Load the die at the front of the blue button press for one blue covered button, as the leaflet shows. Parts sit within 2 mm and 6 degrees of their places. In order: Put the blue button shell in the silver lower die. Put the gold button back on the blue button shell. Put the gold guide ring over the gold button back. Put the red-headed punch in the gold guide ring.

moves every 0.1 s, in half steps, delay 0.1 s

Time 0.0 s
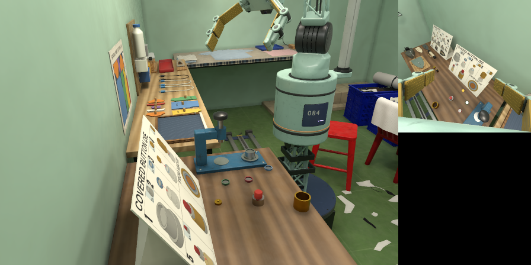C526 R523533441455568442426508566176e609394560

hold
B497500501
B491500503
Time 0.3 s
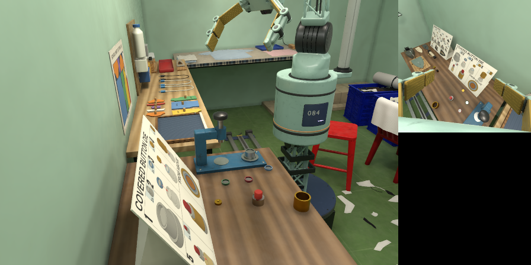C526 R523533441455568442426508566176e609394560

B481500505
B471500508
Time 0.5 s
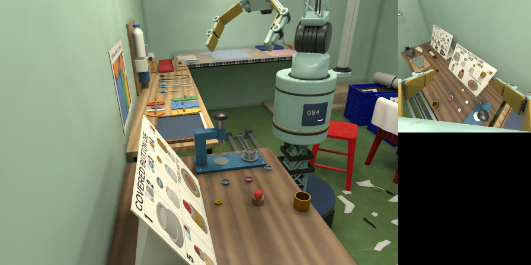C526 R523533443456568442425508566176e609394561

B462500511
B454501514
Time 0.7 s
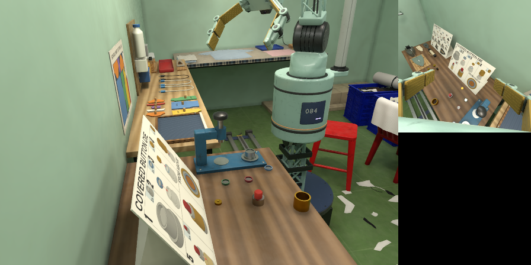C526 R524533448456568441425508565176e609394566

B447501515
B440502517
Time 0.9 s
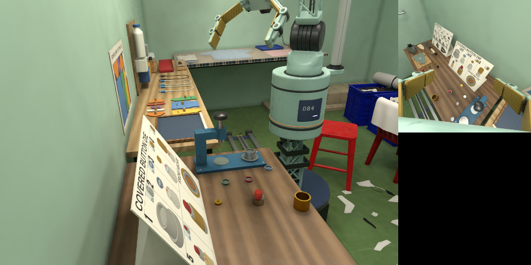C526 R527533458458568440423508563176e608394580

B436503518
B433504520
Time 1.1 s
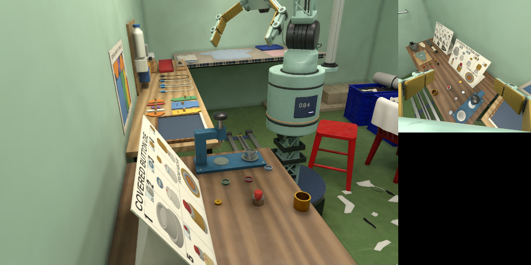C526 R529534466459568440422508562176e608394586

B432504520
B431506520
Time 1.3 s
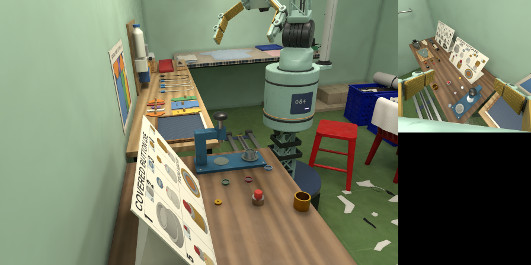C526 R532534479461568438420508559176e607394606

B432507520
B435507519
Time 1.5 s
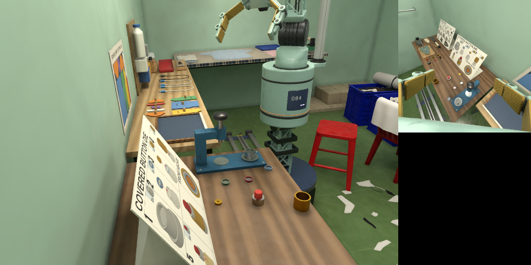C526 R535533488462568437418508557176e606394613

B440507517
B446508516
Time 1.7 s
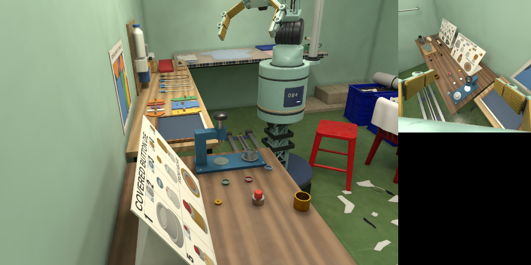C526 R538533502465568436417508555176e605394632

B452508514
B459507512
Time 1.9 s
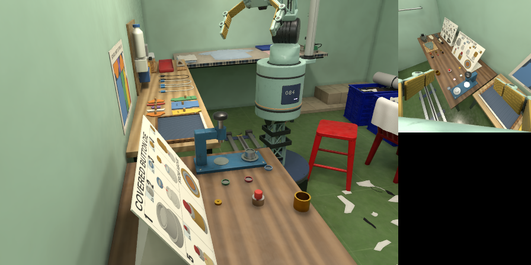C526 R540533508466568435416508553176e605394638

B467505510
B477504507
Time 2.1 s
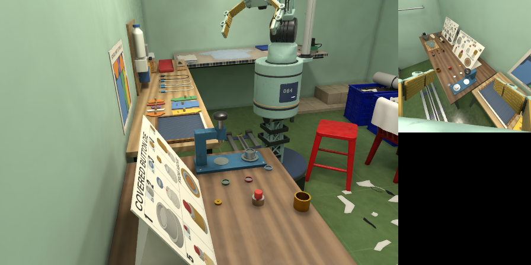C526 R542533515467568435415508552176e605394646

B487503504
hold
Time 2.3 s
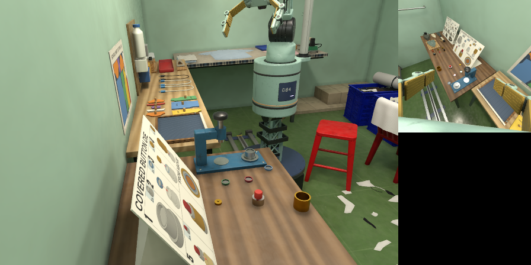C526 R543533519468568434414508551176e605394653

hold
hold
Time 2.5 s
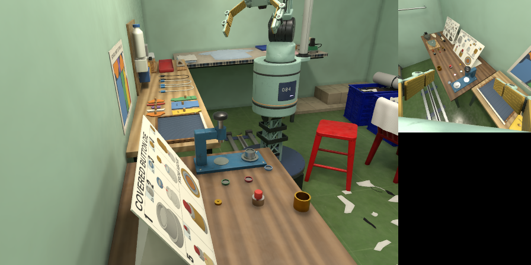C526 R543533519468568434414508551176e605394653

hold
hold
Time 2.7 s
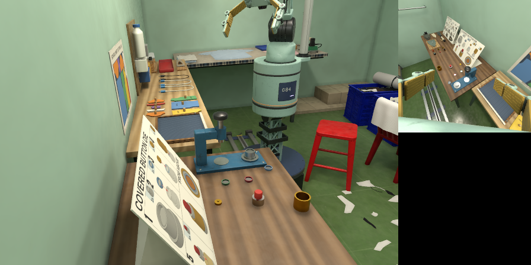C526 R543533519468568434414508551176e605394653

hold
R502516493507496502460
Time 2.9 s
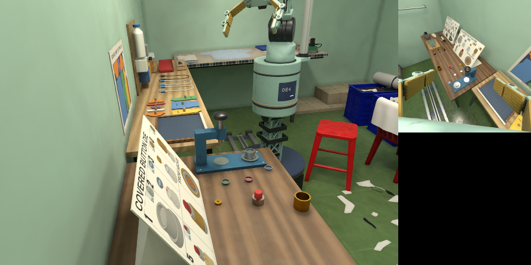C526 R543533519468568434414508551176e605394653

R503534484511490502460
R504546475516488503460
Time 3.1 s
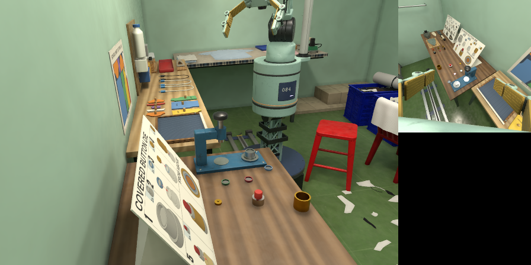C526 R544535518468570436413506549176e604394652

R504546475515486501460
R507544472513486502460
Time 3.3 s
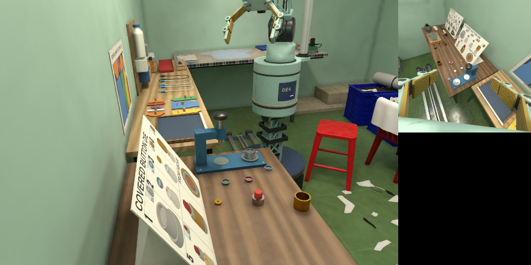C526 R544541515472574439410502544147e601397645

R507550470513486502460
R510556463515482499460
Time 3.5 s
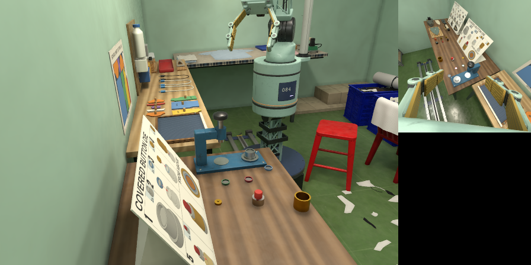C526 R544545513473576440409500541126e600398642

R513564457514478497460
R512566456511478496460
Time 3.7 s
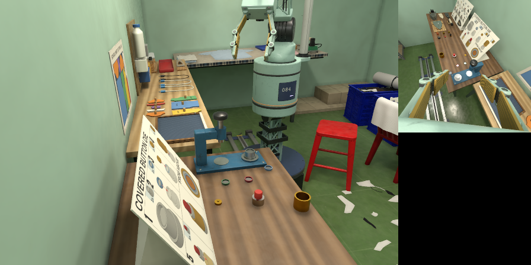C526 R545551509477579443406498535097e598400636

R510558461507478495460
R510550463505478496467
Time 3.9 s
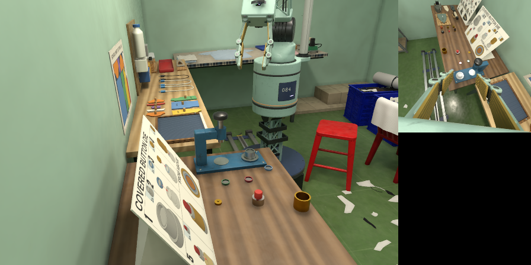C526 R546558505482582445404497528068e594404628

R509552459503478497500
R509558459502478495500
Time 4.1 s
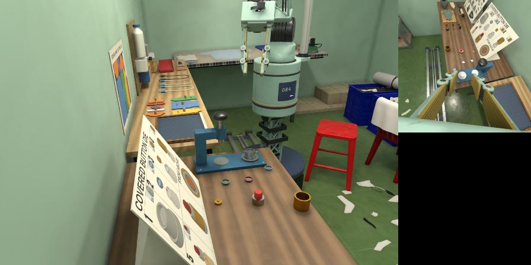C526 R547566500488584446402498518042e590409619

R507554459500478494500
R508558457498478494500
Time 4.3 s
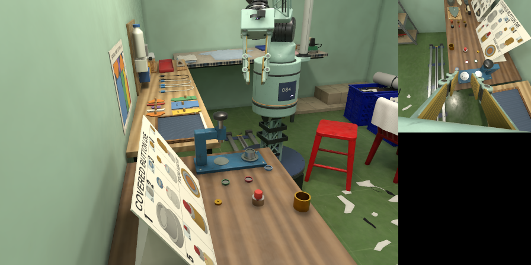C526 R548570498492584446401499513042e588410616

R509562454494478496500
R510564456492476496500
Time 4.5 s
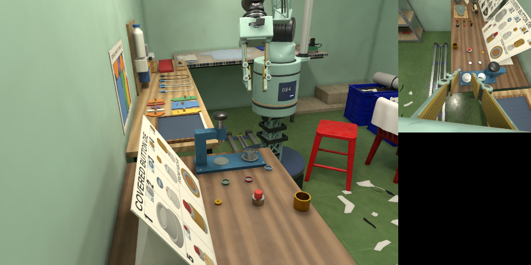C526 R549579492499584445400501503042e582417607

R508566455490476497500
R508568455487478498500
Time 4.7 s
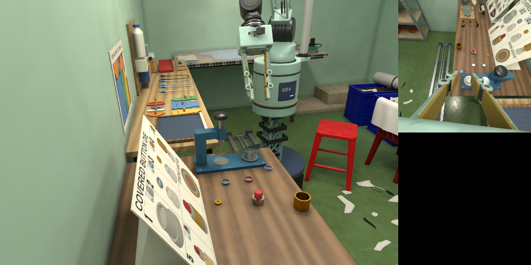C526 R550585487505583444400502494042e578423600

R509572454485478499500
R507578449485480501500
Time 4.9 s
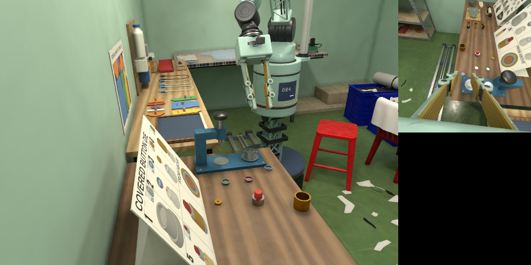C526 R551593483509580441401501486042e574429594

R510588444485482501500
R511592445488486502500
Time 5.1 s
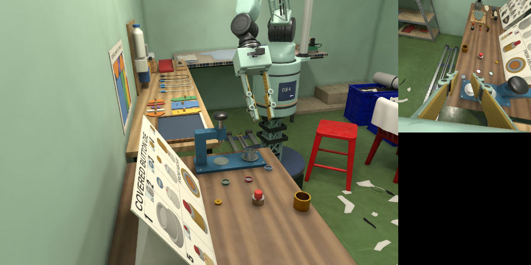C526 R552602477513578439402500480042e570437587

R510592450492490501500
R509588459496494499500
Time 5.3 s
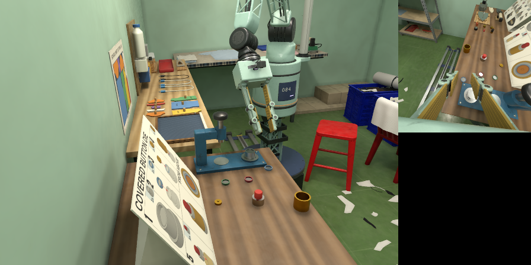C526 R553609473515577438403499476042e568442583

R506580468500498500500
R504558480500500500500
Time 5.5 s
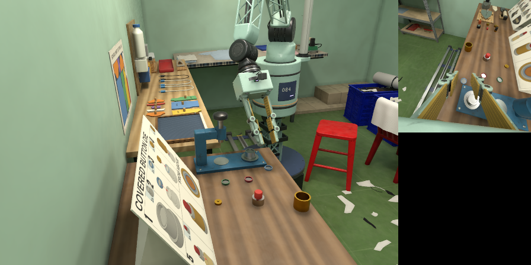C526 R554620468517577438403500474042e565453573

R502532489
R499514498
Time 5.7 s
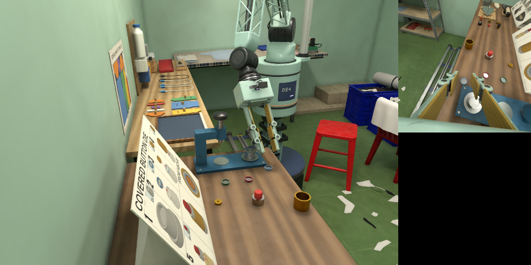C526 R554624466517577438404500474042e565456571

hold
R500500500
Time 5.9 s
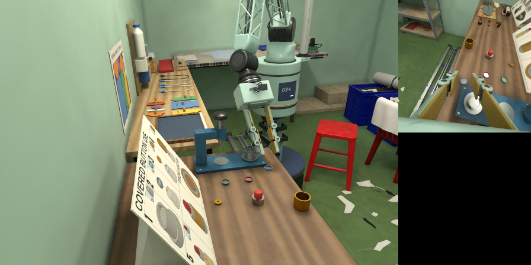C526 R554625466517576438403500474042e565457571

hold
hold
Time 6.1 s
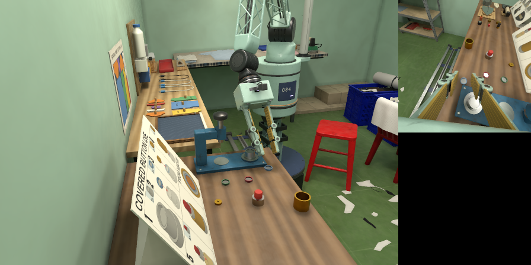C526 R554625466517576437403500474042e565457571

hold
R501514496
R502528489
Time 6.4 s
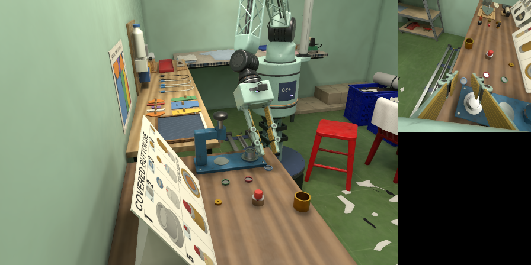C526 R554625466516576437403500474042e565457570

R504546482
R504550482
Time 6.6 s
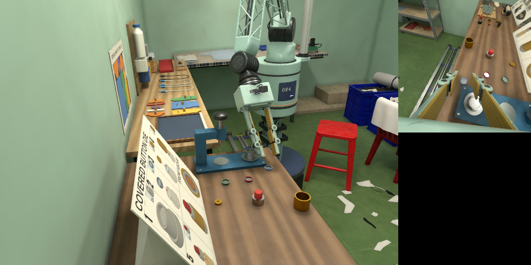C526 R555627465517576438403500474042e564459569

R504544486500500500500
R501528491
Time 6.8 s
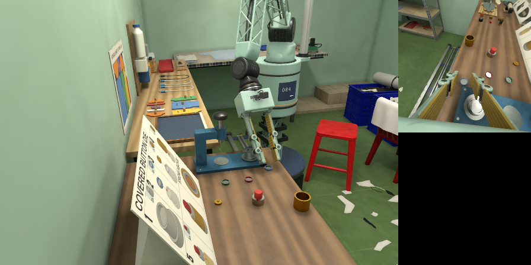C526 R555633463517577438403500474042e564464566

R501510496
hold
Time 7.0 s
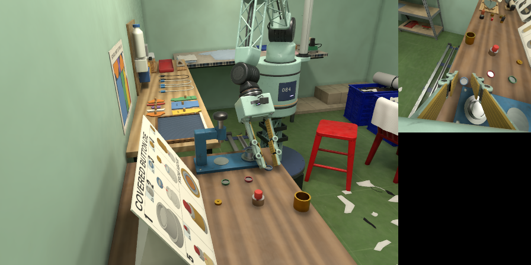C526 R555636462517577438403500474042e563467564

hold
hold
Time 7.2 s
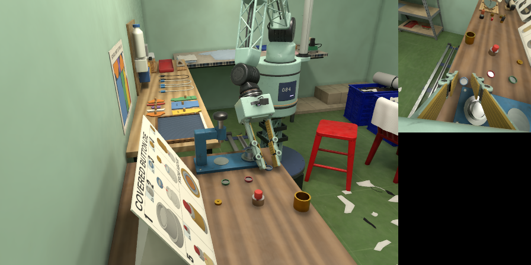C526 R555636462517577438403500474042e563467564

R500500500500500500460
R500500500500500500460
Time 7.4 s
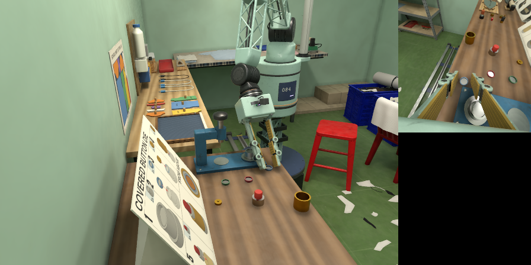C526 R555636462517576438403500474042e564467564

R500500500500500500460
R500500500500500500461
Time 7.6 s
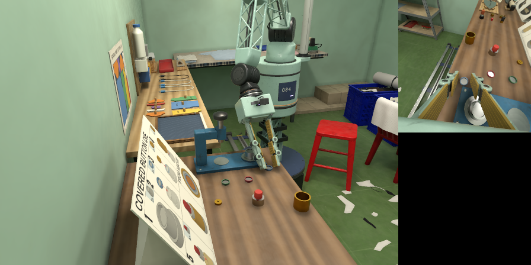C526 R555636462517576438403500474027e564467564

hold
hold
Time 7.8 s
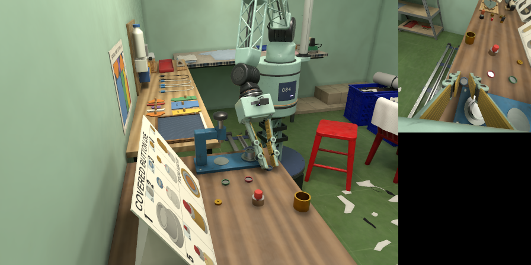C526 R555636462517576438403500474026e564467564

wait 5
R500484500
R500466500500502500500
R497438503500506500500
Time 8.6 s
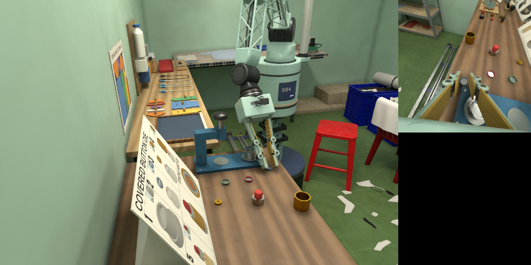C526 R555636462517576438403500474026e564466564

R493422509502512499500
R480426526502516499500
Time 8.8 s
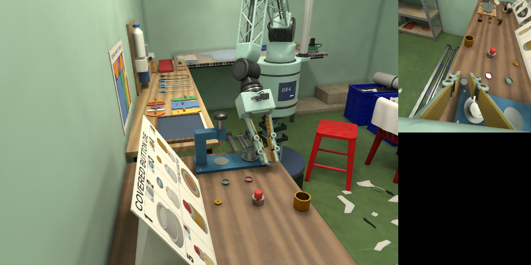C526 R555630462516576437403500476026e565462567

R466444543503518501500
R451470560500520500500
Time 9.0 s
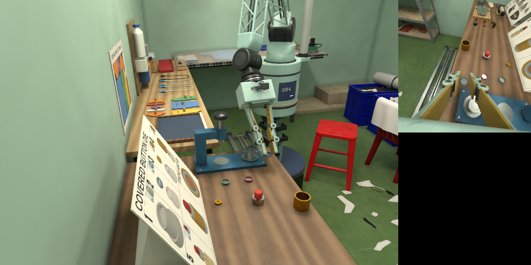C526 R553621464512576437402500481026e567454571

R447488565500518500500
R451512553500514500500
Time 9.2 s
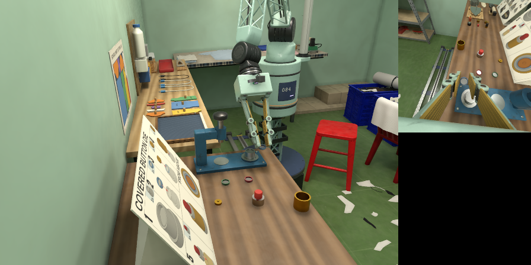C526 R547617472506576435400500490026e565448577

R465526533503508501500
R481532511503504501500
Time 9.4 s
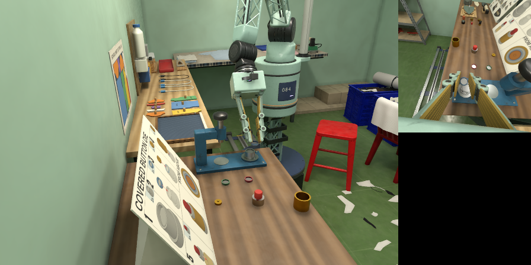C526 R543619477504576435400500494026e563449578

R493526498
R499516496
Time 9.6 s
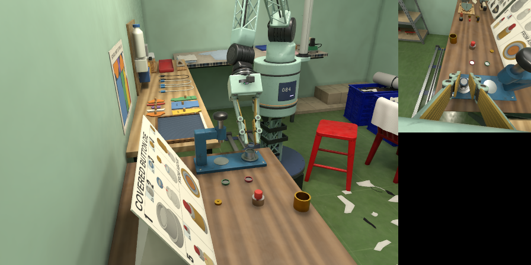C526 R541622478503576436400500495026e562451577

hold
hold
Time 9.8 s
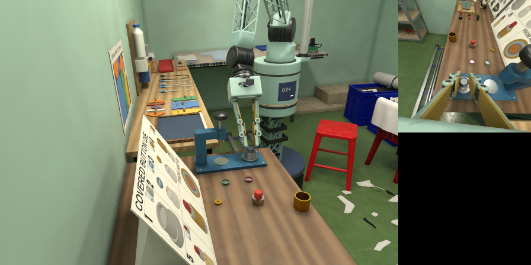C526 R541623477503577436400500495026e562452576

R500500500
hold
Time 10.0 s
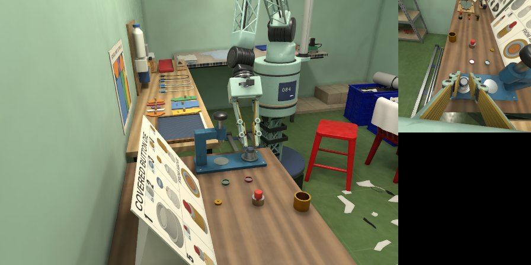C526 R541623477503577436400500495026e562452576

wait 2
R500506500
R499510498
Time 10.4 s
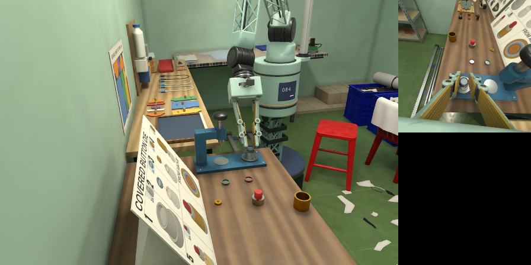C526 R541623477503577436400500495026e562452576

R499514498
R500512500
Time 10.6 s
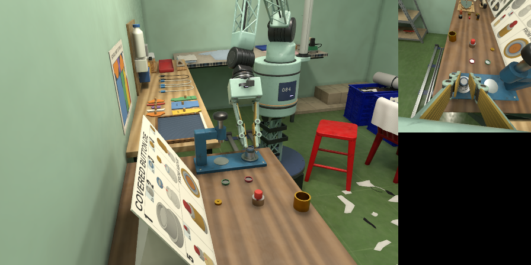C526 R541624477503577436400500495026e562453576

hold
hold
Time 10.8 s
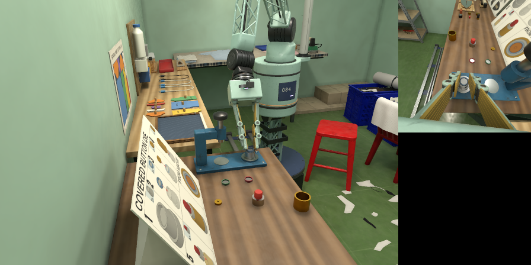C526 R541626477503577436400500495026e561454575

hold
R500500500500500500511
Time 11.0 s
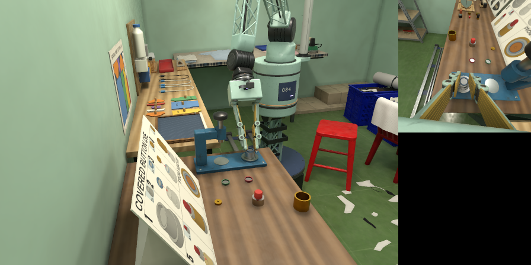C526 R541626477503577436400500495026e561454575

hold
hold
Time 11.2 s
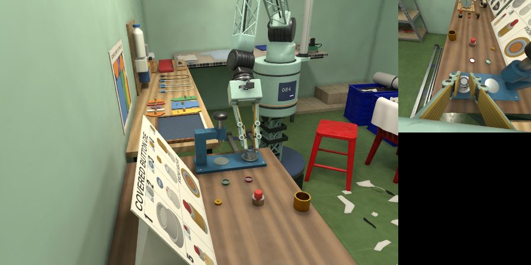C526 R541626477503577436400500495031e561454575

hold
hold
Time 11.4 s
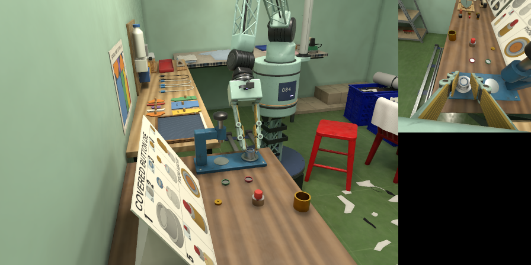C526 R541626477503577436400500495038e561454575

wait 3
R499482504
R502466506
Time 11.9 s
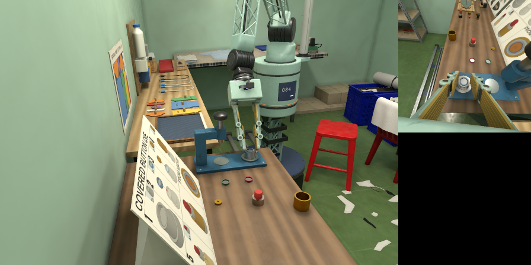C526 R541625477503577436400500495038e561453575

R503454490502504499500
R505460466504508499500
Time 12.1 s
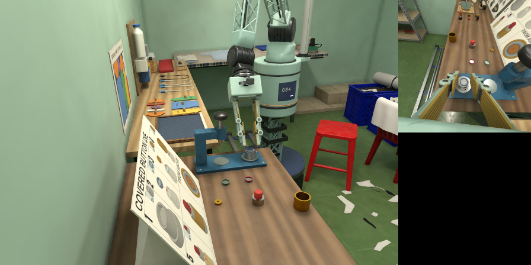C526 R541620477502576436400500496038e563449578

R509472446508512497500
R509482435508514497500
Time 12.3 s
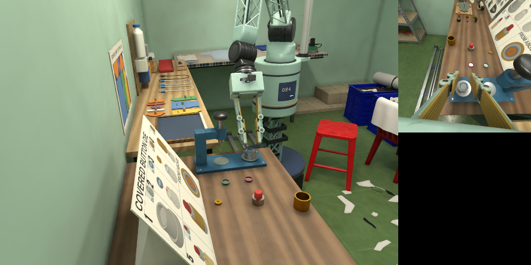C526 R542618474501577437400501499038e565449578

R508492432508516499500
R507494430508520499497
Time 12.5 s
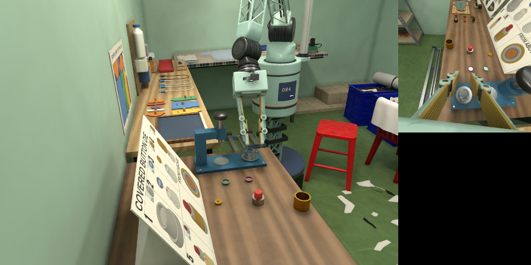C526 R543616465499580440400502506038e570449574

R507490430507522502497
R502492427503522503500
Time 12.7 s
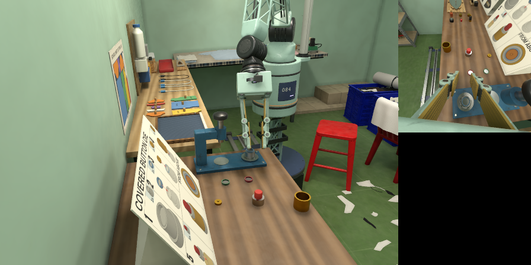C526 R544616458495582443401503513035e574451571

R493494426500524506500
R484492425498526507500
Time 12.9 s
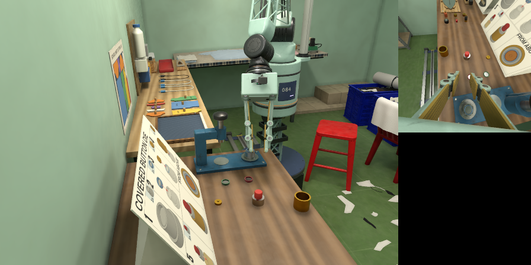C526 R544616453491582444402502519035e576452570

R476492426498530507500
R465494425496532508500
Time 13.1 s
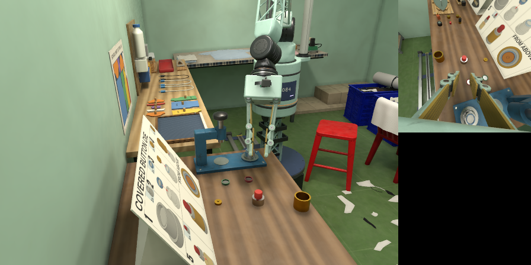C526 R543616447484582445404500528035e579455566

R454496429493532509500
R446496436489532510500
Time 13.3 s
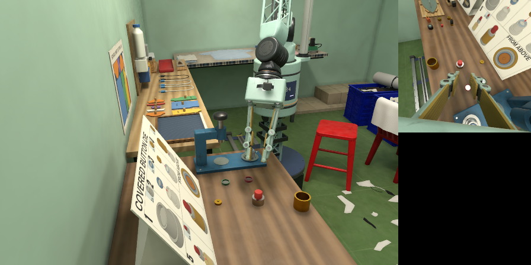C526 R539616440477582447408498538035e582459562

R435498442487536511500
R432506450485536512500
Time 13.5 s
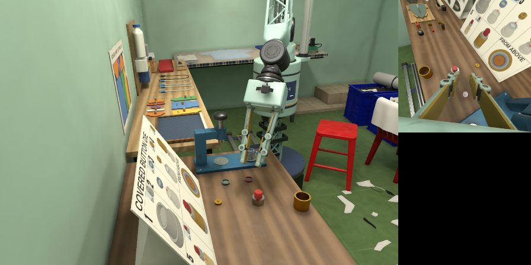C526 R534616435469579447412498548035e583463559

R433508460483536512500
R436510463481534513500
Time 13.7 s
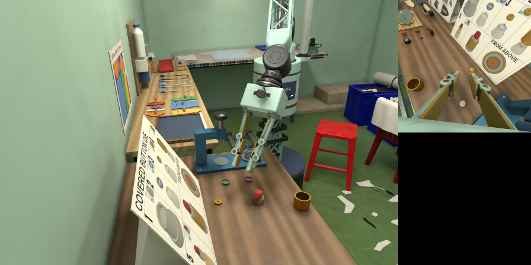C526 R527617431460576448419498559035e583468556

R441522465483530512500
R447530470485524512500
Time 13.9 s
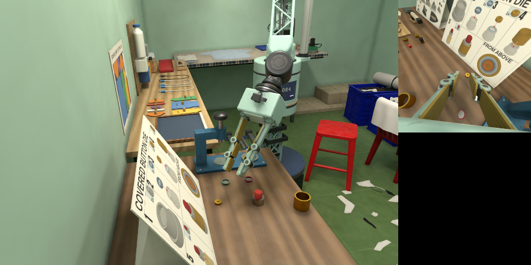C526 R519619426451571450428499569035e583477551

R462534477
R478530486
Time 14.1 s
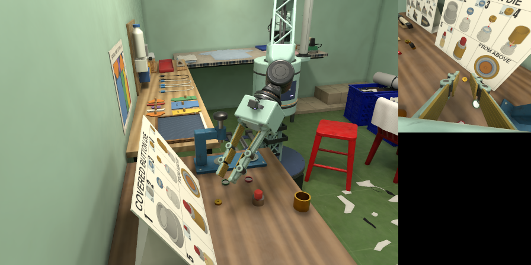C526 R515622423446568450432500573035e582483548

R490518495497502503500
hold
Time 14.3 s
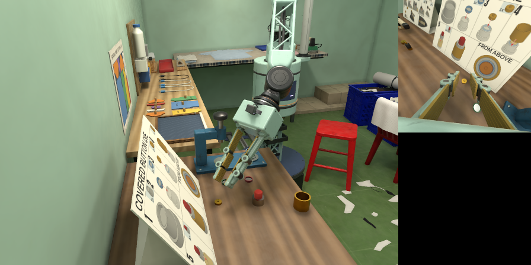C526 R514624423446567450432500574035e582485547

hold
hold
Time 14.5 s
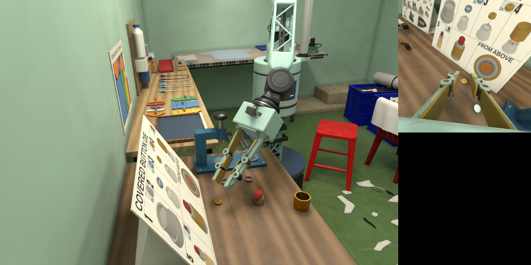C526 R514624423445567450433500574035e582486547

hold
hold
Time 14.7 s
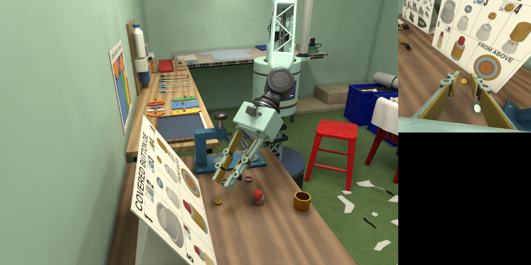C526 R514624423445567450433500574035e582486547

R492516496
R486532490
R480550484
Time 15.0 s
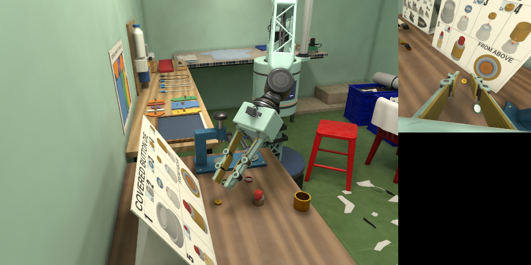C526 R513626422445567450433500574035e581489546

R479550482
R482542485
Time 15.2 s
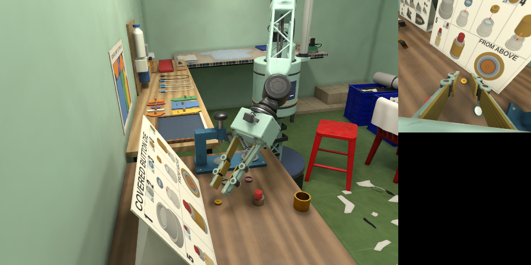C526 R511632421445567450433500574035e580494544

R488528489
R494510496
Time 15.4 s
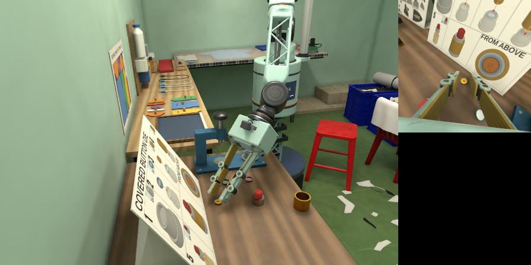C526 R509635419445567451433500574035e579496543

hold
hold
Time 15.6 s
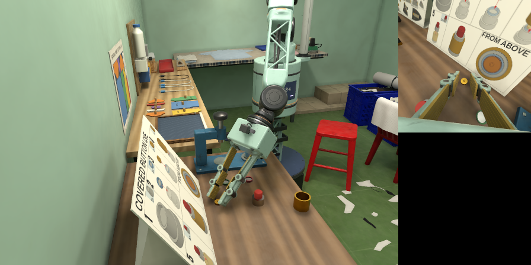C526 R509637419445567450433500574035e579498543

hold
R500500500500500500465
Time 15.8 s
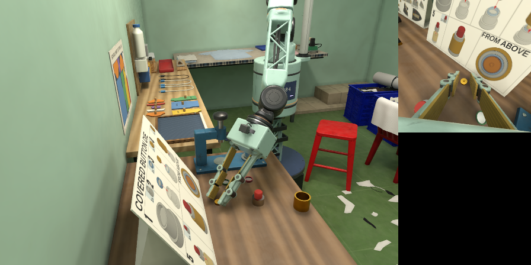C526 R508637419445567450433500574035e578498543

hold
hold
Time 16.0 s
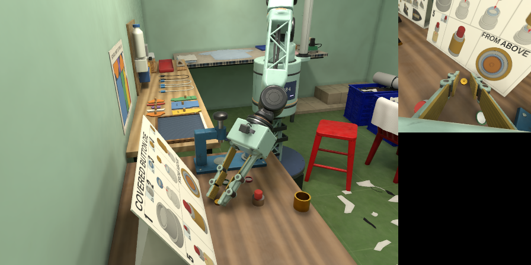C526 R508637419445567450433500574034e578498543

hold
hold
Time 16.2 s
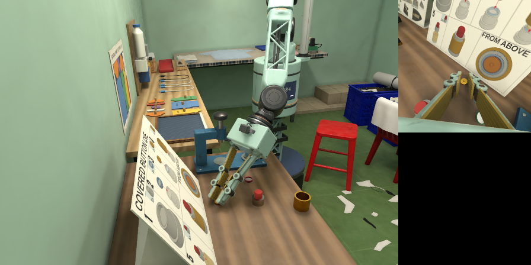C526 R508637419445567450433500574020e578498543

hold
R500482500
R500462500
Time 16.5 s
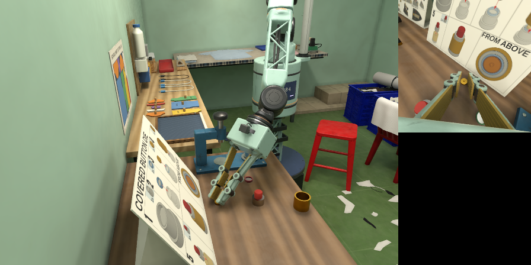C526 R508636419445567450433500574020e578497543

R504432505
R509420514
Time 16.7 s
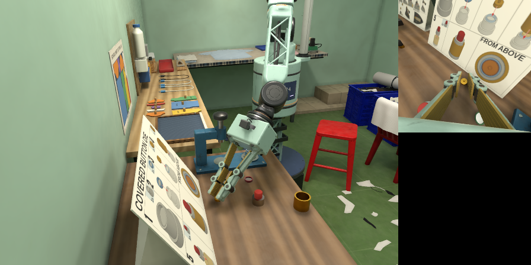C526 R509631419445566449432500574020e579495544

R521428537502502499500
R536452560502504499500
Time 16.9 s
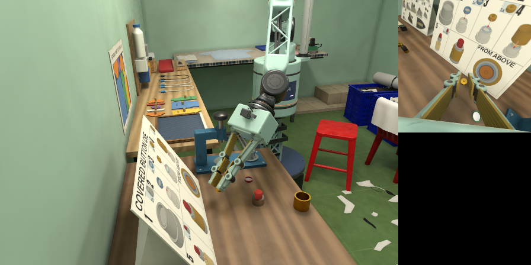C526 R510621422445567449432501574020e580484548

R547476579
R554490589503506501500
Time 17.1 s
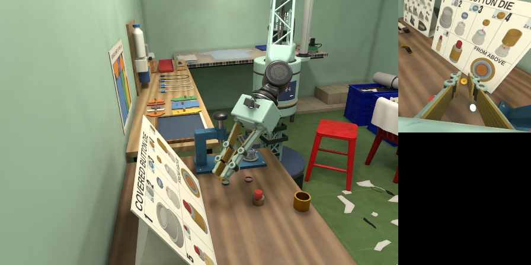C526 R514618427445566449433501574020e582480549

R556498595504508499500
R554502595504508499500
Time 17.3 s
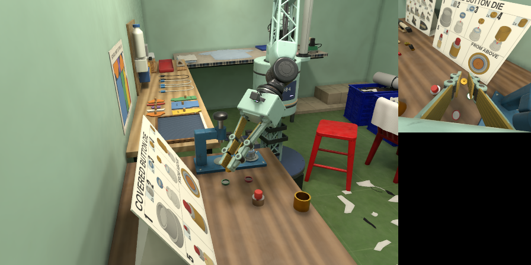C526 R521617439444566449434501575020e587470554

R553500596504508501500
R556500595504508501500
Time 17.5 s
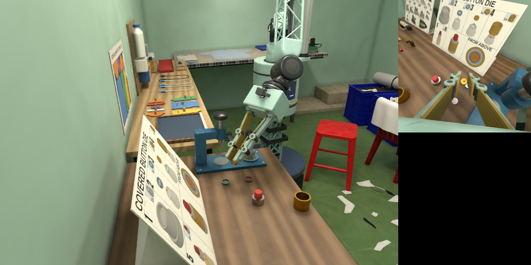C526 R527617449443565450435502576020e590465556

R556500595506508500500
R554502595506508498500
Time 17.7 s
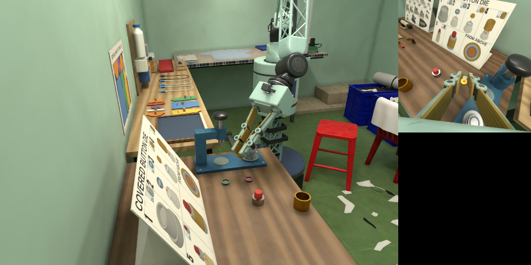C526 R533617458442566451436501577020e594460559

R553500592
R549504587504506501500
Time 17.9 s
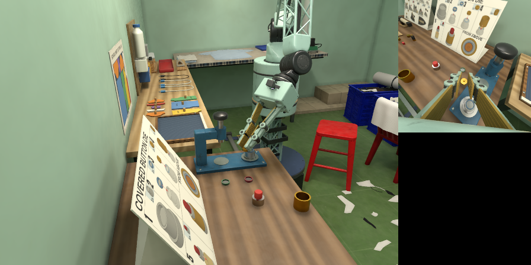C526 R537616465442566452437501578020e595458560

R534514568
R520528546
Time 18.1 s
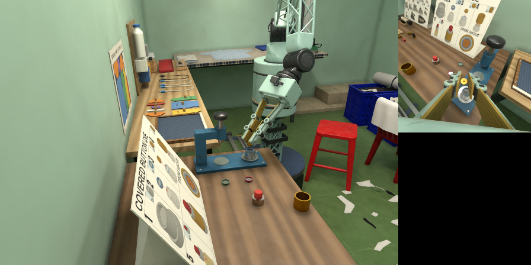C526 R542616474442566453438501578020e599454562

R503536520
R495530504
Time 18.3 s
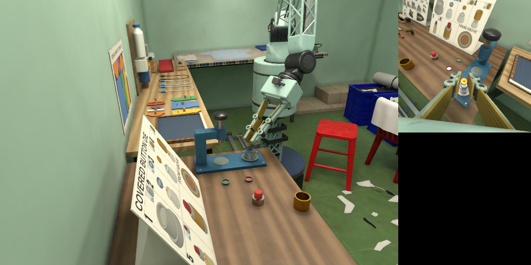C526 R543620478441566454439500579020e600455561

R493518498
R497506499
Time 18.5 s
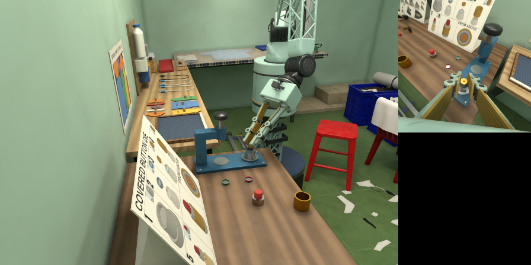C526 R542623477441566455439499579020e600457560

R500500500499500498500
hold
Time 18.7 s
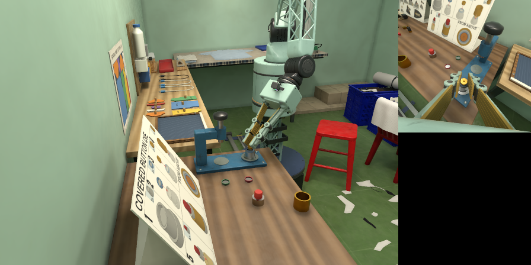C526 R543623477441567455439500579020e600457560

hold
hold
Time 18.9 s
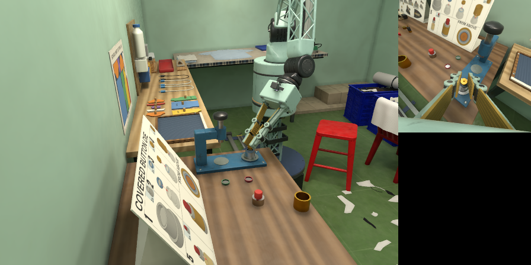C526 R542623477441567455439500579020e599457560

R500504500
R497510499
R497514499
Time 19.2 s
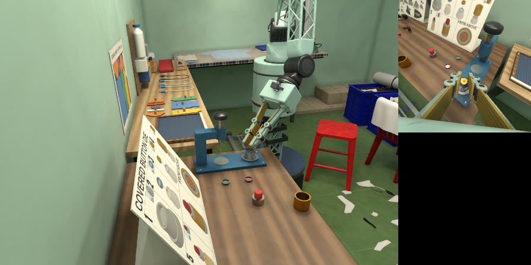C526 R542623477441567455439500579020e599458559

R500512500
hold
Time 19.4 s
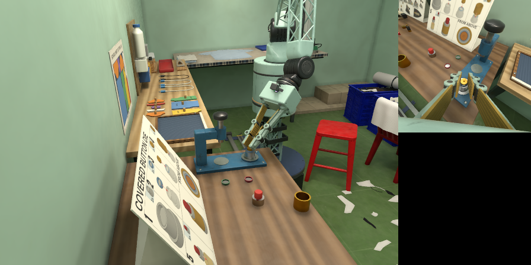C526 R542624477441567455439500579020e599458559

R500502500
hold
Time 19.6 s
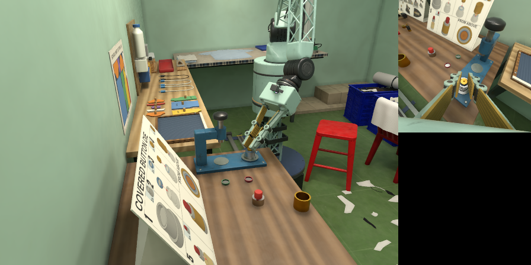C526 R542625477441567454439500579020e599459558

hold
hold
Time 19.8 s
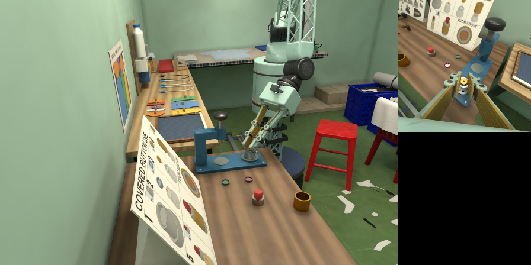C526 R542625477441567455439500579020e599459558

R500500500500500500511
hold
hold
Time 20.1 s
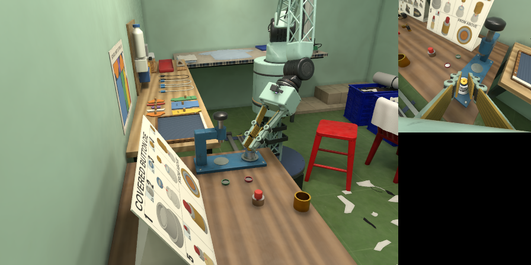C526 R542625477441567455439500579021e599459558

hold
hold
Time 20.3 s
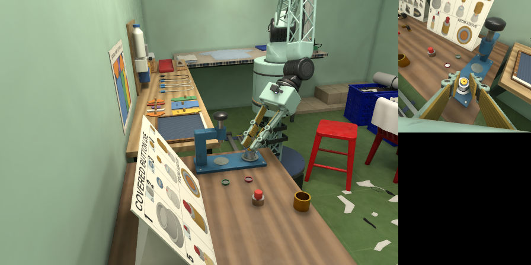C526 R542625477441567455439500579032e599459558

hold
R508484504500500500527
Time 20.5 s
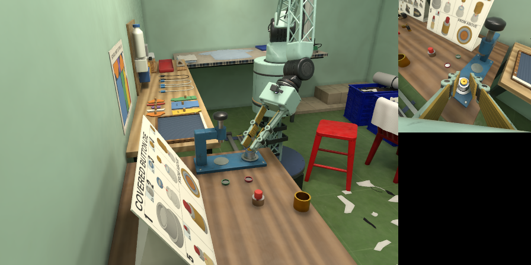C526 R542625477441567455439500579032e599459558

R515468505
R528456495500498500500
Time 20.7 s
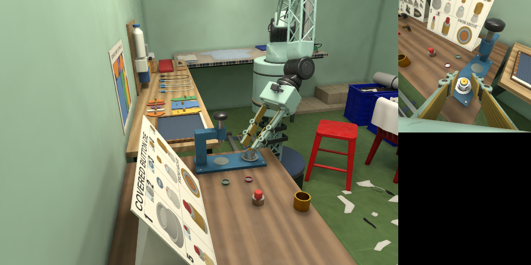C526 R544622478441567454439500579055e600456560

R533462474500496500500
R540476444502492499500
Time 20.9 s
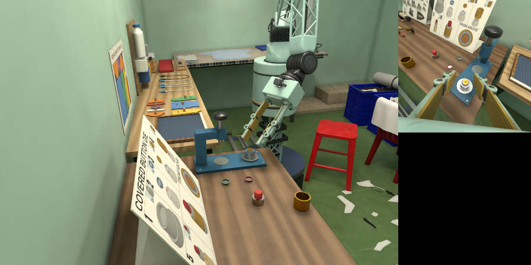C526 R546619477442567454438501579059e601454561

R543492417500488500500
R544502402500484500500
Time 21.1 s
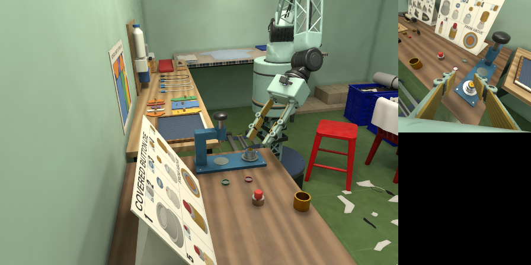C526 R551617468444567452435500576059e605454561

R545504399500480500500
R546502401498478501500
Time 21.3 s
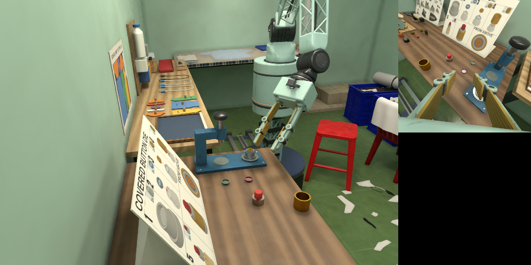C526 R555617460445567450432499573059e606456559

R545502399497476499500
R545504399497476499500
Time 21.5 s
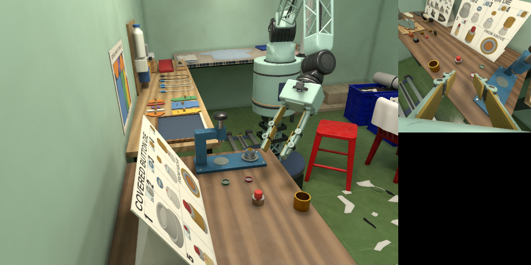C526 R561618447450567446426499567059e609461556

R543502398496476499500
R547502397496478499500
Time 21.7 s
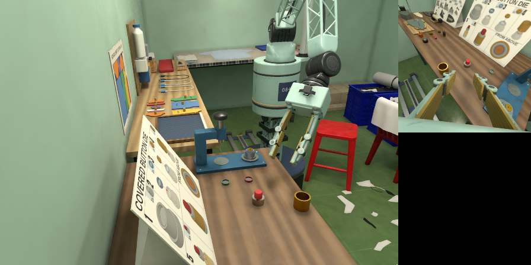C526 R564618440453568443422499563059e609462555

R543506400497482499500
R534514410497486499500
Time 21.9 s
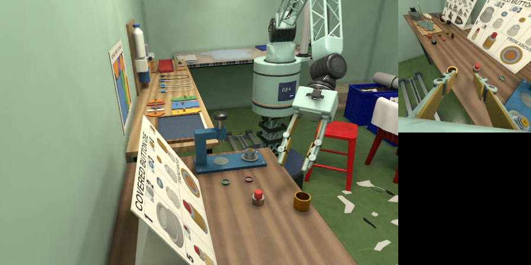C526 R570618427457568440418498557059e611469551

R520524425
R506528449
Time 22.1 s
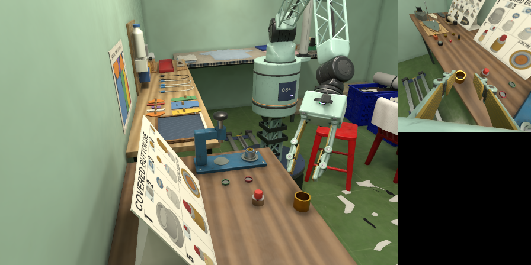C526 R572621419459568439416498555059e612474547

R496524472
R494514489
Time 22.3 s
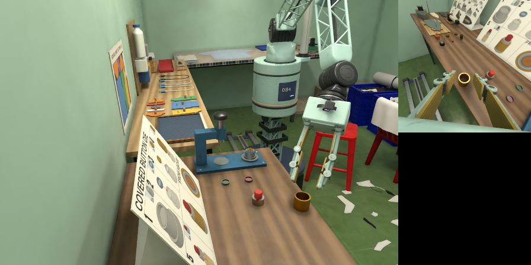C526 R572624416459568439416499555059e612478545

hold
hold
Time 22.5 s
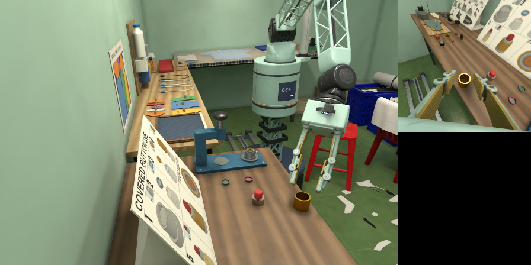C526 R572625415459567438416499554059e611479545

hold
hold
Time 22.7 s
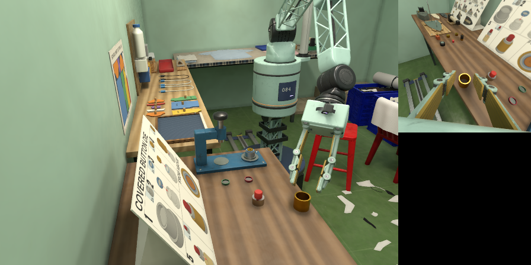C526 R572624415460567438416499554059e611479545

hold
R494510496
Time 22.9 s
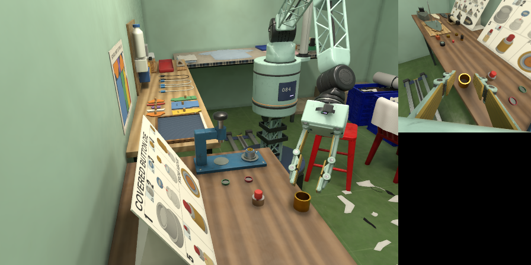C526 R572624415460567438416500554059e611478545

R490522491
R487534486
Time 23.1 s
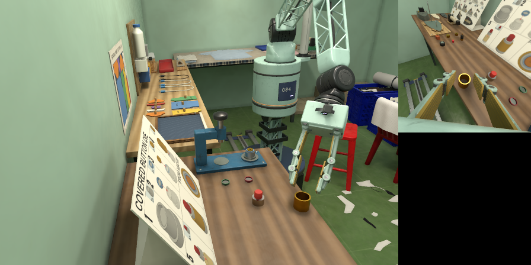C526 R571626414460567438416500554059e611480544

R488538483
R491532486
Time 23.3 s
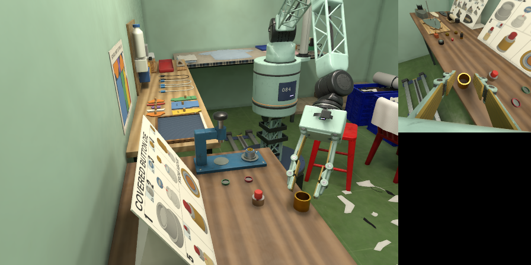C526 R570630413460567438416499554059e610484543

R495522491
R499508496
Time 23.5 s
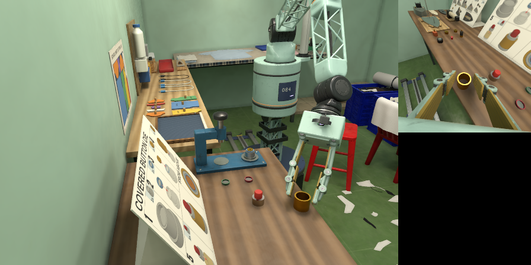C526 R569633412460567438416499554059e609487541

hold
hold
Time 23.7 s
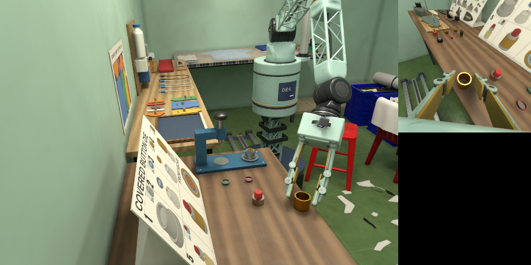C526 R569633412460567438416500554059e609487541

hold
hold
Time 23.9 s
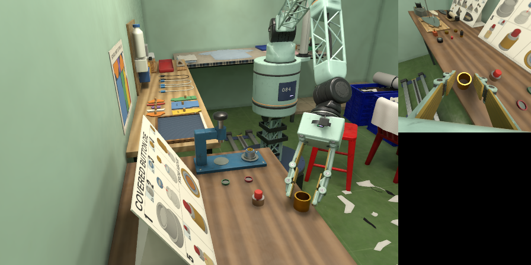C526 R569633412460567438416500554059e609487541

R500500500500500500460
R500500500500500500460
R500500500500500500460
R500500500500500500460
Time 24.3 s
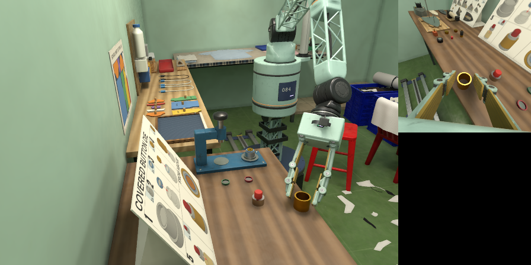C526 R569633412460567438416500554051e609487541

R500500500500500500460
R500500500500500500490
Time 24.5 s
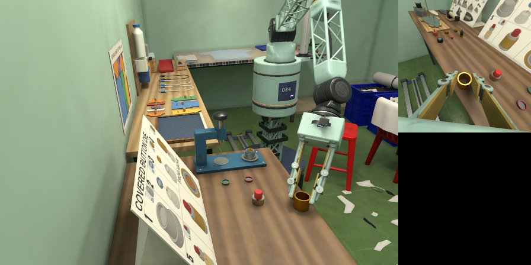C526 R569633412460567438416500554043e609487541

R500500500500500500490
R500500500500500500490
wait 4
R500482500
R500460500
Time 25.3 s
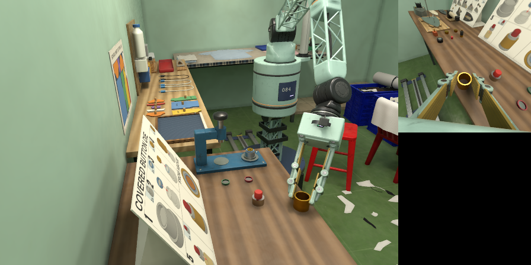C526 R569633412460567438416500554043e609487541

R498430507
R493418517500504500500
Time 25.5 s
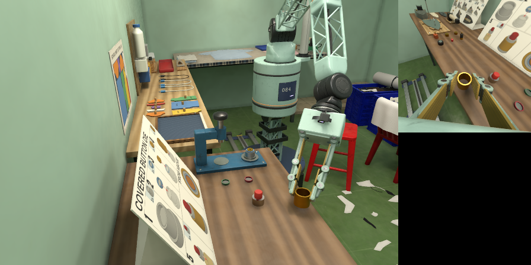C526 R569626412460567437416500554043e609482544

R485426541500508500500
R478448565500512500500
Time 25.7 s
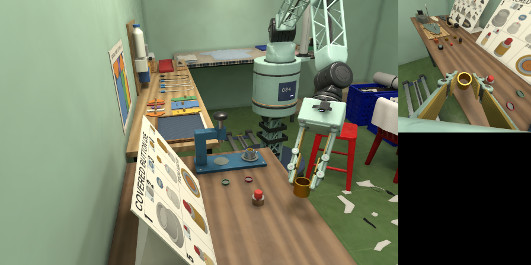C526 R568619414459566437416500555043e609478546

R469474587502514499500
R465488599502518499500
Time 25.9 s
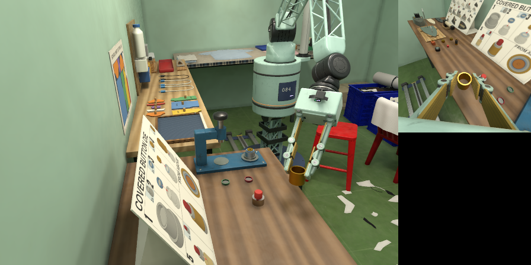C526 R566615421457566438418501558043e609471549

R462496604503520501500
R461496607503522501500
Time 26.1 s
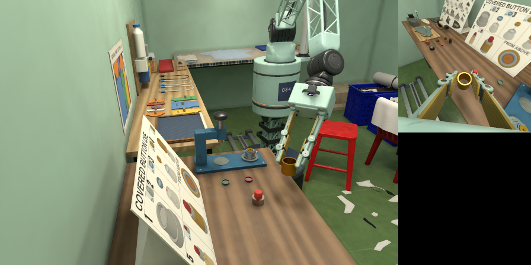C526 R562614431454566441422502562043e608465553

R459496607504522501500
R460496605504522501500
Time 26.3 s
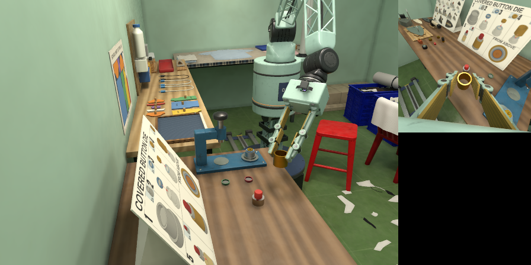C526 R557613445450566444427502568043e607459557

R460496605504522501500
R462496604503520503500
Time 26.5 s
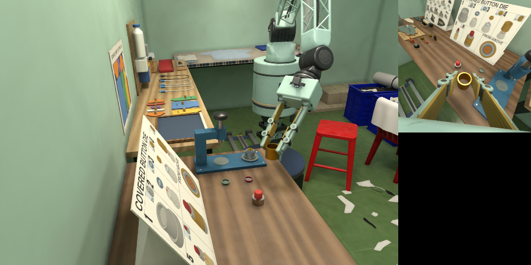C526 R555612453447566447430502571043e606457559

R462496604505518502500
R463500600504516501500
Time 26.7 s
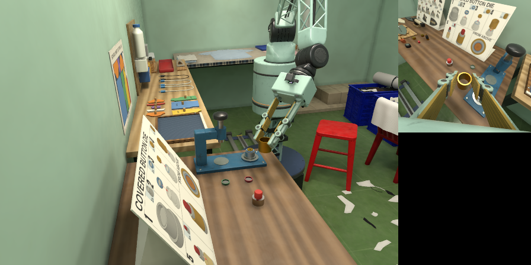C526 R551612464444566450434501575043e605453562

R462510579
R464526555
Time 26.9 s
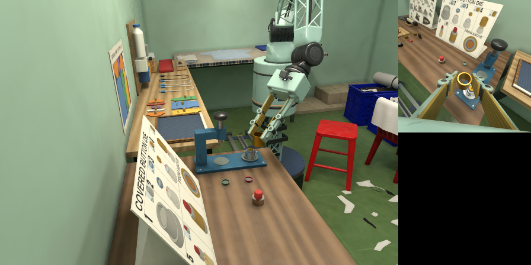C526 R546612475442567453438501578043e603449565

R473532524503504501500
R483528506
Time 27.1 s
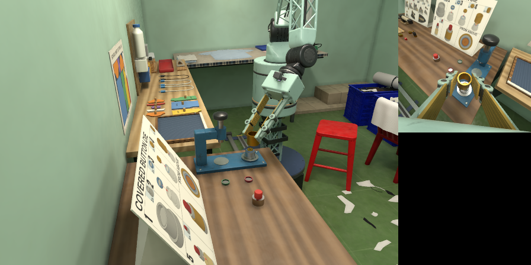C526 R543615478442567454438501579043e600451564

R493516498
hold
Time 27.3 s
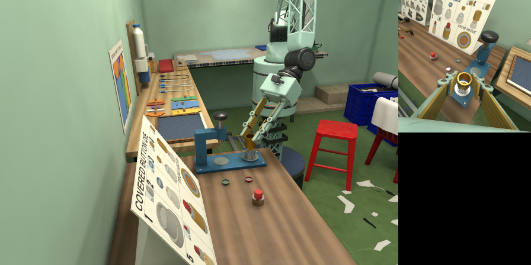C526 R542617478441567455439500579043e600452563

hold
hold
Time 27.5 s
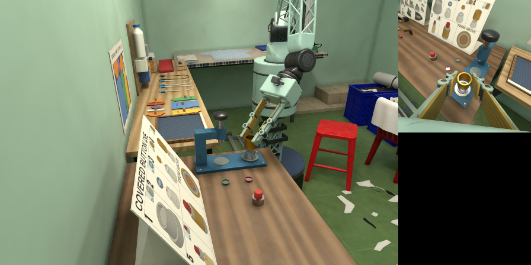C526 R542618477441567455439500579043e600453562

hold
R500508500
R500514500
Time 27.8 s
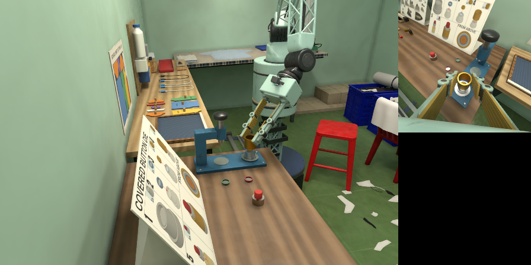C526 R542618477441567455439500579043e600453563

R500520500
R500520500
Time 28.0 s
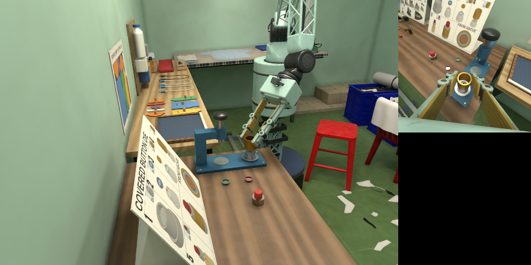C526 R542620477441567455439500579043e600455561

R500520500
R500518500
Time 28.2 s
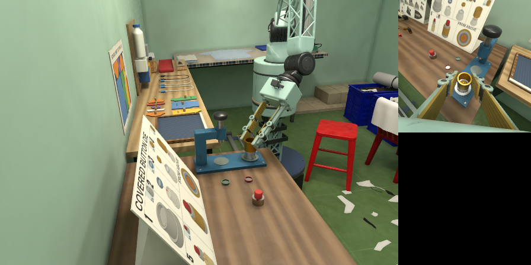C526 R542622477441567455439500579043e599457560

R500516500
R500516500
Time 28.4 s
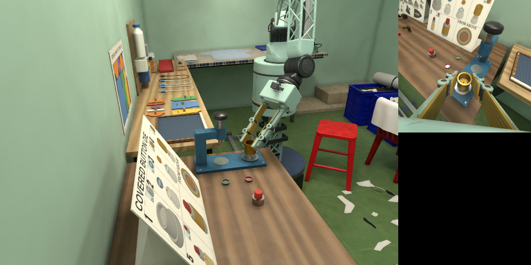C526 R542624477441567455439500579043e599458559

R500516500
R501512502
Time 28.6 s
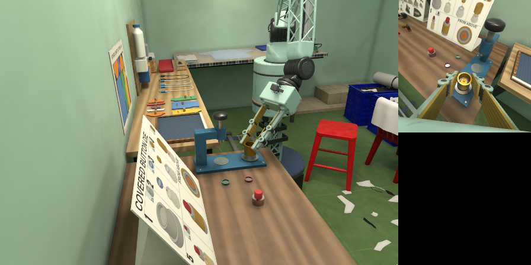C526 R542625477441567455439500579043e599459558

hold
hold
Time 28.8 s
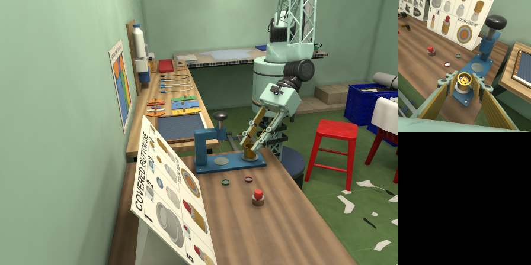C526 R542626477441567455439500579043e599460558

R500500500
hold
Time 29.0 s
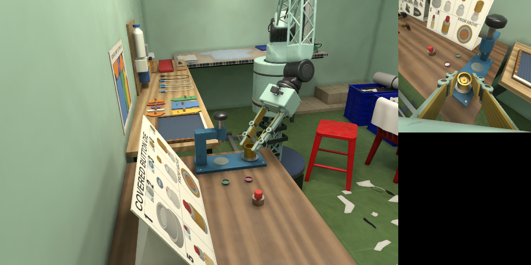C526 R542627478441567454439500579043e599460558

hold
R500500500500500500511
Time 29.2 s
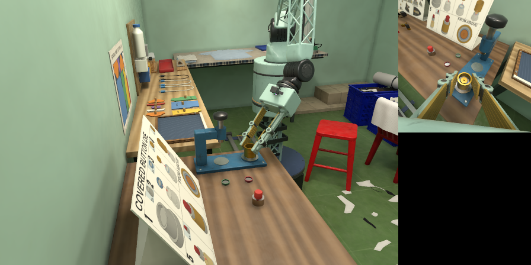C526 R542627477441567455439500579043e599460558

hold
hold
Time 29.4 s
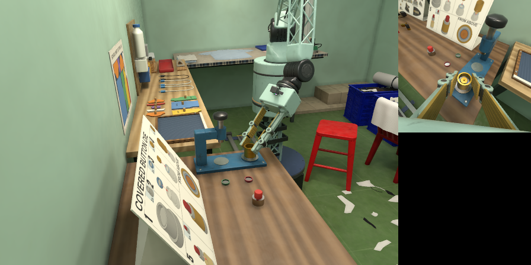C526 R542627477441567455439500579043e599460558

hold
hold
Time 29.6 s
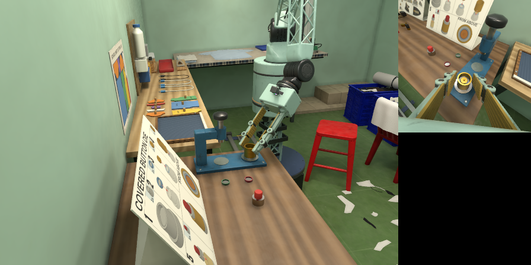C526 R542627477441567455439500579055e599460558

hold
R508482506
R516464509
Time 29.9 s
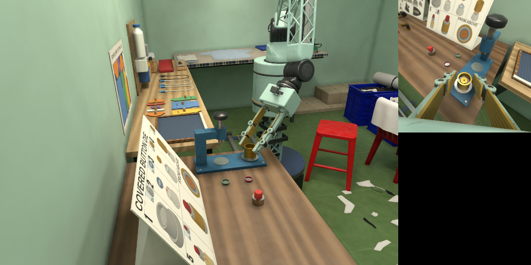C526 R542627477441567455439500579055e599460558

R522444503500498500500
R521446488500496500500
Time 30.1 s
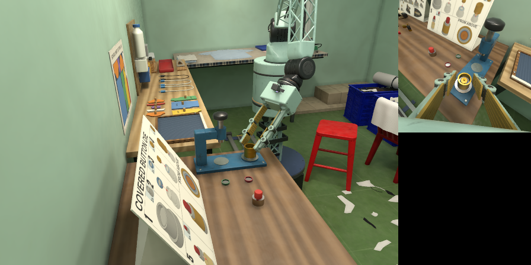C526 R544622479441567454439500579055e601455561

R514462455500492500500
R504486420500488500500
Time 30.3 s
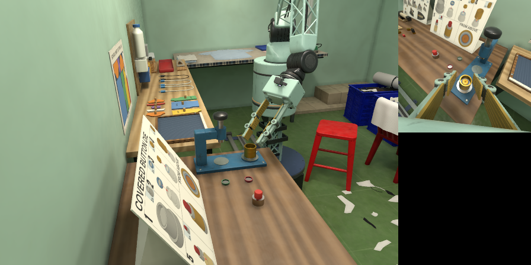C526 R547616477442567453437500578055e602452563

R493504394502486499500
R492504386500484500485
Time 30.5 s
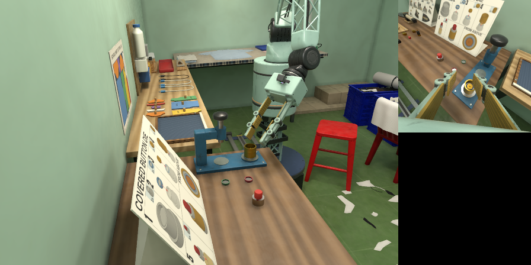C526 R547615470443567452435500576055e602453562

R493504384498480501500
R491508382496480499500
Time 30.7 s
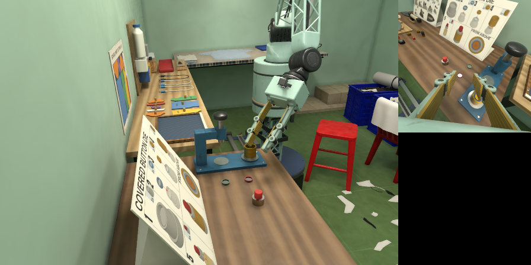C526 R546616456446568449430499572055e600459558

R489506383496480499500
R489506383496482499500
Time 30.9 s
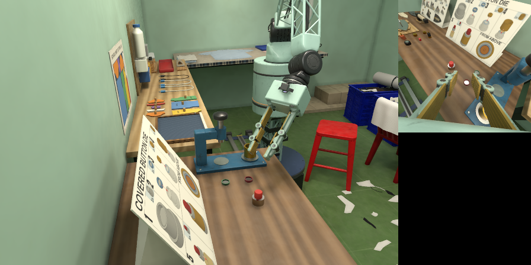C526 R545617447449568447427498568041e599462556

R488516394496486499500
R485526408496490499500
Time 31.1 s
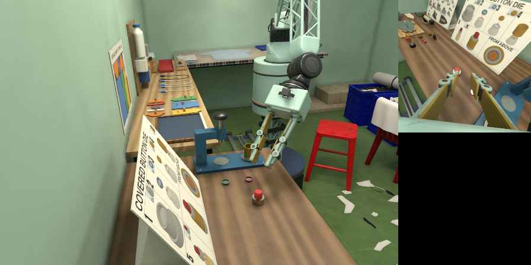C526 R544618432452568444423499564040e596470551

R485530438
R489526468
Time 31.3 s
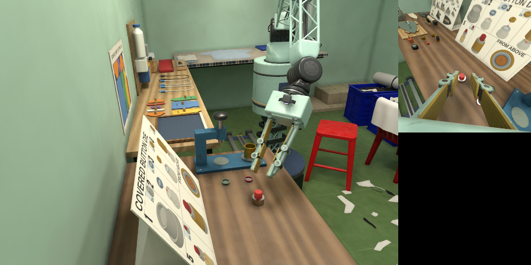C526 R542621423454568443422499562040e595476548

R494514489
hold
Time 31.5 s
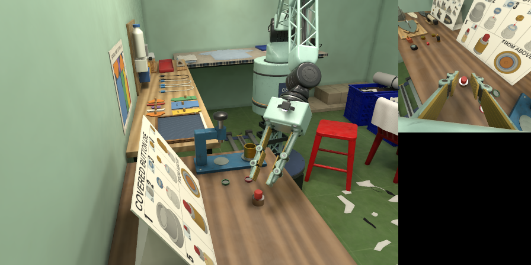C526 R542623422454568443421499562040e595478548

hold
R500498500498498501500
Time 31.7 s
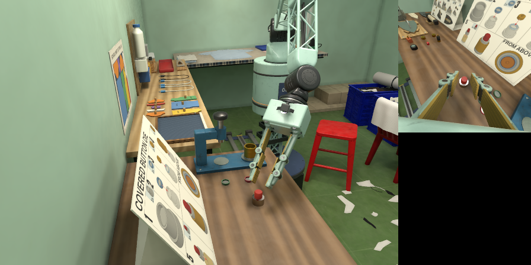C526 R541624421454567442421500561040e594479547

hold
hold
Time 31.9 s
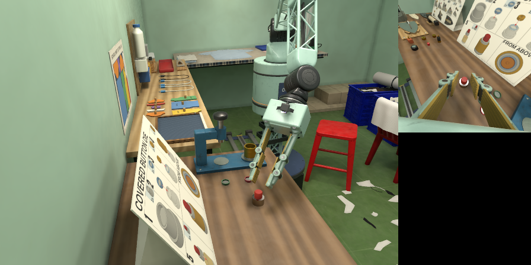C526 R541624421455567441421500561040e594479547

hold
R493518492
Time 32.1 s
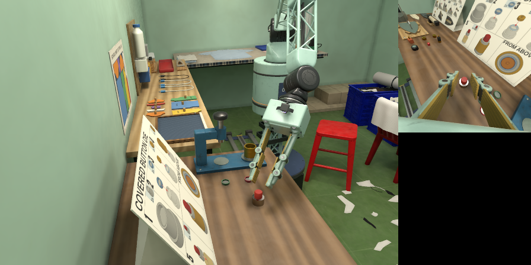C526 R541624421455567441421500561040e594479547

R487534486
R484542484
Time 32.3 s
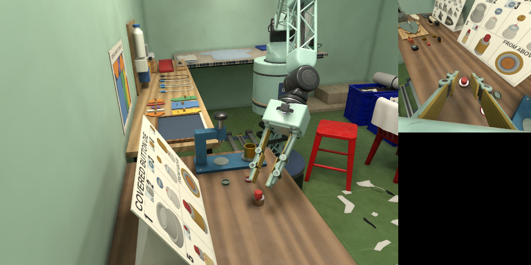C526 R541626420455567441421500561040e593482546

R487528488
R494512494
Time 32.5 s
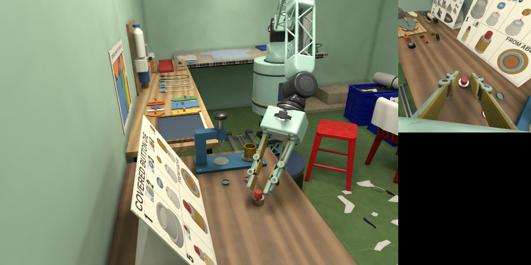C526 R539630419455567441421500561040e592485544

hold
R500500500
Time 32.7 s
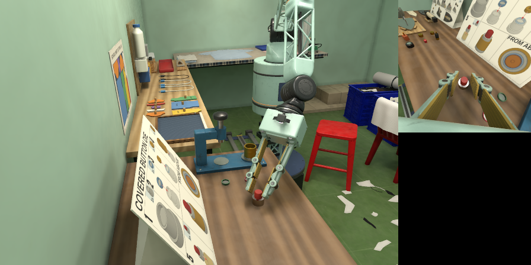C526 R538631418455567441421500561040e592486544

hold
hold
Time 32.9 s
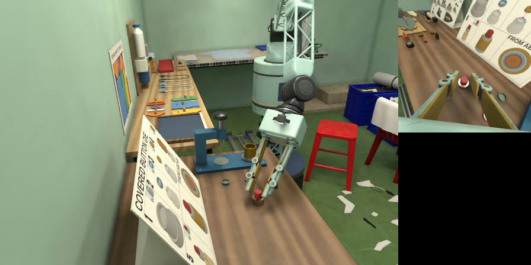C526 R538631418455567441421500561040e592486544

hold
R500500500500500500460
hold
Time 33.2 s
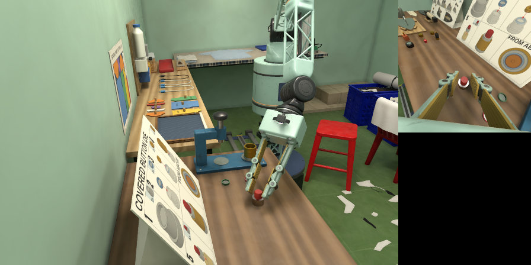C526 R538631418455567441421500561040e592486544

hold
hold
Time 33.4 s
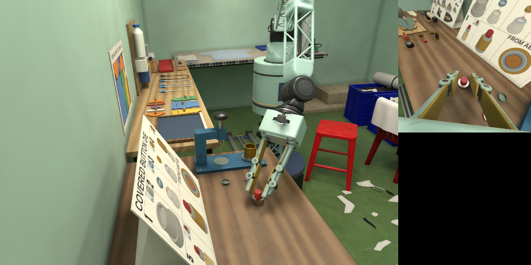C526 R538631418455567441421500561027e592486544

hold
hold
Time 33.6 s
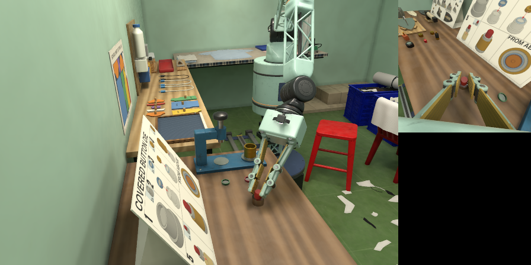C526 R538631418455567441421500561023e592486544

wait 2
R500480500
R500458500
R501424504500502500500
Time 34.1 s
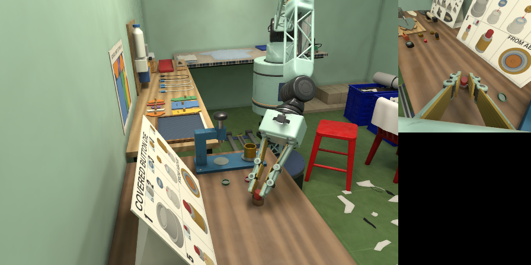C526 R538629418455566441420500561023e592483545

R502406512502506499500
R504414537502508499500
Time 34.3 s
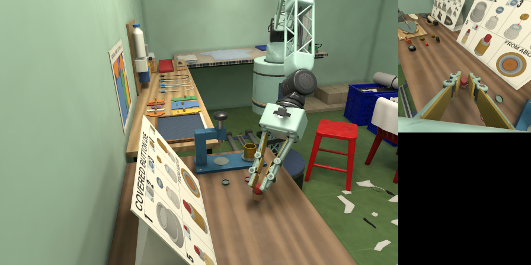C526 R538621418454566441421500561023e593477548

R505436564502510499500
R508466588500514500500
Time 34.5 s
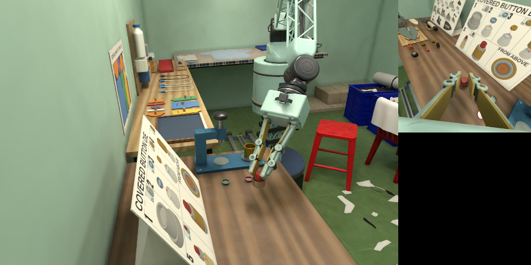C526 R539612423453567442423500563023e594469553

R512482606501516502500
R512494614503518501500
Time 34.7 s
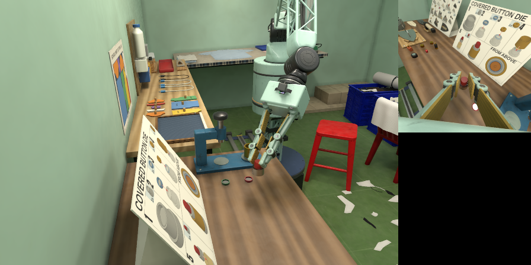C526 R540610430452567443424501565023e595465555

R510496615504520501500
R510494615504520501500
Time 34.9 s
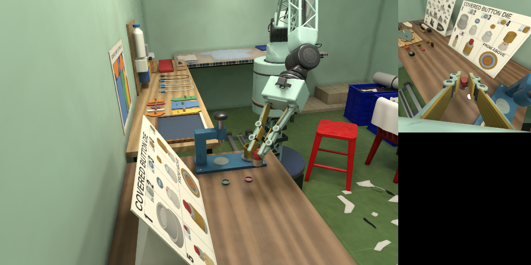C526 R541609444448566445429502570023e598457560

R510494615504518501500
R510496615504516501500
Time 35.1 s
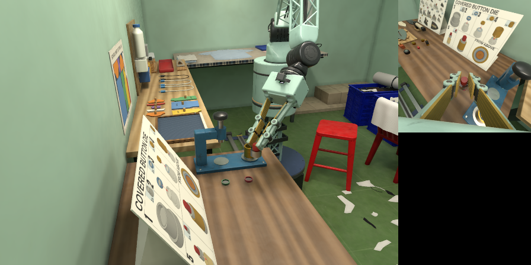C526 R542608453446566448432502573023e599454562

R509498609504514501500
R503510588504510501500
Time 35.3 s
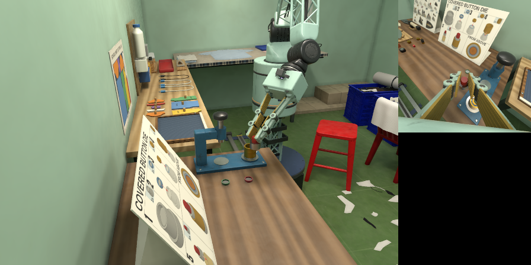C526 R543607464443566450435502576023e601450565

R494522561
R490532531
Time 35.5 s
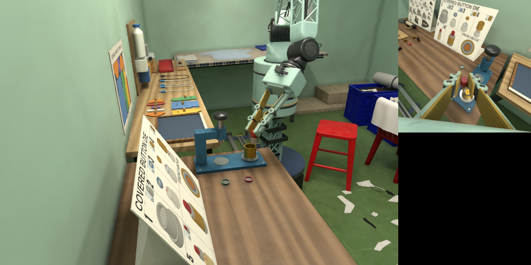C526 R544607474442566452437501578023e602447567

R488530508
R493518498
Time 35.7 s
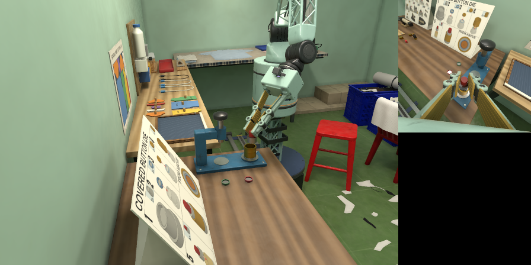C526 R543611478441566453438501578023e601448567

R497506499502502499500
hold
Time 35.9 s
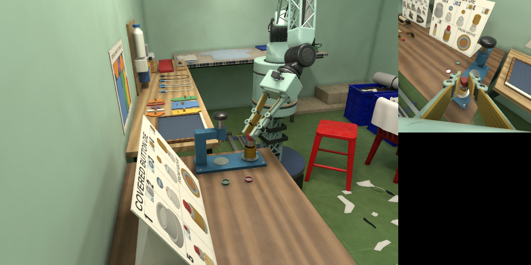C526 R542613477441567454439500579023e600450565

hold
hold
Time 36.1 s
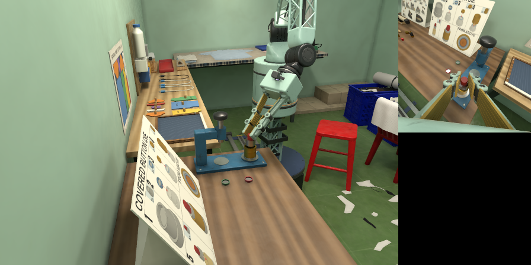C526 R542613477441567455439500579023e600450565

hold
R500504500
R500510500
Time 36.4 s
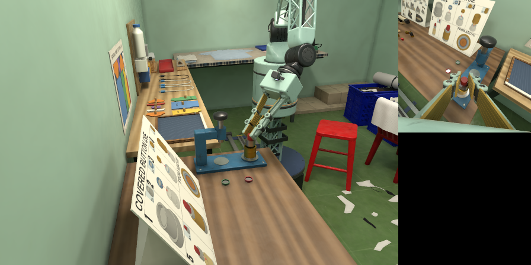C526 R542613477441567455439500579023e600450565

R500514500
R500512500
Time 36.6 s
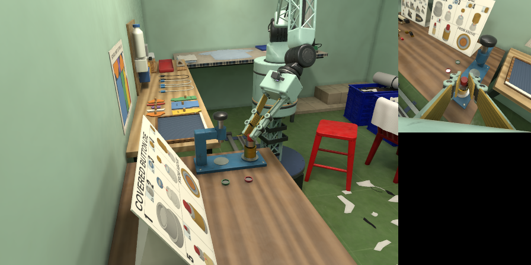C526 R542614477441567455439500579023e600450565

R500512500
R500512500
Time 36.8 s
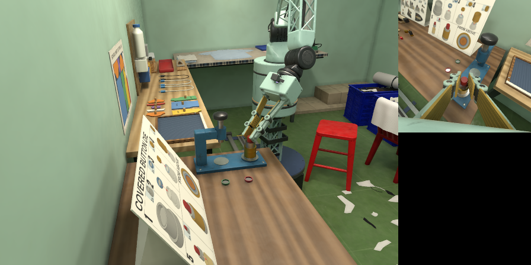C526 R542616477441567455439500579023e600452563

R500510500
R501508502
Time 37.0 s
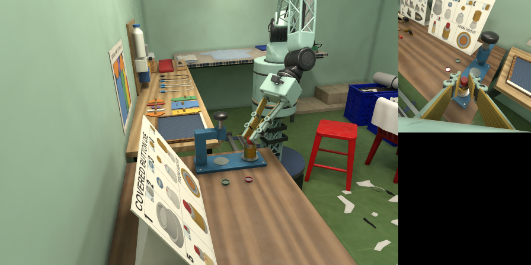C526 R542617477441567455439500579023e600453563

hold
R500502500
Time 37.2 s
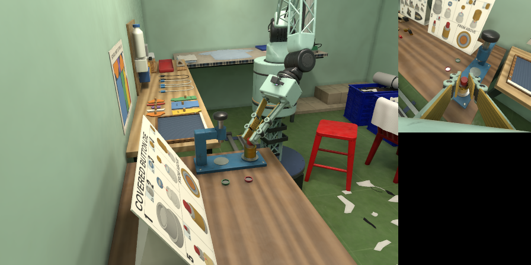C526 R542618477441567455439500579023e600453562

hold
hold
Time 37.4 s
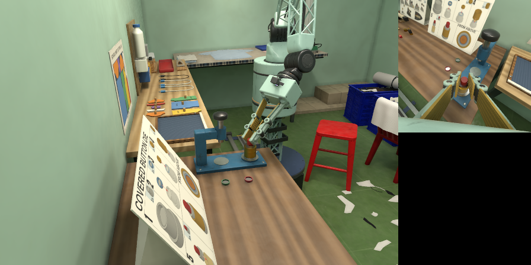C526 R542618477441567455439500579023e600453562

R500500500500500500511
hold
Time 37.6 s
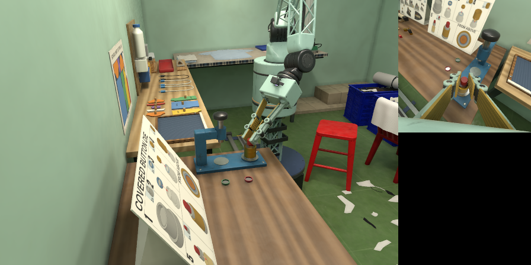C526 R542618477441567455439500579023e600453562

hold
hold
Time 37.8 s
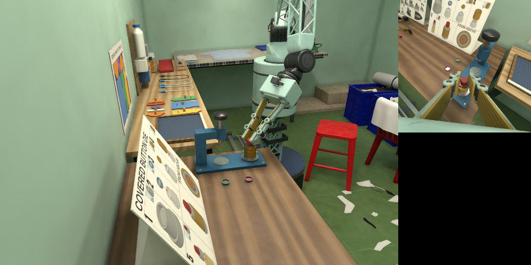C526 R542618477441567455439500579034e600453562

hold
hold
R508482506
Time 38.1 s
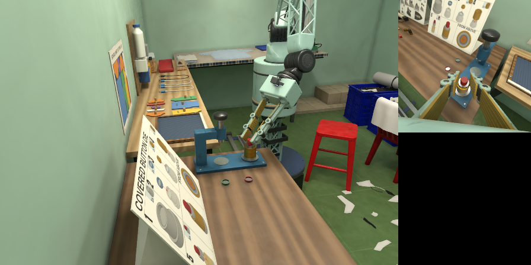C526 R542618477441567455439500579034e600453562

R517460511500500500540
R525426517500500500540
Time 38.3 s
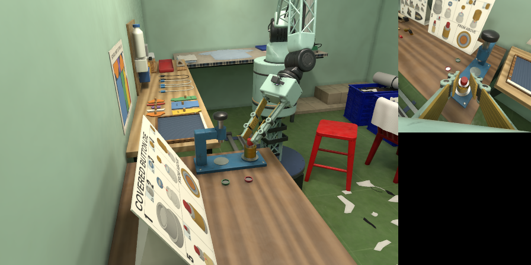C526 R544614478441567455439500579034e601450565

R528406520500500500540
R525396517500500500540
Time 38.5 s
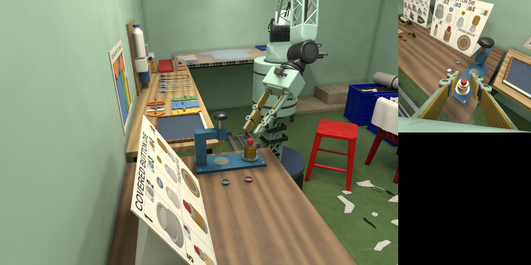C526 R546605480441566454439500579051e604443570

R520402514500502500539
R512430509502502499500
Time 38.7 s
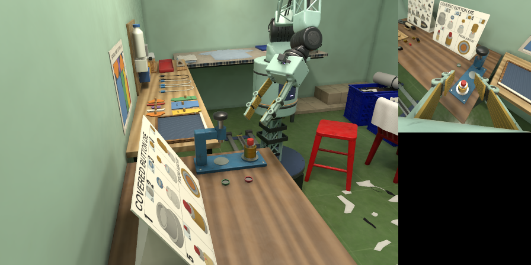C526 R548597482441566454438500579073e605439574

R508454504
R502480499
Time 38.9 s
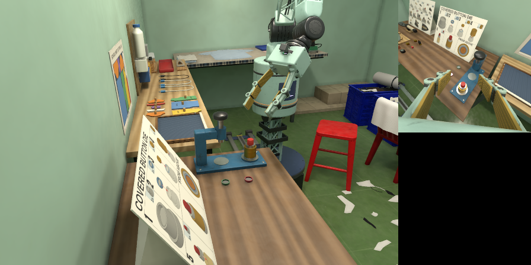C526 R550589483441567454439500579090e607432581

hold
hold
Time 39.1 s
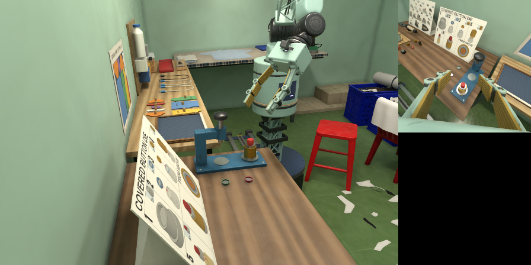C526 R550589482441567455439500579090e607431582

hold
hold
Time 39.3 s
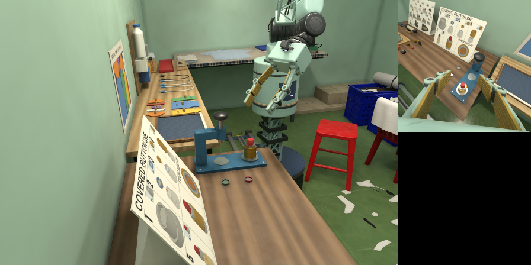C526 R550589482441567455439500579090e607431582

hold
hold
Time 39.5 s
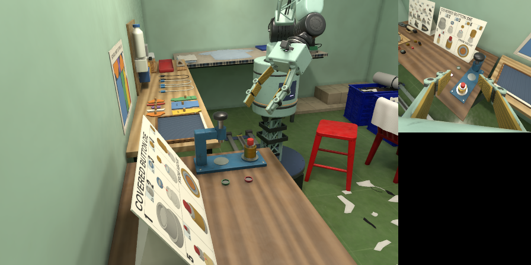C526 R550589482441567455439500579090e607431582

hold
hold
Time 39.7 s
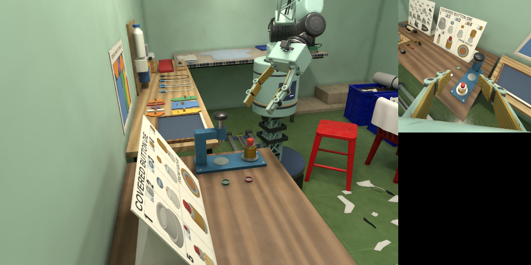C526 R550589482441567455439500579090e607431582

hold
hold
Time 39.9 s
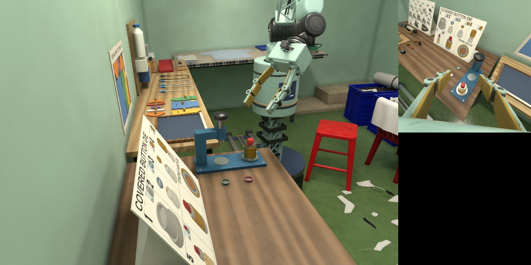C526 R550589482441567455439500579090e607431582

done
